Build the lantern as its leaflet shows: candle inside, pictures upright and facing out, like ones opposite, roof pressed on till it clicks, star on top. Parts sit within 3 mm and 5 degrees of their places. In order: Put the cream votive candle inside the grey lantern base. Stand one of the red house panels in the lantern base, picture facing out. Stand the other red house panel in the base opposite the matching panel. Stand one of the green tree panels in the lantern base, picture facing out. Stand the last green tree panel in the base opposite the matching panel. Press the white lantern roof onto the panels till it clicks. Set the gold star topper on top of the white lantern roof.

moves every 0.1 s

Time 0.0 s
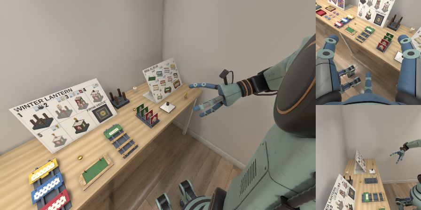C542 R545574335414551509534542584142t500418647i571541647m429541647e547511267

hold
R500498500
R500493500e501494499
R500487500e501486499
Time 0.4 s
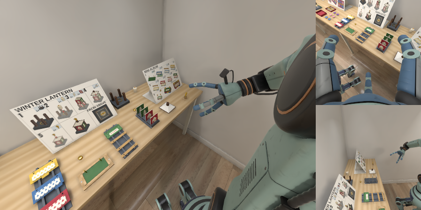C542 R545573335414551509534542584142t500418647i571541647m429541647e547512267

R500482500e502481499
R500477500e501480498
R500474500e500480497
R500476500e500480498
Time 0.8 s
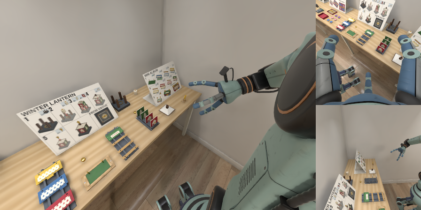C542 R544571336414551509534542584142t500418647i571541647m429541647e547512267

R500479501e501480499
R500480501e501480500
R500479500e501479500
R499480500e501478500
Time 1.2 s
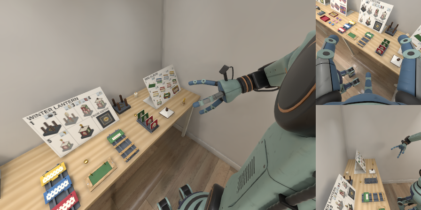C542 R544570336414551509534542584142t500418647i571541647m429541647e547511267

R499480501e501478500
R500480501501500500500e502478500
R500479500e502477500
R500480500e502476500
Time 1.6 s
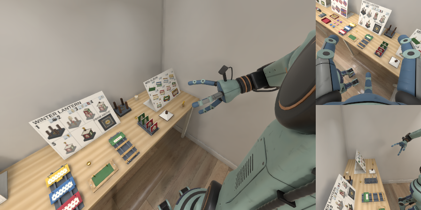C542 R544571337414550509534541585142t500418647i571541647m429541647e547512268

R500479500e503476501
R500482501e503477501
R500486500e504478501
R500491499499500500500e504481502
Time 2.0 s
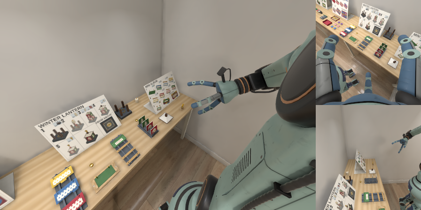C542 R543573338414550509534542585142t500418647i571541647m429541647e548511268

R500497499
hold
R501501498
hold
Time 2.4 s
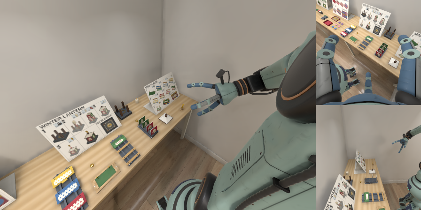C542 R544574338414551509534542584142t500418647i571541647m429541647e548509269

hold
B501500500
B507503500
B518509500
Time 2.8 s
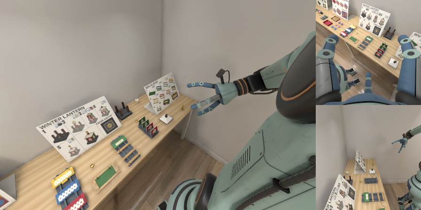C542 R543574338414550509534542584142t500418647i571541647m429541647e548510269

B531515500
B542519500
B549522500
B553524501
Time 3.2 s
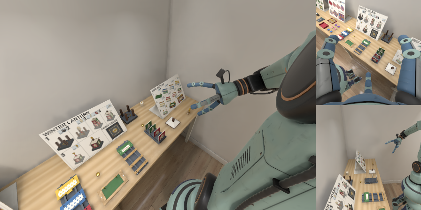C542 R544574338414550509534542584142t500418647i571541647m429541647e551510266

B553525501
B551524500
B545521500
B536516500
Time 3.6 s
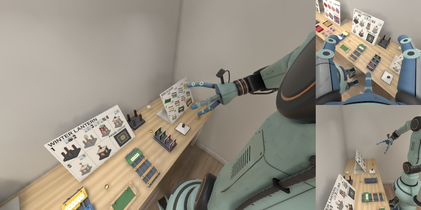C542 R544574338414551509534542584142t500418647i571541647m429541647e551509267

B524511500
B511505500
hold
hold
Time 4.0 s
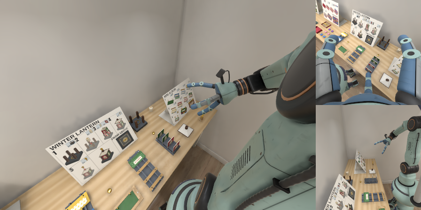C542 R544574338414551509534542584142t500418647i571541647m429541647e548510269

hold
hold
hold
hold
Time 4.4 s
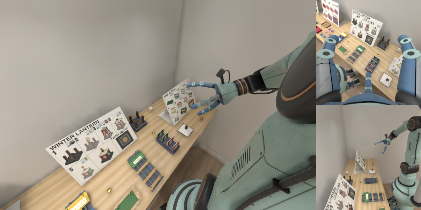C542 R544574338414551509534542584142t500418647i571541647m429541647e549510269

hold
R495496508501500498500t500508500i493496500m507496500
R488493519503499496500t500512500i490494500m510494500
R480491531505498495500t500511500i491495500m510495500
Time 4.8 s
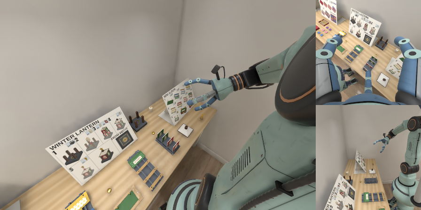C542 R540572344416554510534538586128t500428647i562536647m438536647e548510269

R475489540507499493500t500508499i491495499m509495499
R472491546508499492500t500506500i491495500m509495500
R470494548508498491500t500505500i491495500m509494500
R469497550508498491500t500506500i490494500m510494500
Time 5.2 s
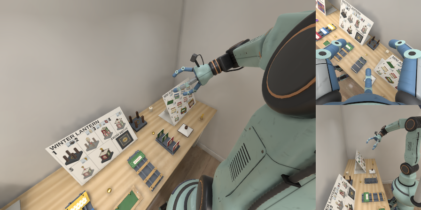C542 R528569364423563513535524591106t500436647i552530647m449530647e549510274

R469499550508498491500t500507500i490494500m510494500
R469500550508498491500t500508500i490494500m510494500
R469500550508498491500t500508500i490494500m510494500
R470500550508498491500t500508500i491495500m509495500
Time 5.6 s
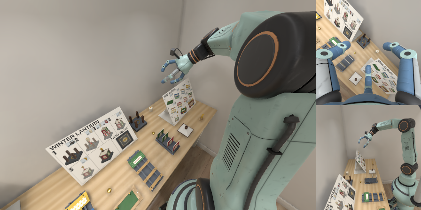C542 R514569385432572517533509594080t500446647i539523647m461522647e549513287

R470500550508498491500t500508500i496498500m504498500
R469500550507497491500t500508500i496498500m503498500
R468501550507497490500t500501500i498499500
R470509549508497489500t500510498i485491496m515491496
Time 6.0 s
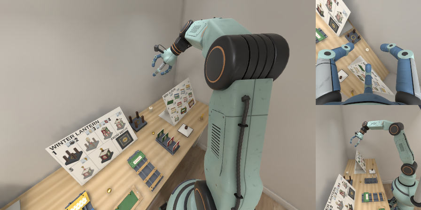C542 R501570407443579522529494596069t500453647i535520647m465520647e544521305

R472518544508497489500t500505500i499499500m501500500
R479534533508496489500t500505500
R487548521508496489500i506504501
R493556512507496489500
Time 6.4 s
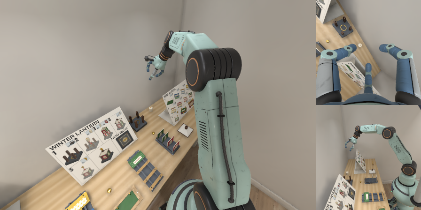C542 R493586420455585528521480596063t500460646i534519647m466520647e537530317

R495558508506496490500
R495558507505497490500
R495558507505496489500
R495557507505496489500
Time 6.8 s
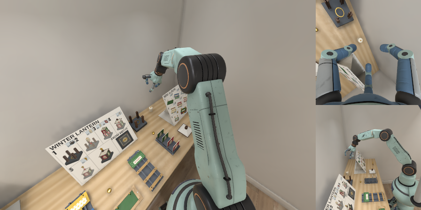C542 R491612424467589532510470595064t500460646i534520646m466520647e533535321

R495557507505496489500
R495558507505496489500
R495557507505496490500
R495557507505496490500
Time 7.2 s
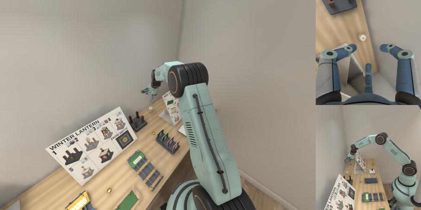C542 R489637427479591537499462593064t500460646i534520646m466520647e527543328

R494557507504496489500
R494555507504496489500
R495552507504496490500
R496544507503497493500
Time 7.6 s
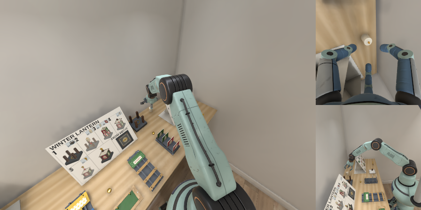C542 R487661430491591541487459590064t500460646i534520646m466520647e520557336

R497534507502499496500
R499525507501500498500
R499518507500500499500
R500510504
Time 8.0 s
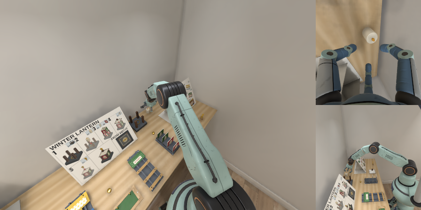C542 R486671433493591541485458590064t500460646i534520646m466520647e517567340

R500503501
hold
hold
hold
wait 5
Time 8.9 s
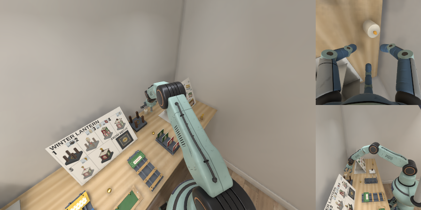C542 R486671434493591541485458590064t500460646i534520646m466520647e517567340

R498499499499493499500
R496498497498484498500
R494496496497474498500
R491495495496466499500
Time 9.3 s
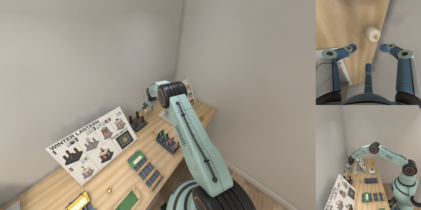C542 R484670432484592535458462583064t500460646i534520646m466520647e519567341

R490495494497463500500
R490496494499465500500
R492502497500475501500
R493508500500485501500
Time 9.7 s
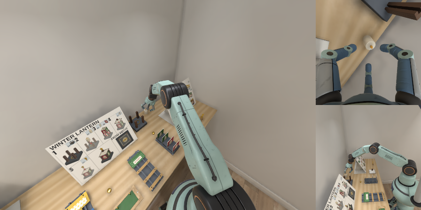C542 R479670430471593523427463558064t500460646i534520646m466520647e521570343

R496506501
R499502500501498500500
hold
hold
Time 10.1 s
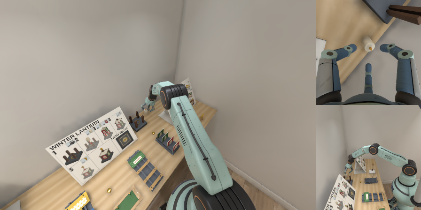C542 R478671430470593523425462555064t500460646i534520646m466520647e521572343

hold
R497509503
R495517505499500500500
R494521505
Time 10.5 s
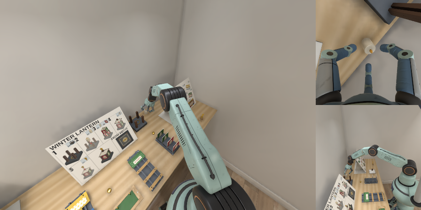C542 R477676431470593522425463555064t500460646i534520646m466520647e520576345

R493520505
R493520504
R495517504
R497510502
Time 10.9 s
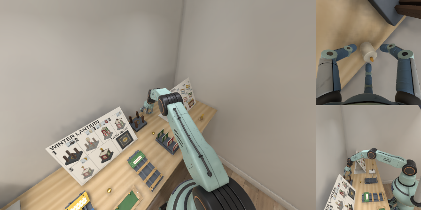C542 R475684433470593522425463555064t500460646i534520646m466520647e519585346

R499503501
hold
hold
Rt500505500i496497500m505497500
hold
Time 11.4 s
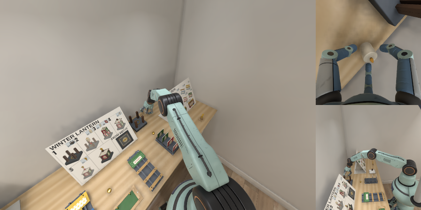C542 R474684433470593522425463555059t500462646i533519646m468519647e519586347

Rt500505500
Rt500505500i496498500m505497500
Rt500504500i496498500m505497500
Rt500504500i496498500m505497500
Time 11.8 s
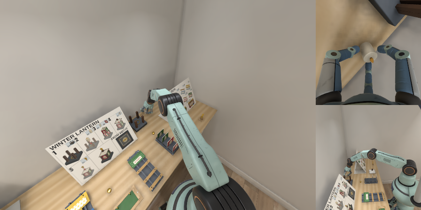C542 R474684433470593522425463555047t500468646i528516646m474515647e519586347

Rt500504500i496498500m505497500
Rt500504500i496498500m505497500
Rt500504500i496498500m505497500
Rt500504500i496498500m505497499
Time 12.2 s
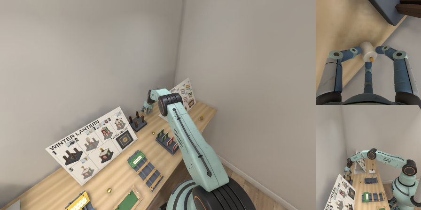C542 R474684433470593522425463555038t500473646i525514646m478513647e519586347

Rt500504500i501500500m501500499
Rt500504500i501500500
Rt500504498i492496497m508495497
Rt500509496i483491493m515490493
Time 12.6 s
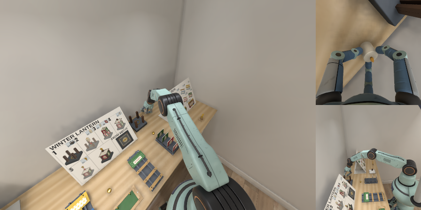C542 R474684433470593522425463555034t500476646i524514646m480511646e519586347

R500498500t500513494i478488490m521488490
R500490500m520490490
R499480498i481490491m520492491
R496468491500501500500
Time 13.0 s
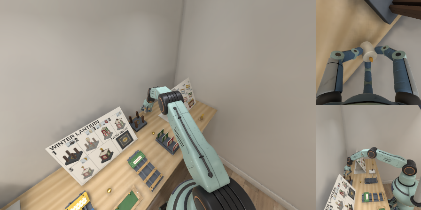C542 R474678432470593522426463555032t500476646i523513646m480510646e519583346

R492460484499502499500
R488456476499502499500i480490491
R486458470499503499500
R484457467498503498500
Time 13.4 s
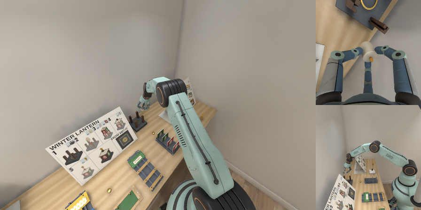C542 R470662423472593523427464558032t500476646i523512646m481510646e517563338

R483460465498503498500
R481469461498503498500
R480482458498503498500
R482497463498502499500
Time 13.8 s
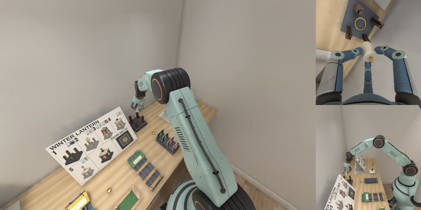C542 R461648404476594522429467563032t500476646i523512646m481510646e514547326

R486508473t500513494m520493491
R492515485499501499500
R497516494
R499510498
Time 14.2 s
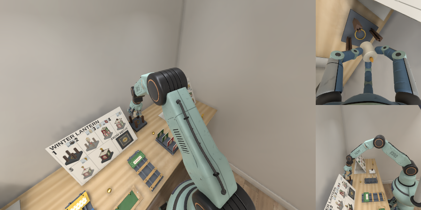C542 R458654398477595521430468564032t500477645i523513646m481511646e511546323

R500503500
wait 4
Ri480491491m520493491
hold
hold
R501510501
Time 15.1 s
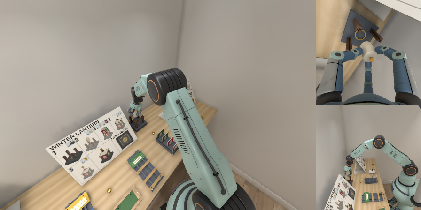C542 R458654398477595521430468564032t500477645i523513646m481511646e511546324

R502522502
R501533502
R500539501
R500535500
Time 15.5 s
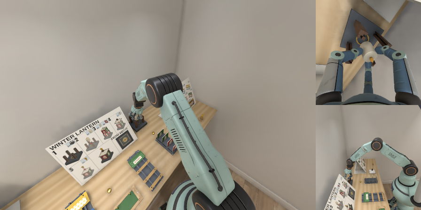C542 R458667399477595521430469564032t500477645i523513646m481511646e508554328

R501525499
R501512499
hold
R500500500
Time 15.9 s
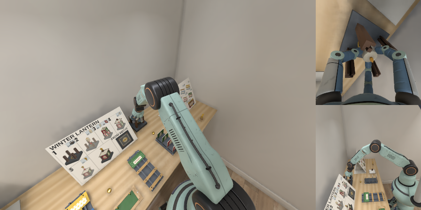C542 R459674399477595521430468564032t500477645i523513646m481511646e507557330

Rt500512495i479492491m521494490
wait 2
R500502500
R500504501
R499504501
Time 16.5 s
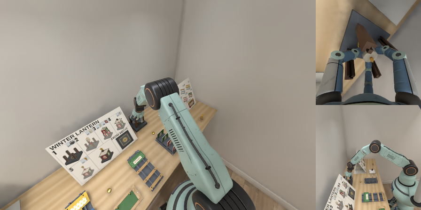C542 R459675399477595521430469564032t500477645i523514646m481511646e507558330

R500504500
R500504500
R500504500
R500503500
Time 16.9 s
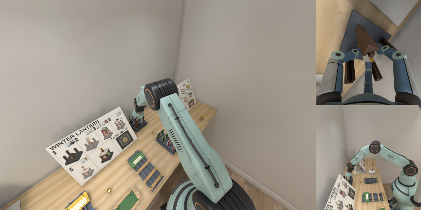C542 R458677399477595521430469564032t500477645i523514646m481511646e507559331

R500502500
R500501500
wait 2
Rt500506498i489495496m511497496
Rt500501500i499500500m501500500
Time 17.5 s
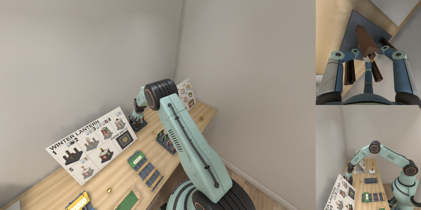C542 R458678399477595521430468564032t500477645i524514646m481511646e507560331

Rt500498500i502501500m498501500
Rt500496500i503502500m497502500
Rt500494500i504502500m493504500
Rt500494501
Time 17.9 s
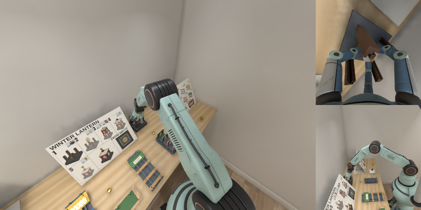C542 R458677399477595521430468564041t500473646i527516647m477514647e507560331

Ri501500500
Ri499500500
hold
hold
R500490500
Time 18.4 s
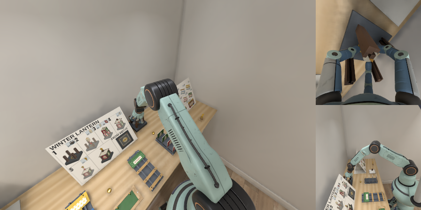C542 R458677399477595521430468564047t500469647i527516647m473516647e507560331

R500477500
R500461500
R502453498t500506500i495497500m506497500
R514458489498500499500t500512500i489494500m511494500
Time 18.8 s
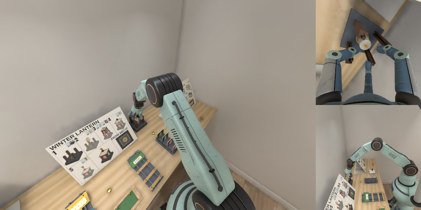C542 R459662398476595521430468564045t500470647i526516647m474515647e509550326

R529471478497500498500t500512500i489494500m511494500
R540488470497500496500t500504499i494496498m506496498
R545499466496500495500t500503500i497498500m503498500
R546503465495500495500t500505498i494496497m506496497
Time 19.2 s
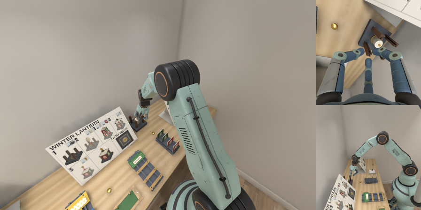C542 R475655386481597517428474565023t500480646i517510646m484510646e518537319

R547504464495500495500t500502501i499499501m501499501
R548504464496500496500t500504498i494496497m506496497
R548504464496500495500t500498501i502501501m498501501
R547504464495500495500
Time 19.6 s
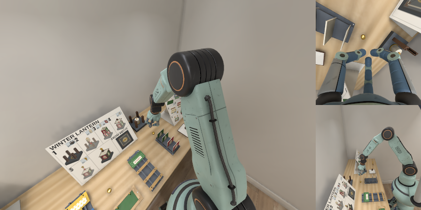C542 R496657371487598512427482566013t500484645i512507645m488507645e526529312

R547504464495500495500
R547504465496501495500
R547504465496500495500
R547504465495500495500
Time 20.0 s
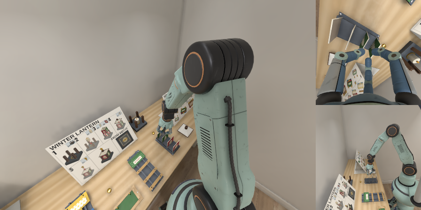C542 R517658355493600506426491567020t500482647i516509646m485509646e534523306

R545505466495500495500
R538509471496500496500
R529512478497500497500
R517516487498500497500
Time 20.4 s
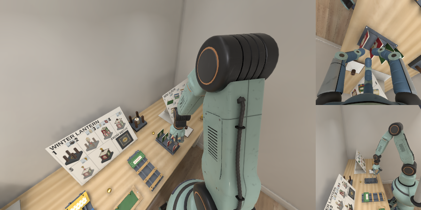C542 R534662342498600501426498568020t500482647i516509646m485509646e540521304

R507517495
R502511499
hold
R500500500
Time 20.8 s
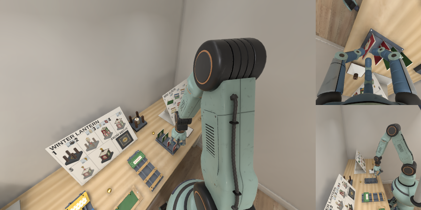C542 R536666341500600500426500568020t500482647i516509646m485509646e539523308

hold
hold
R499508501
R499515502
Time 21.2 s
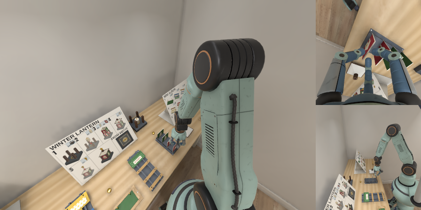C542 R535668341500600500426500568020t500482647i516509646m485509646e539524310

R500517502
R500515500
R500509500
hold
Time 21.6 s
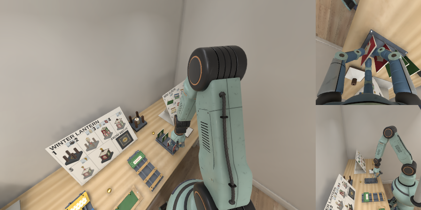C542 R535674341500600500426500568020t500482647i516509646m485509646e538529315

hold
Rt500505500i496498500m504498500
R500501500
Rt500505500m504498500
Rt500505500i496498500m504498500
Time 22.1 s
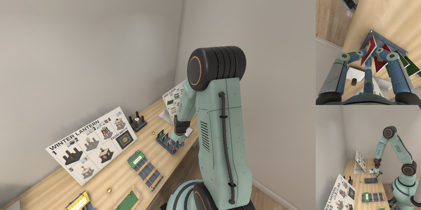C542 R535674341500600500426500568012t500487647i512507646m488507646e538529316

Rt500505500i496498500m504498500
Rt500505500i496498500m504497500
Rt500500499i500499500m504497500
Rt500499499m505496499
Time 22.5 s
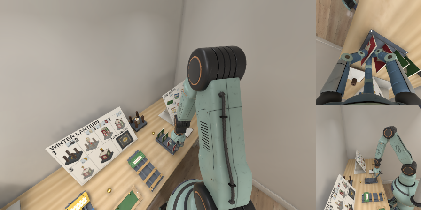C542 R535674341500600500426500568006t500490647i509506647m491506647e538529316

Rt500502499i499499499m504497499
R500498500t500510496i491495495m507495495
R500489500t500516492i484491490m513491490
R500478500t500519490i481488487m518488486
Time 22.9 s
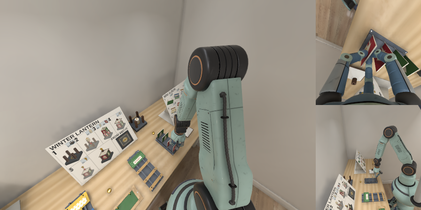C542 R535673341500600500426500568002t500490647i507505646m494505647e538527314

R497464502500505500500i484488488
R492455505500513500500i485488489m517487487
R484451512500526500500t500516491
R477454518500537500500
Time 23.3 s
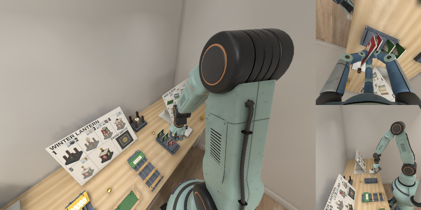C542 R532654344500600501442500582000t500492647i506505645m495505646e540518298

R471459522500543501500
R468467524500544501500
R464477528499545501500
R460489531500545501500
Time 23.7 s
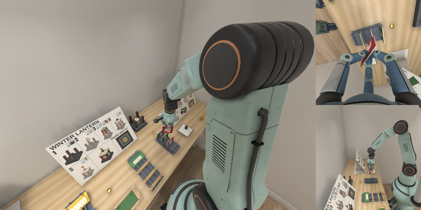C542 R518639354500600500505500600000t500491647i506505645m495505646e537517294

R456497534500545501500i486487489m516486487
R454500535500544501500
R454501535500544501500
R455501534501545501500
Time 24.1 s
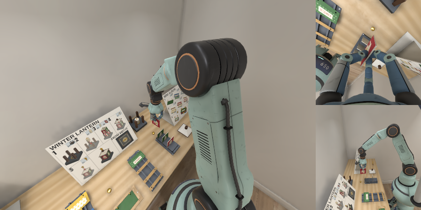C542 R498638369500600500566500575000t500491647i506505645m495505646e527524306

R455501534501545501500
R455501534500544501500
R454501535500545501500
R454501535501545501500t500517490i487486489m515485487
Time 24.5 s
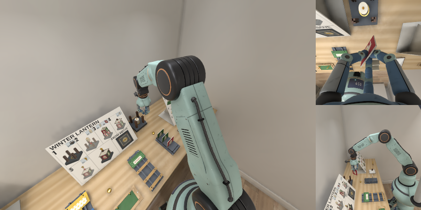C542 R478638384500600500599500516000t500491647i506505645m495505646e517537317

R454501535501545501500
R456501534501544501500
R461501530501539501500
R467502525501532501500
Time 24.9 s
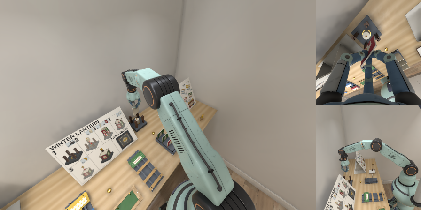C542 R459638398500600501588500453000t500491647i506504645m494504646e505556328

R477507518501522501500
R487512511500513501500
R494514506500507501500
R497514503501503500500i488486490
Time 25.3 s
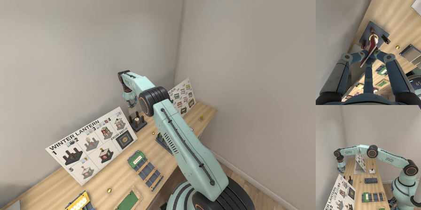C542 R452642404500600500575501434000t500491647i506504645m494504646e500570332

R499508501501501500500
Ri483489488m518489486
hold
R500500500
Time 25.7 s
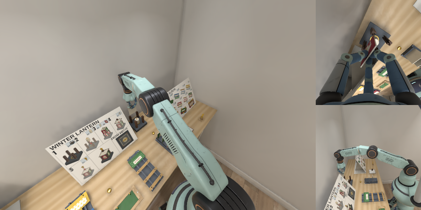C542 R451645404500600501574501433000t500491647i506505645m495505646e500570332

hold
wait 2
R500502500501500501500
R499504500503500501500
R500505500502500501500
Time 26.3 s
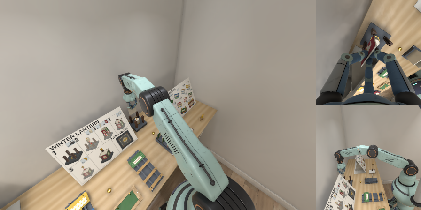C542 R451645404499600504574503433000t500491647i506505645m495505646e500568332

R500505500
hold
hold
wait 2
Rm517487487
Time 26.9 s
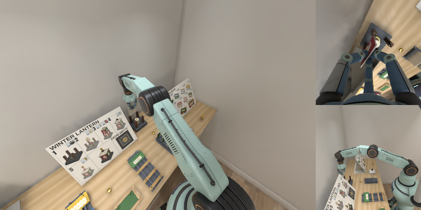C542 R451647404498600504574504433000t500491647i506505645m495505646e500568332

hold
Rm518488486
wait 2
R500501500
R501502500
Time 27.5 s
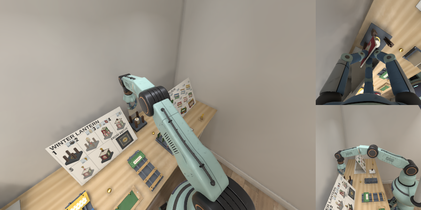C542 R451647404498600504574504433000t500491647i506505645m495505646e500568332

R501503500
R500503500
R500504500
R500505500
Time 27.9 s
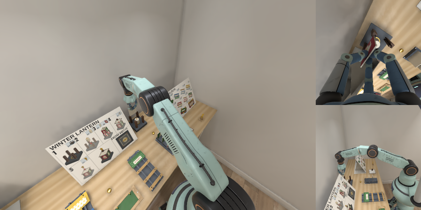C542 R451648404498600504574504433000t500491647i506505645m495505646e500568332

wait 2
R500500500
hold
R500501500
R500508500
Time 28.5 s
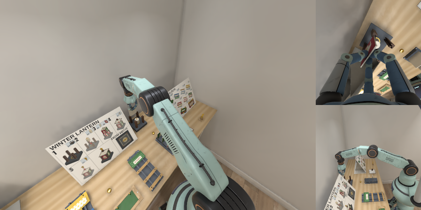C542 R451650404498600504574504433000t500491647i506505645m495505646e500569332

R500516500
R500524500
R500529500
R500531500
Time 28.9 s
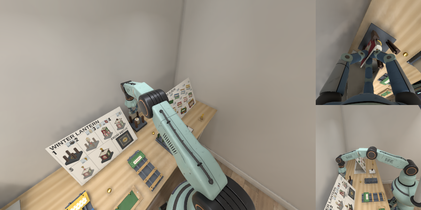C542 R451661404498600504574504433000t500491647i506505645m495505646e500573333

R500528500
R501521500
R500513500
R500506500
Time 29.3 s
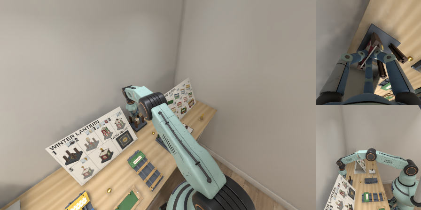C542 R451668404498600504574504433000t500491647i506505645m495505646e499578334

R500502500
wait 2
Rt500509496i491494495m509494494
Rt500499500i499500500m501500500
Rt500498500i502501500m498501500
Rt500496500i504502500m497502500
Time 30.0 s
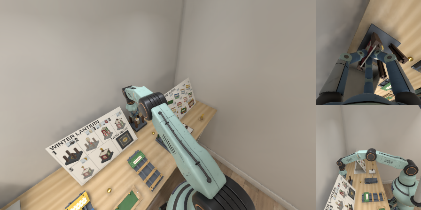C542 R451669404498600504574504433004t500489647i507506646m493506647e499578335

Rt500492499i507503500m493504499
Rm492503500
Rt500496500i505502501
Ri503501501
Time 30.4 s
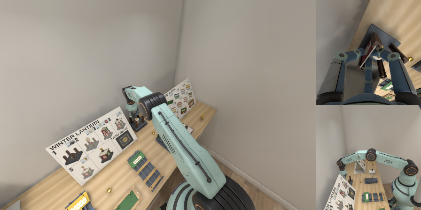C542 R451669404498600504574504433019t500482647i514509646m485509646e499578335

R500494500
R500484500
R504475497500495500500i501500500
R512469491500486499500
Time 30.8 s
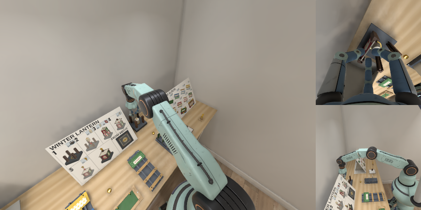C542 R453661403498600504578504438020t500482647i515509646m485509646e500573333

R522474484500475498500
R530489478500464498500
R536500473500456498500
R537502472500454498500
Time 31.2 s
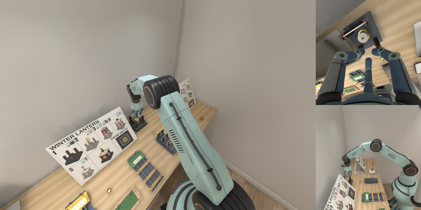C542 R466657393498600504599502490020t500482647i515509646m485509646e507555328

R537502473500455498500
R538502473499455498500
R538502472499455498500
R537502472499455498500
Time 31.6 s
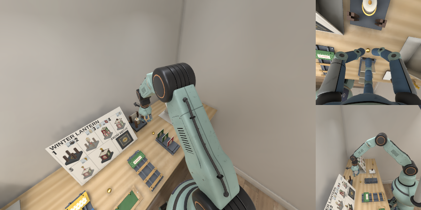C542 R483658381499600503584500555020t500482647i515509646m485509646e515542322

R536502473499455498500
R537502473500454499500
R537502473500455499500
R537502473499454498500
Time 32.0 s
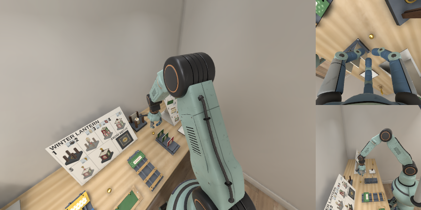C542 R499659369499600502529498596020t500482647i515509646m485509646e523533316

R537502473499454498500
R537502473499454499500
R537502473499455499500
R537502473499456499500
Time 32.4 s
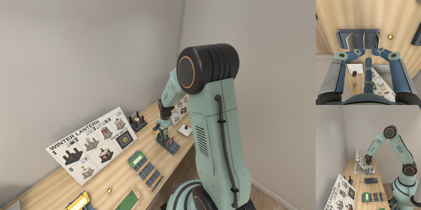C542 R516660357499600501462499592020t500482647i515509646m485509646e531527311

R532505476499461499500
R525509481500468499500
R517516488500478499500
R509523494500489499500
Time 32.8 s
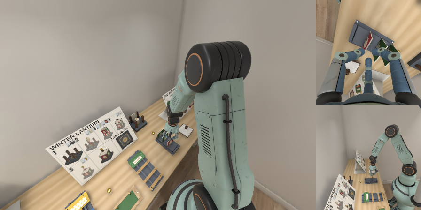C542 R526665350499600501427499569020t500482647i515509646m485509646e535525310

R503526498500496499500
R500523500
R500516500
hold
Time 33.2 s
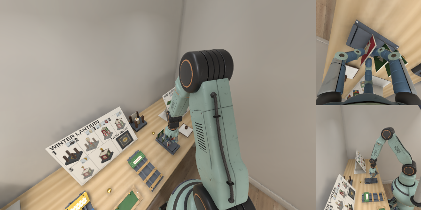C542 R526674350500600500426500567020t500482647i515509646m485509646e533531317

R500501499
hold
hold
hold
Rt500506500i496498500m504497500
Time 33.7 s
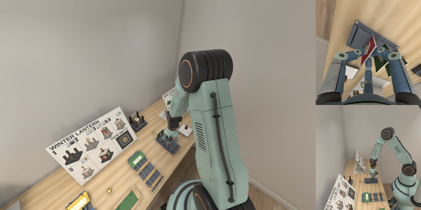C542 R526674350500600501426500568020t500482647i515509646m485509646e533531317

R500501500
Rt500506500i496498500m504497500
Rt500506500i496497500m504498500
Rt500506500i496497500m504498500
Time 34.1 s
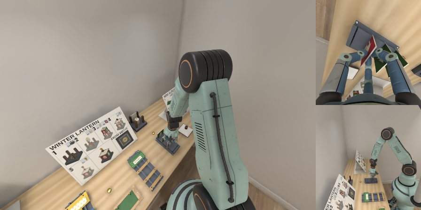C542 R526674350500600501426500568008t500490647i511506647m489506647e533531318

Rt500501499i496497500m502499500
Rt500504497i496497497m504497497
Rt500511494i489493493m511492493
Rt500517491i484490488m517489488
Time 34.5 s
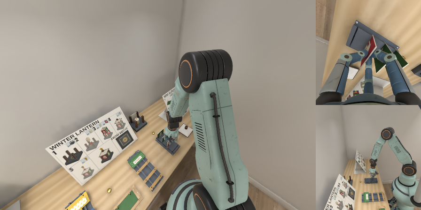C542 R526674350500600501426500568001t500491646i506505645m493505645e533531318

R500498500t500517490i484489488m516489488
R500489500i486488489
R499477501m514488490
R495464504t500516491
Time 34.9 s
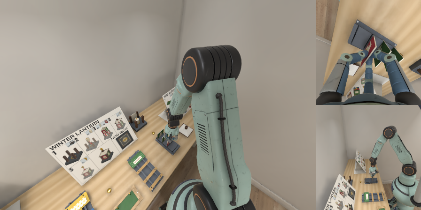C542 R526667350500600501426500568000t500492646i506505645m494505645e534528314

R488456508
R477456516499500500500
R468460523
R463464527m513487490
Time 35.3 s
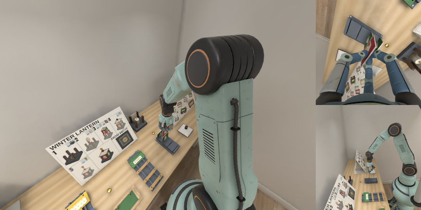C542 R515648358501600500426500568000t500492646i506505645m494505645e534521303

R461467528
R459474529i487487490m512487490
R456483531i484489488m516489488
R453492533
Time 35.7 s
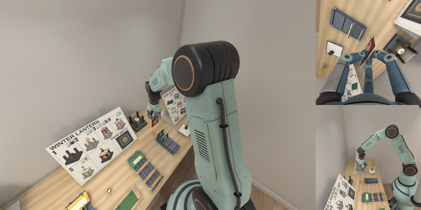C542 R496638371501600500426501568000t500491646i506505645m494505645e527524306

R453498534499499500500
R452500534
R453501533
R456501531
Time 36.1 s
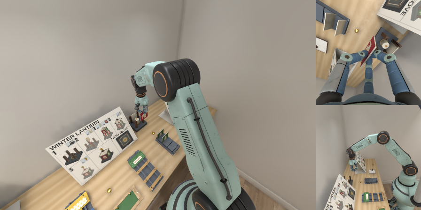C542 R475638385502600498426502567000t500491646i506505645m494505645e516537317

R462503527
R473508519
R485512511
R493513506
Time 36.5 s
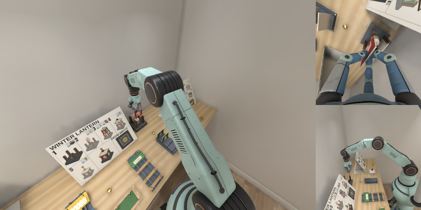C542 R465641392501600498426502567000t500491646i506505645m494505645e508549324

R498513503
R500509501
R500503500
hold
hold
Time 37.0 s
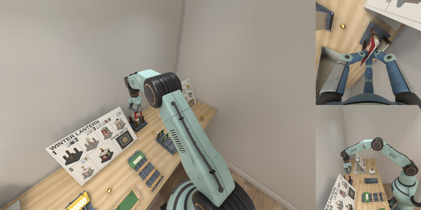C542 R464644393501600499426501567000t500491646i506505645m494505645e508551326

hold
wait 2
R500503499500500498500
R500505499500501497500
R499506499499501497500
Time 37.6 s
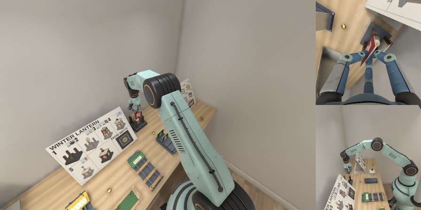C542 R464646393503600499426503568000t500491646i506505645m494505645e507552326

R499505499
R500503500500500500500
hold
hold
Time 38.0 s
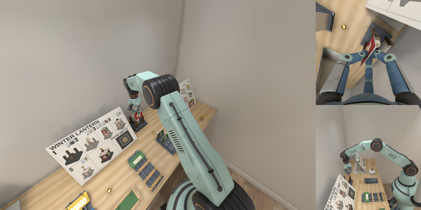C542 R464647392504600498427504568000t500491646i506505645m494505645e506553326

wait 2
R500501500
R501502500
R501503500
R500503500
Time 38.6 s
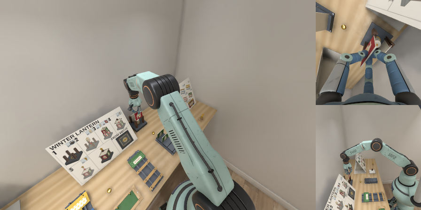C542 R465648392504600498427504568000t500491646i506505645m494505645e506553326

R500504500
R500505500
hold
R500501500m515488489
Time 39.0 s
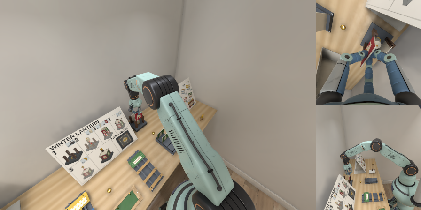C542 R465649392504600498426504568000t500491646i506505645m495505645e506554327

hold
hold
R500508500
R500516500
R500524500
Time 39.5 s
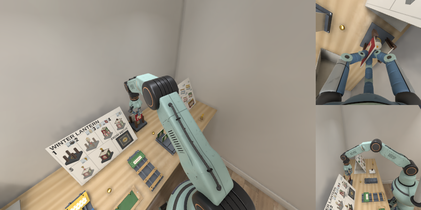C542 R465653392504600498426504568000t500491646i506505645m494505645e505555327

R500530500
R500531500
R500528500
R500521500
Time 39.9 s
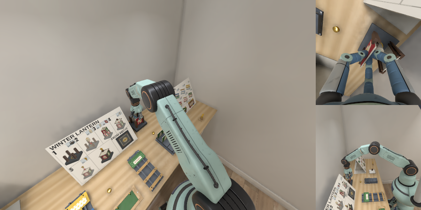C542 R464666393504600498426504568000t500491646i506505645m494505645e504561330

R501513500
R501506500
hold
hold
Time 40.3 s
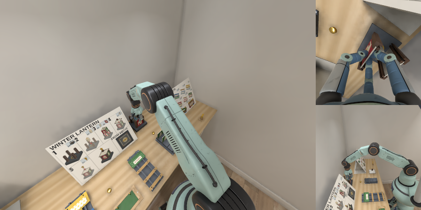C542 R465669393504600498426504568000t500491646i506505645m494505645e503563331

hold
Rt500508496i492494495m508494495
Rt500499500i499500500m501500500
Rt500498500i502501500m498501500
Rt500496500i503502500m496501500
Rt500492500i506502500m493502500
Ri508502501m492502501
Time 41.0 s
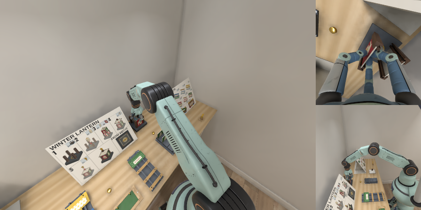C542 R465669393504600498426504568009t500486647i509508645m491508645e503563331

Rm492502501
Rm495501501
R499494500m498500501
R499484500
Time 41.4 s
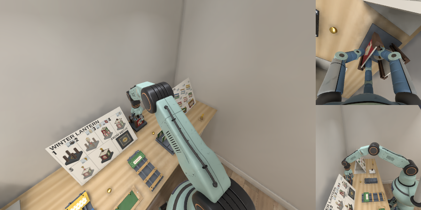C542 R465668392504600498426504568021t500482647i515509646m484510647e503563331

R505473497
R514465491
R526468482500500501500
R539477474
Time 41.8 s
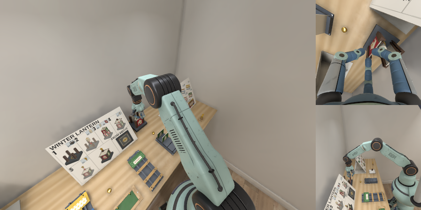C542 R471655388503600499426503568021t500482647i516509646m484509647e509550325

R546487470500500501500m501500500
R547492469
R548497468500500500500
R549504468500500500500
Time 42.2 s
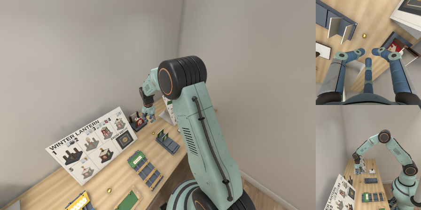C542 R491651375502600500426501568020t500482647i516509646m484509647e521534316

R548512468500500501500
R546517469
R540520473
R530522480500500500500
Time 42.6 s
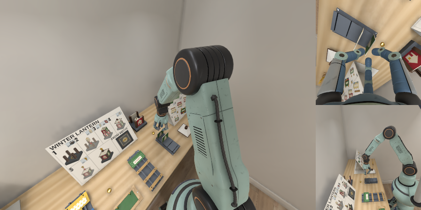C542 R511658362500600500426500568020t500482647i516509646m485509647e529528312

R519524487
R510527494
R503527498
R500523500
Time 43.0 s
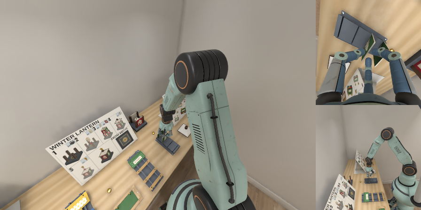C542 R517668358500600500426500567020t500482647i516509646m485509647e529532317

R500515500
hold
hold
R500500500
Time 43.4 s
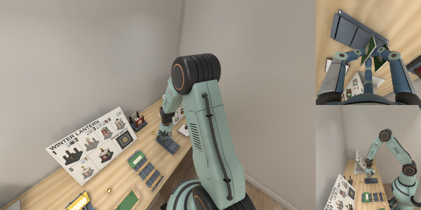C542 R517674358500600500426500567020t500482647i516509646m485509647e529534320

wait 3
Rt500505500i496498500m505497500
R500501500
Rt500505500i496498500m505497499
Rt500505500i496497500m506497499
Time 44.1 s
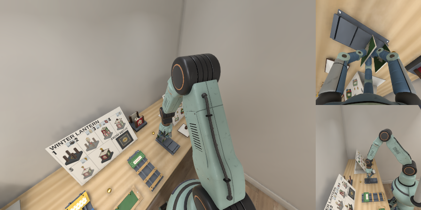C542 R517674358500600500426500567011t500487647i512507646m489507647e529534320

Rt500505500i496497500m505497500
Rt500505500i496497500m504497500
Rt500500499i495497500m499500500
Ri495497499
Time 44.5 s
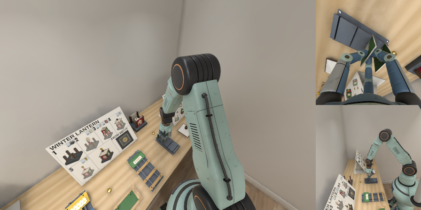C542 R517674358500600500426500567005t500489648i509506647m492506648e529534320

Rt500504498i498498498m503497498
R500498500t500511496i492495494m511493494
R500489500t500516493i486491490m518489489
R499477500500499500500t500519490i481488486m520487486
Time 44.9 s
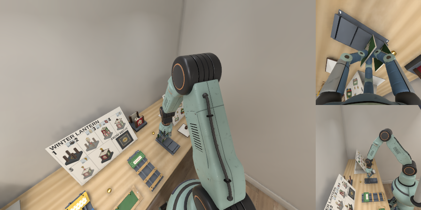C542 R517673358500600500426500568001t500490647i507505646m494505646e529533319

R495464504500495500500i481487486
R490455509500490500500i481488486
R481454517500481500500t500517490
R473458524500472500500m518486486
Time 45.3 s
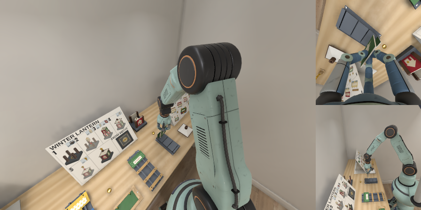C542 R512654362500600501416500554000t500491647i506505646m495505646e530525309

R469460528500468499500
R468461529500468499500
R466465530500468500500
R464472533500467500500
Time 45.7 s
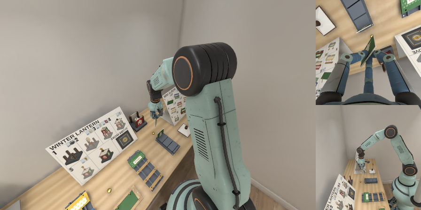C542 R498637375501600501400501508000t500491647i506505646m495505646e527526309

R460485536500466500500
R458498538500467500500
R456506539500468500500
R458509538501469500500
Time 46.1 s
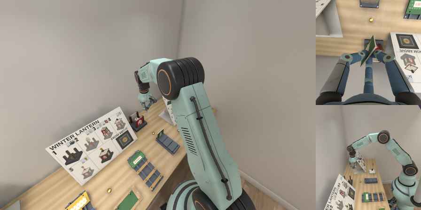C542 R480633391501600500409501459000t500491647i506505646m495505646e517539320

R461511535501470500500
R467512530501475500500m517485486
R477514521501483500500
R487515512501490500500
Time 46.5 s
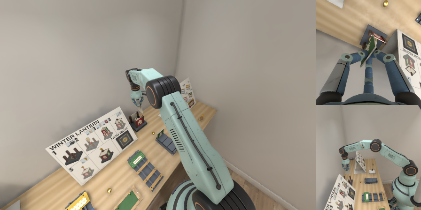C542 R466639403502600501430502429000t500491647i506505646m495505646e508557330

R495514506
R498513502500499501500m519487486
R499509501
hold
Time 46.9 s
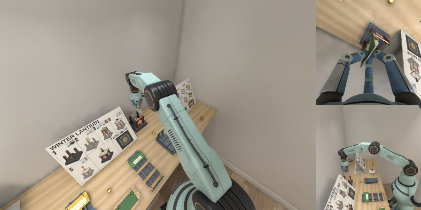C542 R464644405502600501433502426000t500491647i506505646m495505646e506562332

R500500500501500500500
hold
hold
hold
hold
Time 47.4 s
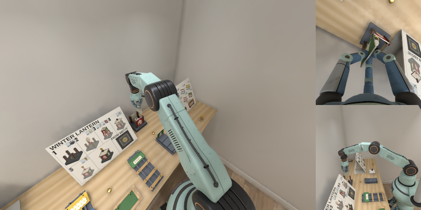C542 R464644405502600502433502426000t500491647i506505646m495505646e506561332

R501502500501501501500
R501504500502501502500
R500505500
R500505500
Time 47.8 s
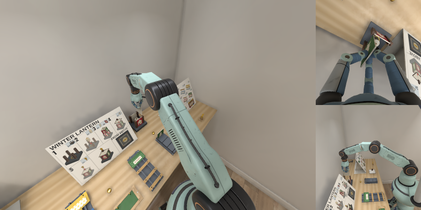C542 R464645405500600503432502427000t500491647i506505646m495505646e507560331

hold
R500501500
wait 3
R500501500
R499502501
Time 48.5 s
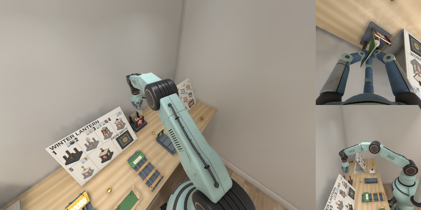C542 R464647405500600503432502426000t500491647i506505646m495505646e507560331

R499503501
R500504500
R500505500
R500505500
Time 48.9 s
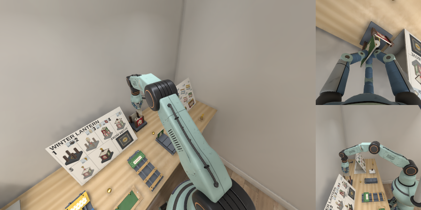C542 R464648405500600503432502426000t500491647i506505646m495505646e506561332

R500503500
hold
hold
R500508500
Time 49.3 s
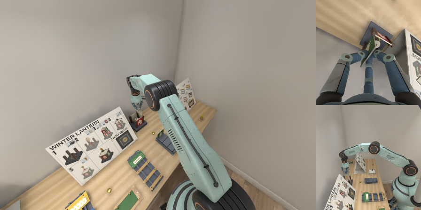C542 R464649405500600503432502426000t500491647i506505646m495505646e506561332

R500517500
R500525500
R500529500
R500530500
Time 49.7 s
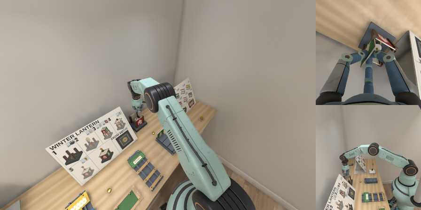C542 R464658405500600503432502426000t500491647i506505646m495505646e505566334

R500528500
R500521500
R500513499
R500506500
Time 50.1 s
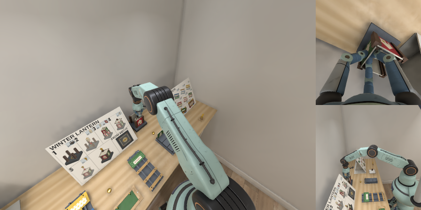C542 R464669405500600503432502426000t500491647i506505646m495505646e504570335

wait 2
Rt500509496i490494494m510493494
Rt500501500i499500500m501500500
Rt500498500i502501500m498501500
Rt500496499i503502499m497502499
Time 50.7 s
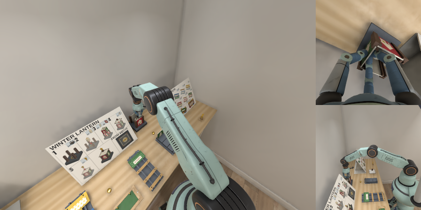C542 R464669405500600503432502426004t500489647i508506647m493506647e504571335

Rt500491499i507503499m492504499
Rt500491499i507503500m492503500
Rt500496500
Ri505501501
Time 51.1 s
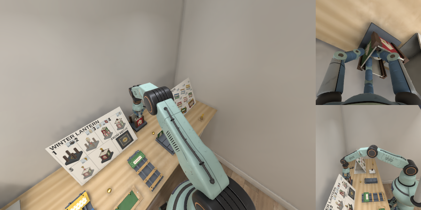C542 R464669405500600503432502426016t500481646i511508645m488509646e504571335

R500495500i506501502m496500501
R500485500
R502475498500505501500i506501502m496500501
R504468496500513501500i501501500m499500500
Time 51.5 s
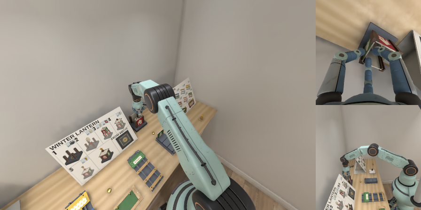C542 R464661405499600503428502431022t500482647i517509647m484509647e505567334

R508474493498524502500i499500500
R512487490497535503500m501500500
R514499488496542502500
R514502487495544502500
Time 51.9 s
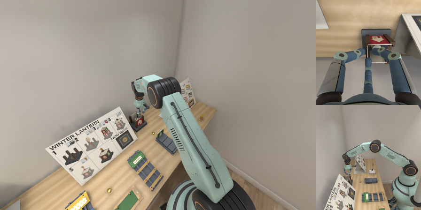C542 R469657400497600500403497478020t500482647i516509647m484509647e509558331

R514501487495543502500
R515501487495544501500
R515501487495544501500
R514501487494544500500
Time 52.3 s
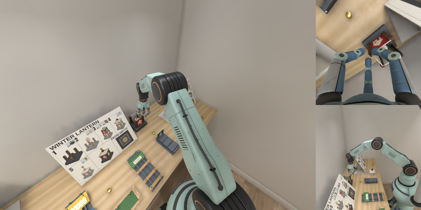C542 R476657394493600496410495544020t500482647i516509647m484509647e513552330

R514501487493544500500
R514502488493543500500
R515502487493544499500
R515501487493544498500
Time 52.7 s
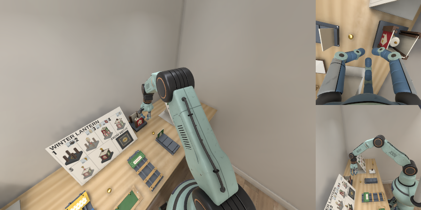C542 R481658389490599492449502586020t500482647i516509647m484509647e518548328

R514501487492543498500
R514501487492543498500
R514502487492543497500
R515501487491543496500
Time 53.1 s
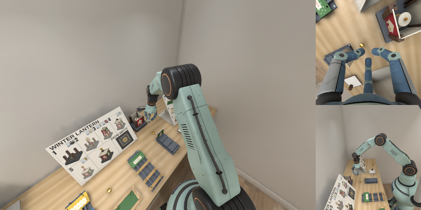C542 R488658382487598488521515597020t500482647i516509647m484509647e521544327

R515501487491543496500
R515502488491543496500
R514501488490543496500
R514501487490543495500
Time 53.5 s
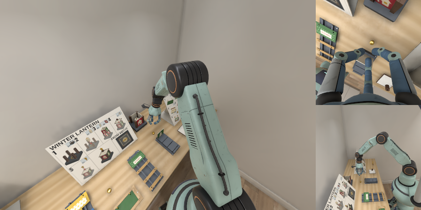C542 R494659377483597483576523561020t500482647i516509647m484509647e525541326

R514502487490542494500
R514502487489542494500
R514501487489542494500
R515501487488542493500
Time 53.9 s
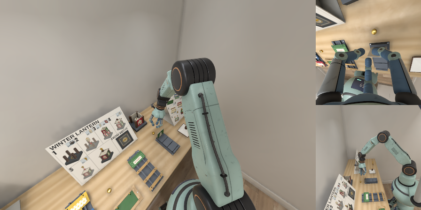C542 R501659371480596479598520498020t500482647i516509647m484509647e529539325

R514501487488542493500
R514501488488540492500
R512504490489535493500
R510510491491529494500
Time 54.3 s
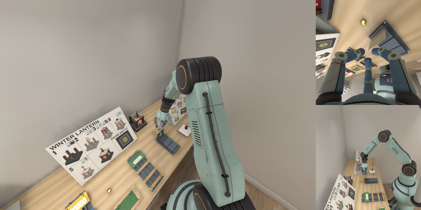C542 R506661366477594475582505443020t500482647i516509647m484509647e533537325

R507517494494519496500
R503523497497509498500
R501525499499503499500
R500522500
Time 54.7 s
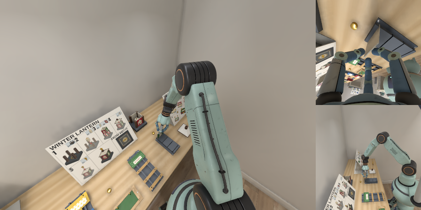C542 R508671364477594474574500433020t500482647i516509647m484509647e533542329

R500515500
hold
R500501500
hold
hold
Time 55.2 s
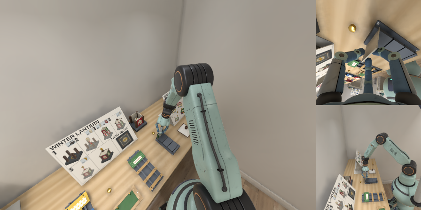C542 R508673364477594475574500433020t500482647i516509647m484509647e532544331

hold
Rt500505500i495497500m504498500
R500501500
Rt500505500i495497500m505497500
Rt500505500i494497500m505497500
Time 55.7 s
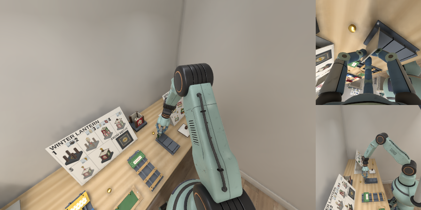C542 R508674364477594475574500433011t500487647i512506647m488507647e532545331

Rt500505500i495497500m505497500
Rt500503500i494497499m505497500
Rt500503498i495497497m504497497
Rt500510494i489492492m511493492
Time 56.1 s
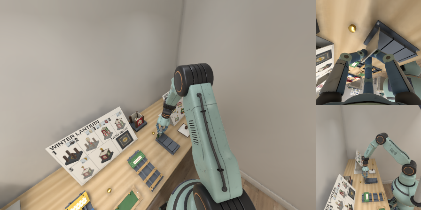C542 R508674365477594475574500433002t500489647i506505647m493505647e532545331

Rt500516491i483489487m516490487
R500498500t500517490i483488486m517489487
R500489500i483488487m517489487
R500477500501499500500t500516491
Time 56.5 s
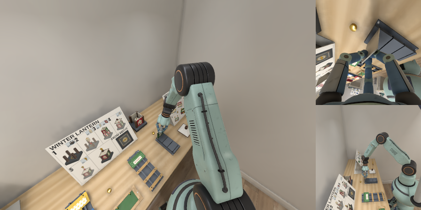C542 R508670364477594475574500433000t500490646i505504646m494504645e533543330

R496467501503492502500i484488488
R492464504506483504500
R487474507510471507500
R482487508514462509500
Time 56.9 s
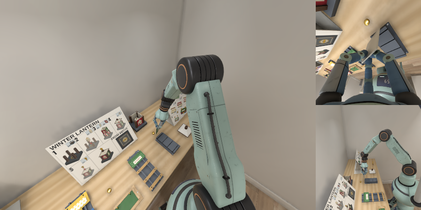C542 R503658367477595479591514462000t500490646i505504646m494504645e532536323

R480493509515458509500
R480493509515457508500
R481493509516457507500
R481493509516457507500
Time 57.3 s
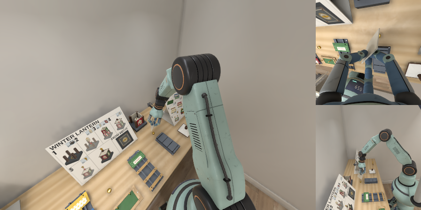C542 R496655370477596486594525521000t500490646i505504646m494504645e529534320

R481492509516457506500
R481492508515457505500i485487489
R481493509516457504500
R481493509516457503500
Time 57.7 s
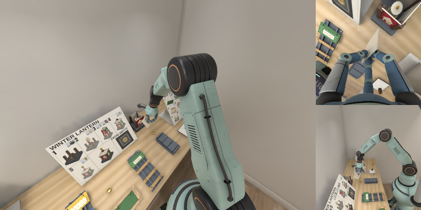C542 R486652375477597495551517584000t500490646i505504646m494504645e525534318

R481492509516457502500
R480493509516456501500
R481493509515457500500
R481493508515456499500
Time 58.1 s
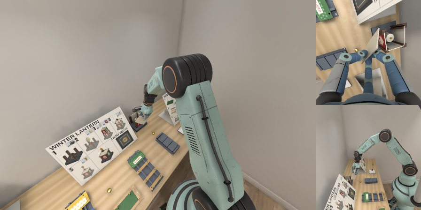C542 R478648379477597502487495599000t500490646i505504646m494504645e522534317

R481492509516456499500
R480493509516457498500
R481493509516457497500t499516491i486487489
R480493508516456496500
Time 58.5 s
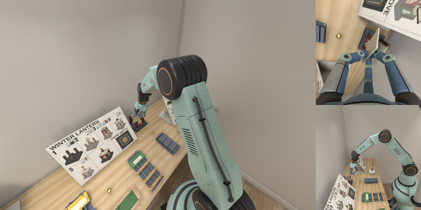C542 R469645383477597510429476566000t500490646i505504646m494504645e519534315

R481493508515457495500
R481493509516457494500
R481493509516457493500
R480493509516457492500t499516491i487486489m517488487
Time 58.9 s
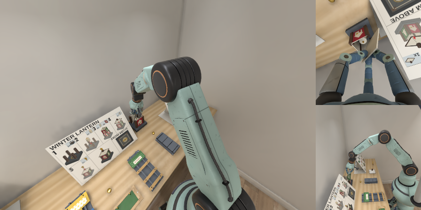C542 R460642387477596518403476502000t500490646i506504646m494504645e515535315

R480493509516457491500
R481493508515459491500
R483493508514462491500
R485495507512467491500
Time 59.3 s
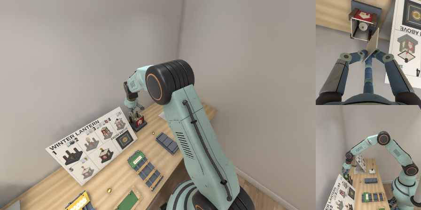C542 R452639391477594525418495443000t500490646i506503646m495504645e511537314

R489502505509476494500
R493510503506484496500
R497514501503492498500
R499514500502497499500t499516491m516487487
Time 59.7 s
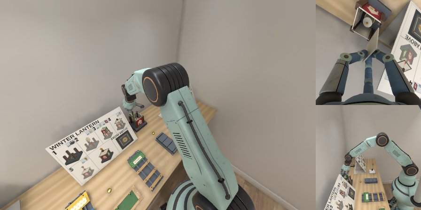C542 R450643392477593527432505427000t500490646i506503646m495504645e509540316

R500508500
hold
R500500500
Rt499516491i488487490
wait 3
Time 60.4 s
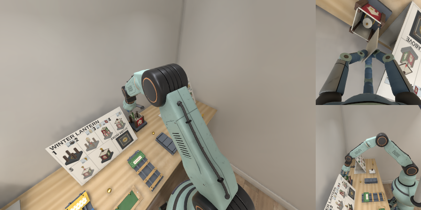C542 R450644392477593528432505427000t500490646i506503646m495503645e508540316

R500502499497501499500
R500505499495501498500
R500506499t499516490i489487490m516486486
R500506500
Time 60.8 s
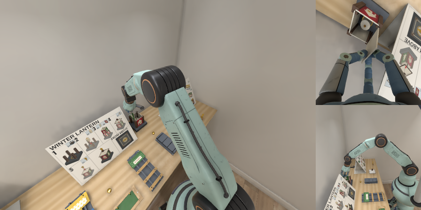C542 R450646392479595524432503427000t500490646i506503646m495503645e507542317

hold
R500501500
hold
Ri489488491
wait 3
R499500499t499517491i490488492
hold
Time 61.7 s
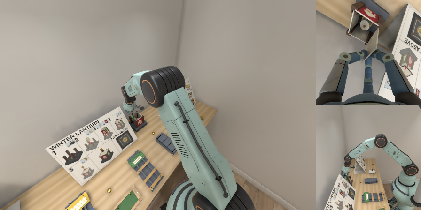C542 R449647391479595524432503427000t500489646i506503646m495503645e507542318

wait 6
R500501500
R500502500t499517490i491488492
R500503500
R500503500
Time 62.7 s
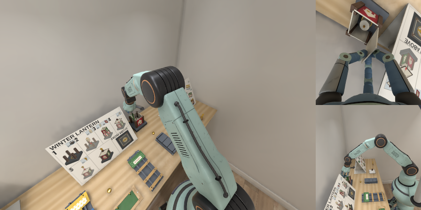C542 R449648391479595524432503427000t500489646i506502646m495503645e507543318

R500504500
R500505500t499517490m516486485
hold
hold
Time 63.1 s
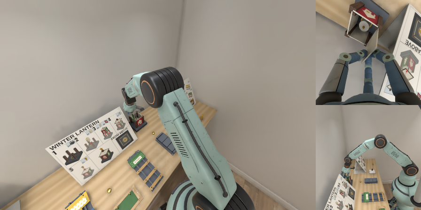C542 R449649391479595524432503427000t500489646i506502646m495503644e507543318

hold
R500508500
R500516500
R500524500
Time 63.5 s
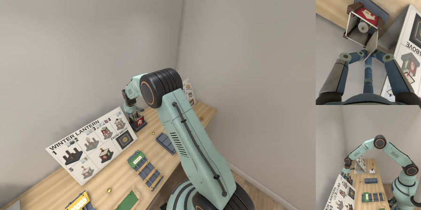C542 R449652392479595524432503427000t500489646i506502646m495503644e506545319

R500529500
R500531500
R501529500t499518490i491489493m515485486
R501521499
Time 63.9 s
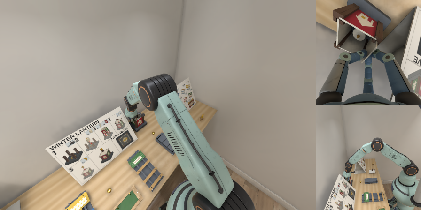C542 R449666392479595524432503427000t500489646i506502646m495503644e503552323

R500513499
R500506499
R501502499
R501501499499501500500
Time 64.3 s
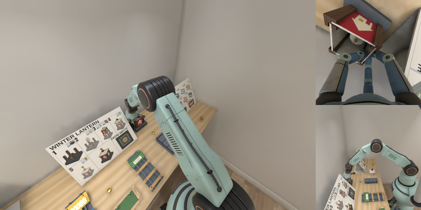C542 R449669392479595524432503427000t500489646i506502646m495502644e502554324

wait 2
Rt500514493i493493495m513490490
Rt500505498i498497499m504496497
Rt500499500i501500500m499500500
Rt500497500i503501500m497501500
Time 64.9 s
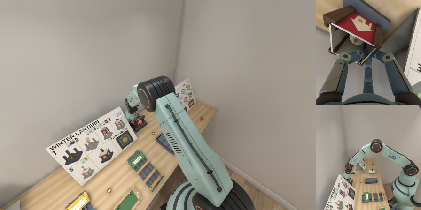C542 R449669391479595523431503428003t500487647i507503647m493504645e502554324

R500501500t500497500i503501500m497501500
hold
Rm499501500
Rt500501500i503502500m498501501
R500498500i503503500m498502501
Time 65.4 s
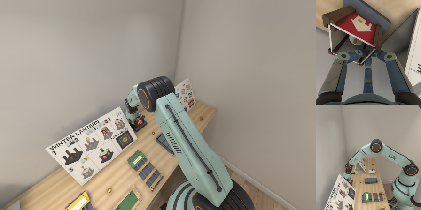C542 R449669391479595523431503428008t500485647i510504646m491505645e502554324

R500489500m497502501
R502480500t500495500i506504500m494504501
R512472499499502500500t500485500i513508500m486509501
R524470498497506500500
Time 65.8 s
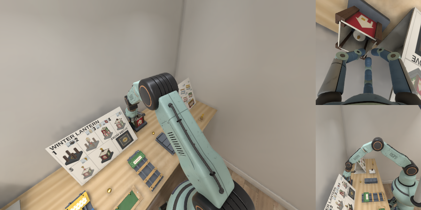C542 R452661391479595523430502429023t500480647i517509646m484509646e505548322

R539483497496510500500
R551498496494512500500m496502500
R556504496494513499500
R557505495494514499500
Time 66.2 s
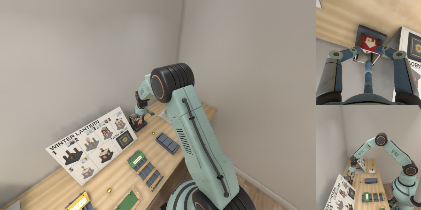C542 R472658390483597519419497442041t500471647i525514646m475514647e515540321

R556505495494514499500
R557505495494514499500
R557505495494514499500
R556504496494514498500
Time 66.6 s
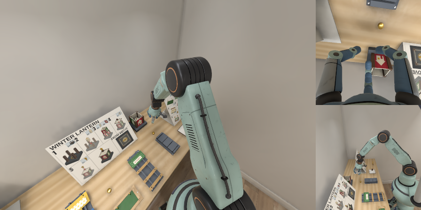C542 R497660387487598514408493461042t500471647i525514646m475514647e526537322

R557505495495514498500
R556505495495513498500
R557505495495514498500
R557505495495514497500
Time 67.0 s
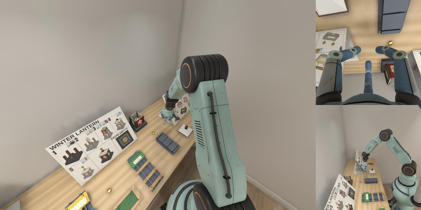C542 R523662385492599508402493482042t500471647i525514646m475514647e537535323

R556505495495514497500
R556505495496514497500
R555505496496514497500
R554505496496514497500
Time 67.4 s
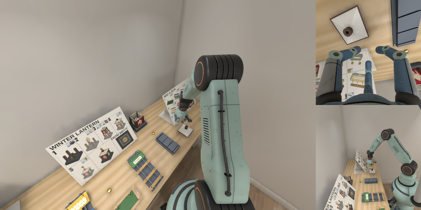C542 R547664383496600503400496503042t500471647i525514646m475514647e547536325

R544509496497511497500
R531514497498507497500
R518517499499504498500
R507516500500502499500
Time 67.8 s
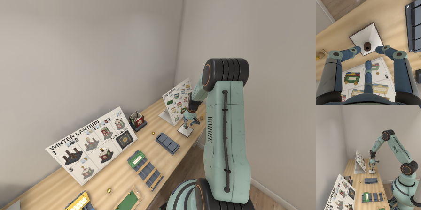C542 R562670382499600500401499516042t500471647i525514646m475514647e554540328

R501510500
hold
R500500500500500500500
R500500500
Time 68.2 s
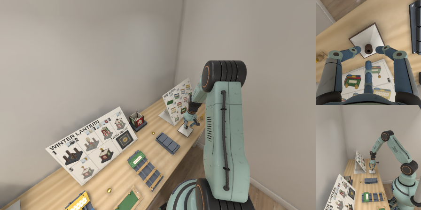C542 R563672382500600500401500516042t500471647i525514646m475514647e555541330

hold
hold
R500508500
R500517500
R500520501
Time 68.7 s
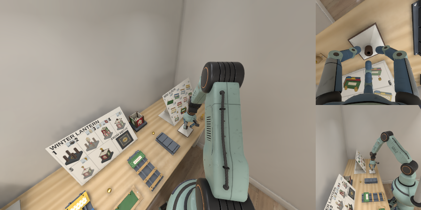C542 R563676382500600500401500516042t500471647i525514646m475514647e555544332

R500517501
R500510500
R500503499
hold
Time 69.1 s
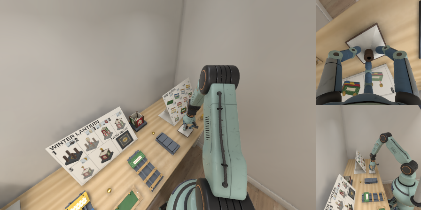C542 R563681382500600500401500516042t500471647i525514646m475514647e555547334

hold
hold
Rt500506500i496498500m504497500
hold
Rt500506500i496498500m504498500
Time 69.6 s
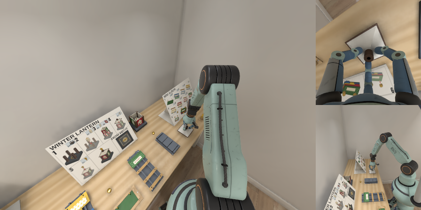C542 R563681382500600500401500516033t500476647i522513646m478512647e555547334

Rt500506500i496498500m505498500
Rt500506500i496498500m505498500
Rt500506500i496497500m505497500
Rt500506500i496497500m505497500
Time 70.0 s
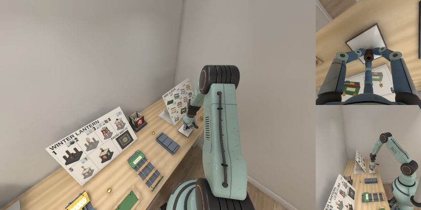C542 R563681382500600500401500516022t500483647i517510647m483510647e555547334

Rt500506500i496497500m505497500
Rt500502499i499499500m502499499
Rt500506497i494497497m507495496
Rt500510495i489494494m512492493
Rt500512494i486492492m515491492
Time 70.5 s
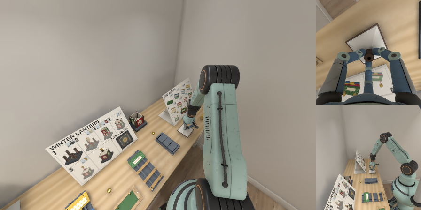C542 R563681382500600500401500516018t500485647i516509646m484510647e555547334

R500494500i487493493
R500484500
R496471501
R488460502
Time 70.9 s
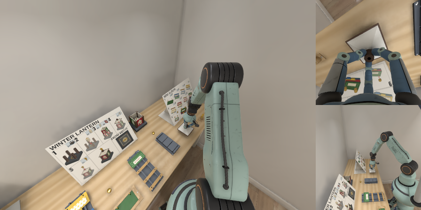C542 R563676382500600500401500517017t500486647i515509646m485510647e554542330

R481452503
R475449504
R472449505
R472449505
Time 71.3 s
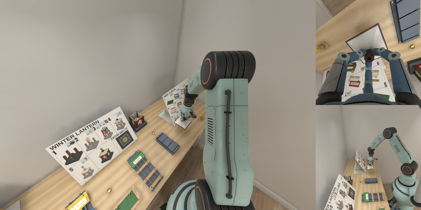C542 R552652384500600500401500517017t500486647i515509646m485510647e548531320

R471450505
R469452506
R463458506500501500500
R455469507
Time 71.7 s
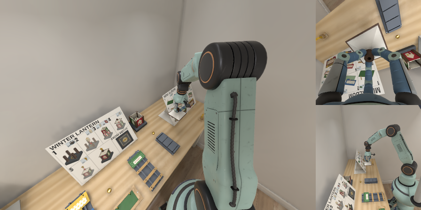C542 R538631386501600501402500517017t500486647i515509646m485510647e543525311

R448482509t500510495i487494494m514490492
R444493510
R443499510
R443500509500501501500
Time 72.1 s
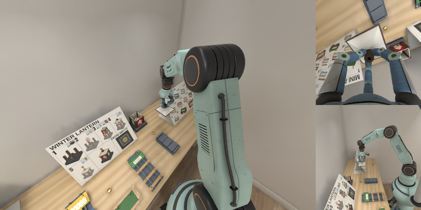C542 R517626389501600500402501518017t500486647i515509646m484509647e533528313

R443501509
R442502509
R443506509
R445513509
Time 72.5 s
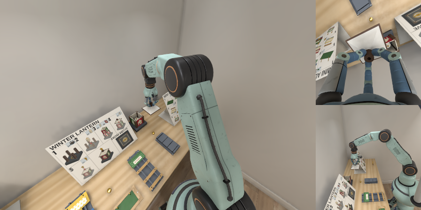C542 R488627393501600500402501519017t500486647i515509646m484509647e522536319

R447520509
R450527508500501501500
R456530507
R464529506
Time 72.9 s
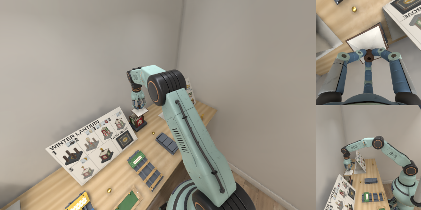C542 R469637396501600500402501520017t500486647i515509646m484509647e509550326

R474524505i488493494m515492492
R484520503
R493517502
R497516500
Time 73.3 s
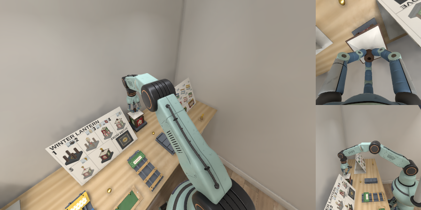C542 R458648398500600500402500520017t500486647i515509646m484509647e504559329

R499511500
R500505500
hold
hold
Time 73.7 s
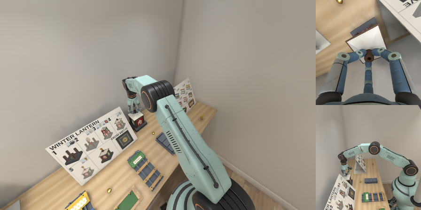C542 R458651398500600500402500519017t500486647i515509646m484509647e504561330

hold
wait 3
R501502499502497500500
R502504499503495501500
R502504500
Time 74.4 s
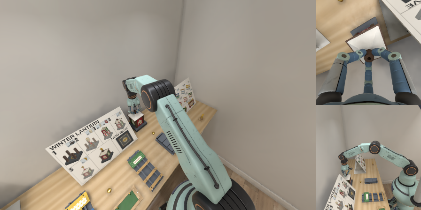C542 R458652398499600502401499516017t500486647i515509646m484509647e504559329

R501505501
R500506500
R500505500
R500504500
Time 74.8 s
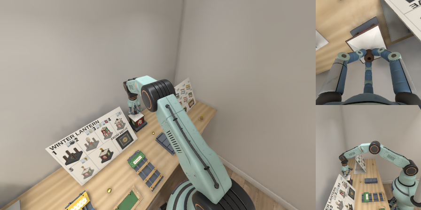C542 R459654398499600503401498515017t500486647i515509646m484509647e504560329

R500503500
hold
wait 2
R501502500t499513493i484492491m520488488
R500503500t499522487i473485481m530482477
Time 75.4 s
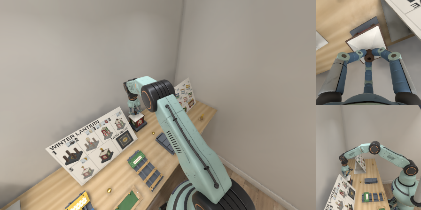C542 R459655398499600503401498515017t500486646i515509646m485510647e504560330

R500505500t499528481i466481472m537478467
R500507500t499528481
R500509500t499527482
R500511500t499527482m536478468
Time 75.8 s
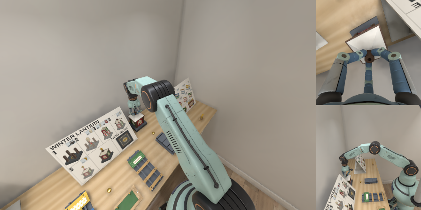C542 R458655399498600503401498515015t500488645i514508645m485510646e503560330

R500513500t499526483m536478469
R500515500t500527481i466481472m535478470
R500513500
hold
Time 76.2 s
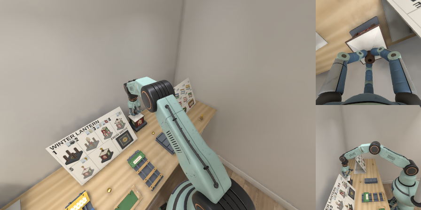C542 R458656399498600504401498515014t500489644i515506644m485511645e503560330

hold
R499508500
R499503500
R499499500
R500497500
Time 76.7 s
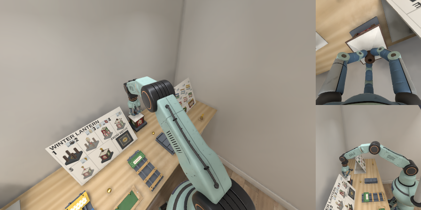C542 R459656398499600503401498515015t500489644i515506644m485511646e504560329

R500496500
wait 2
Rt500514492i481491489m520487488
Rt500501500i499500500m501500500
Rt500498500i501501500m498501500
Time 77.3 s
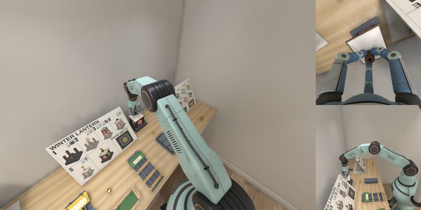C542 R459655398499600503401498515017t500487645i516505645m484511647e504560329

R500498500t500497499i503502499m497502499
Rt500491500i506505500m494503500
Rt500488501i507507501m494502500
Rt500491501i504505501m496500500
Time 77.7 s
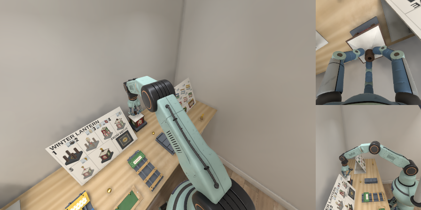C542 R459655398499600503401498515028t500480645i520509645m480514646e504560329

Rt500496501i501503501m499499500
hold
hold
hold
R500490500
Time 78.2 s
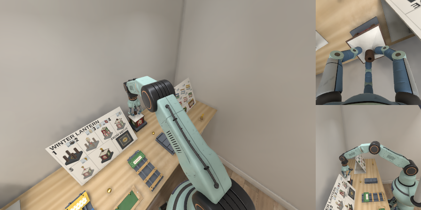C542 R459654398499600503401499515036t500474647i523513647m478513646e504560329

R502477500t500501500
R511466501500501499500t500508497i490494496m510494496
R524462503499502499500t500503500i497498500m502498500
R539466505499504500500t500510496i487492494m513492494
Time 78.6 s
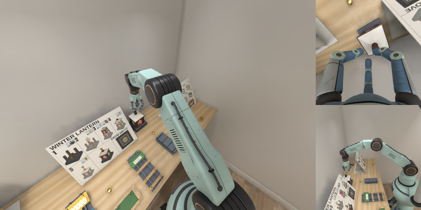C542 R466640399499600503402499517025t500479645i518510645m483510645e508553327

R549472506499506500500t500498501i502501501m498501501
R554474506499506499500t500497502i504502502m496502502
R554475506499506499500
R553475506499506499500t500498501
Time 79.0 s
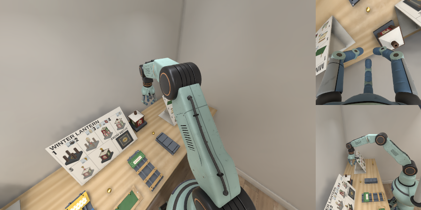C542 R490628402500600502404499527028t500477647i519511646m481511646e520542325

R554475506499506499500
R554476506499506499500
R555477507499506499500
R556481507499506499500
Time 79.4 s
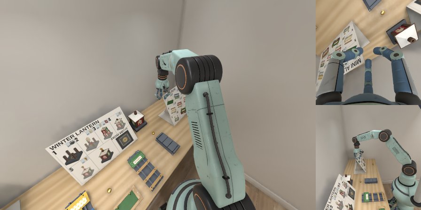C542 R514618405500600500406500535029t500477647i520511646m480511646e532536323

R556487507499505498500
R558493507499505498500
R558500506499506499500
R557508506499506499500
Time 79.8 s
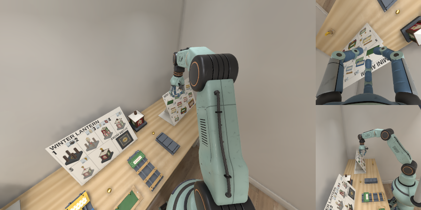C542 R539616408502600499410502543029t500477647i520511646m480511646e542535324

R556515507500506499500
R552524506500506498500
R549533505499506498500
R546536505499506499500
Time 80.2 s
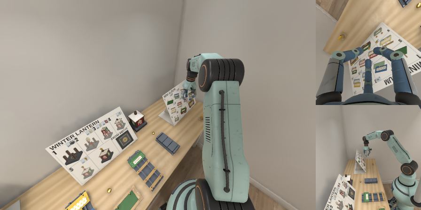C542 R562628410503600497414504551029t500477647i520511646m480511646e551540329

R546538506500506499500
R546537505500506499500
R545537505500506498500
R545538505500506498500
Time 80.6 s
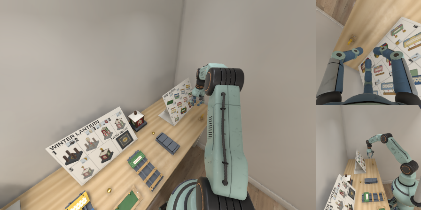C542 R582644413504600496419506559029t500477647i520511646m480511646e561549335

R545538505500506499500
R545538505500506499500
R543536505500505499500
R533533504500504499500
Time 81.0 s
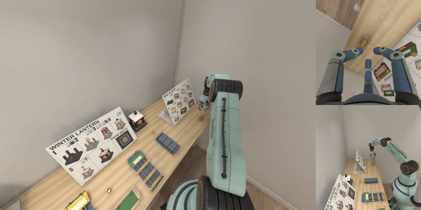C542 R601660415504600495425507565029t500477647i520511646m480511646e572564341

R522529502500503499500
R511524501
R505519501
R501511500
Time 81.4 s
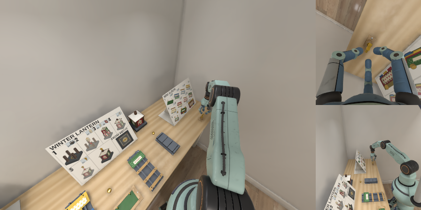C542 R606670416505600494426507567029t500477647i520511646m480511646e576573344

hold
hold
hold
hold
R500509501
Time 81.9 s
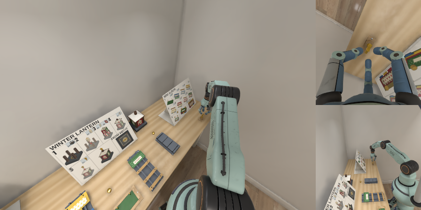C542 R606671415505600495426507567029t500477647i520511646m480511646e576573344

R500517501
R500520501
R500517500
R500510500
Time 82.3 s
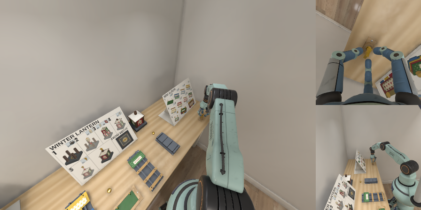C542 R606678416505600495426507567029t500477647i520511646m480511646e576578345

hold
hold
hold
Rt500505500i496498500m504498500
hold
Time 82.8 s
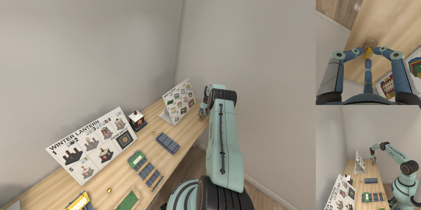C542 R606679416505600495426507567028t500478647i519511646m481511646e577579346

Rt500505500i496498500m504498500
Rt500505500i496498500m504498500
Rt500505500i496498500m504498500
Rt500505500i496498500m504498500
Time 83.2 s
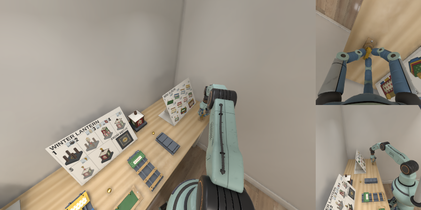C542 R606679416505600495426507567016t500485647i514508647m486508647e577579346

Rt500505500i496498500m504498500
Rt500500499i500499500m504497500
Rt500499499m505497499
Ri501500499m505496499
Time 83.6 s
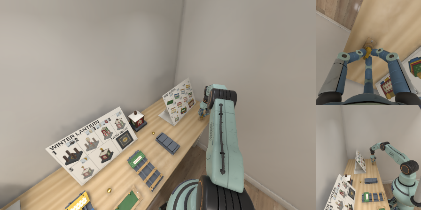C542 R606679416505600495426507567012t500485647i513508647m490507647e577579346

Rt500507498i494497498m503497498
Rt500512495i489494494m506495495
Rt500514493i486491492m510493492
Rt500513494i491491494m509491493
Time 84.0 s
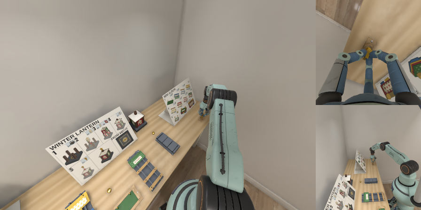C542 R606679416505600495426507567005t500487646i507507644m493506645e577579346

R500494500i494491496
R500484500t500511495i495491496m507491495
R495472500
R485461499
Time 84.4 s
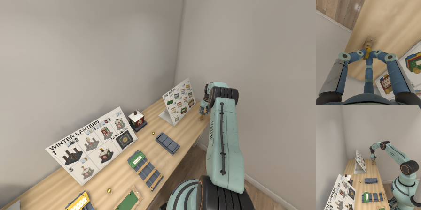C542 R605674416505600495426507567004t500487647i507506645m494506645e576574344

R473457497t500512494i495491496m506490495
R461459495
R455463495500500500500
R453464496i496490496m505490495
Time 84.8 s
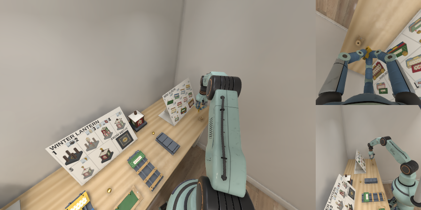C542 R589654414506600496426507567004t500487647i507506645m494506645e566558340

R453464495
R453463495
R454464495
R453464495
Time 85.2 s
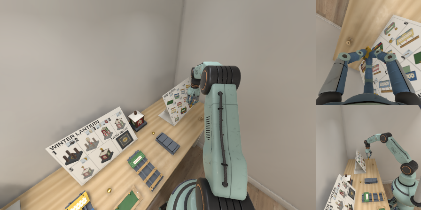C542 R569638412506600496426507567004t500487647i507506645m494505645e555546334

R453465495t500513493i497490495m504490495
R451467495
R449473495i498490496
R445481495
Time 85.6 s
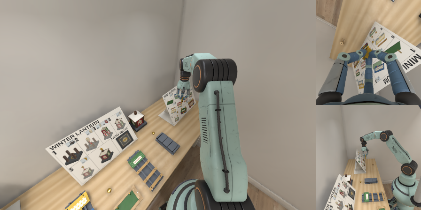C542 R550625409506600496426507567004t500486647i507505644m494505645e545539328

R443489494m503490496
R441496494
R441501494
R441504494
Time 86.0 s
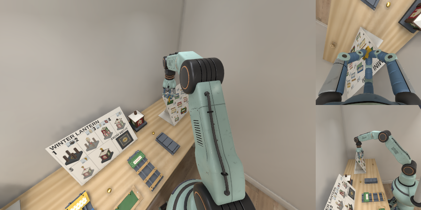C542 R525621407506600496426507567004t500486647i507505644m494505645e534539326

R442506494
R442508494
R442510493
R442510494
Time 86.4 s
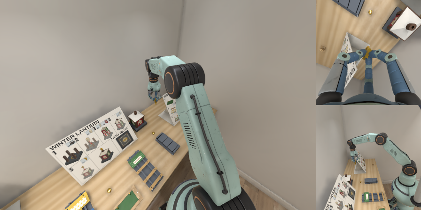C542 R495624403506600495426507567004t500486647i507505644m494505645e523544327

R442510494
R442510494
R445510494t500514493i499490497
R450511494
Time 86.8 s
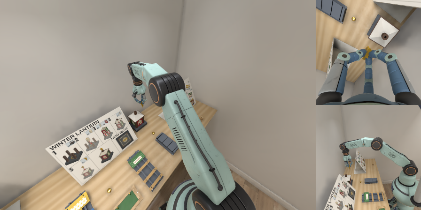C542 R470629400506600495426507567004t500486647i507505645m494505645e510554329

R461512496
R476514498t500513494i491494494m509493493
R488515499
R494515499
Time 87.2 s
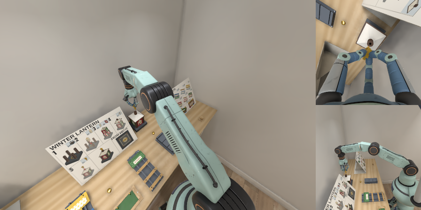C542 R458635399506600495426507567004t500487647i507506644m494506645e503563330

R498511500
R500506500
hold
hold
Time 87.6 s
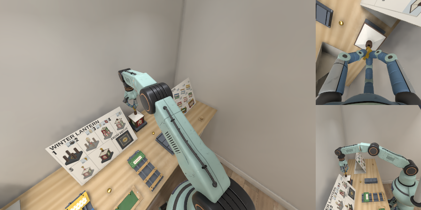C542 R457638399505600495426507567004t500487647i506506644m494506645e502564330

hold
Ri492491494
hold
hold
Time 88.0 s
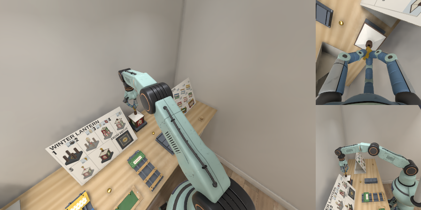C542 R457638399505600495426507567004t500487647i506506644m494506645e502563330

R500501500498499500500
R499502500497498500500
R499502501498499500500
R500502500
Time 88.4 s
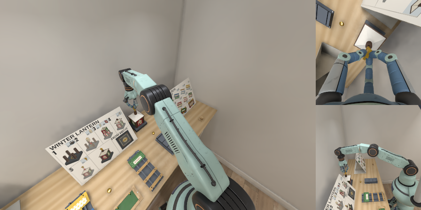C542 R457638399505600493425509565004t500487647i506506644m494506645e502566332

hold
R500500500
hold
hold
hold
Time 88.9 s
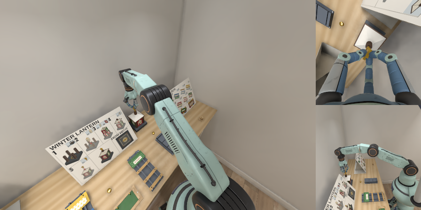C542 R457639399505600493425509565004t500487647i506506644m494506645e502567332

hold
Rm508491494
R500500501
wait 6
R500501500
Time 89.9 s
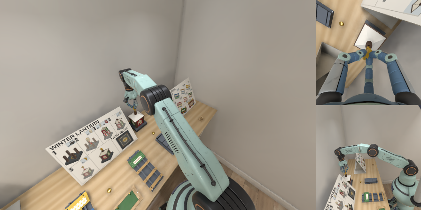C542 R457639399505600493425509565004t500487647i506506644m494506645e502567332

R500502500
R500503500i493490494
R500503500
R500504500
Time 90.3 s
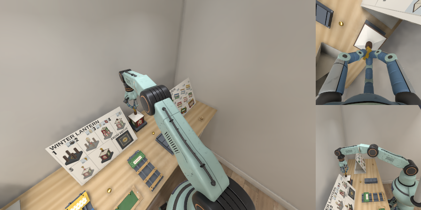C542 R457640399505600493425509565004t500487647i507506644m494506645e502567332

R500504500i491493494m509492494
R500503500
hold
hold
hold
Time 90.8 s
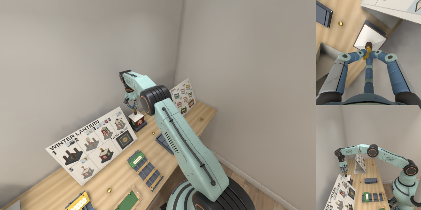C542 R457641399505600493425509565004t500487647i506506644m494506645e502567332

R500504500
R500507500
R500507500
R500506500
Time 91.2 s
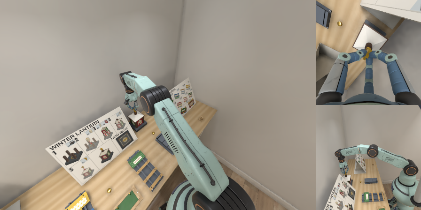C542 R457643399505600493425509565004t500487647i506506644m494506645e502568332

hold
hold
hold
Rt500506497i496496497m505496497
Rt500501500i499500500m501500500
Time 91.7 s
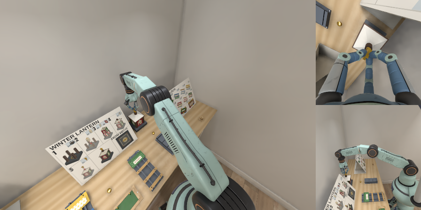C542 R457644399505600493425509565004t500487647i506507644m494506645e501568332

Rt500498500i502501500m498501500
Rt500496500i503502500m496502500
Rt500491499i508503500m491504500
Ri509503501m490503501
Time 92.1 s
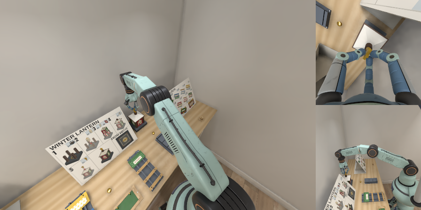C542 R457644399505600493425509565014t500482647i510509645m490509645e501568332

Rt500496500i508502502
Rm495501501
Ri503501501
hold
hold
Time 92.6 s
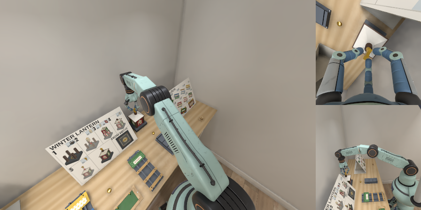C542 R457644399505600493425509565027t500478647i518511647m482511646e501568332

R500490500
R500478499t500495500i505503500m494503500
R503470494504500502500t500489500i510505500m490506500
R507468488508500505500
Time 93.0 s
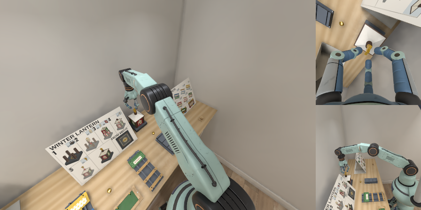C542 R458636398504600495425506566038t500473647i523514647m477513646e503561329

R513475481511500508500
R516486476513500509500
R518490474515500510500
R518492472516500510500
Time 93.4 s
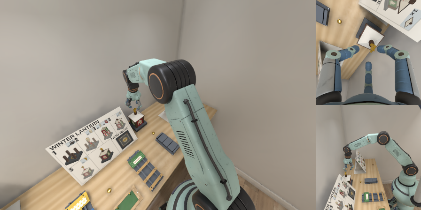C542 R463629391492599512425487565050t500467647i528516647m472517646e514534313

R518493472516500510500
R517493473516500510500
R515494476513500509500
R512496481510500507500
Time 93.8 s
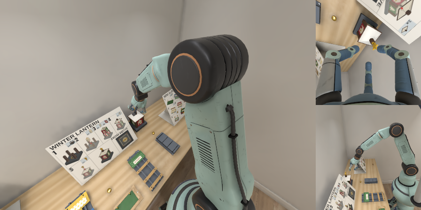C542 R470625379476590537430457557050t500467647i529516647m472517646e526520296

R507498490506500504500
hold
hold
hold
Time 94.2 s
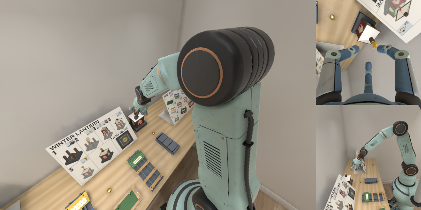C542 R472624376472586542432452555050t500467647i529516647m472517646e528518292

hold
hold
R500500500
hold
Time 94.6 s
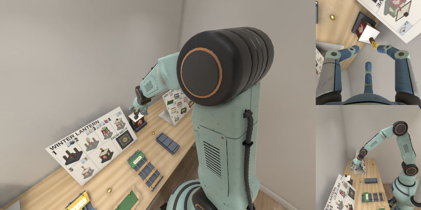C542 R472624376472587542432452555050t500467647i529516647m472517646e528518293

hold
hold
hold
hold
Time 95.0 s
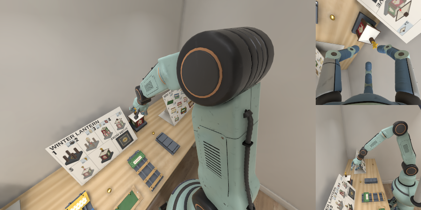C542 R472624376472587542432452555050t500467647i529516647m472517646e528518292

done
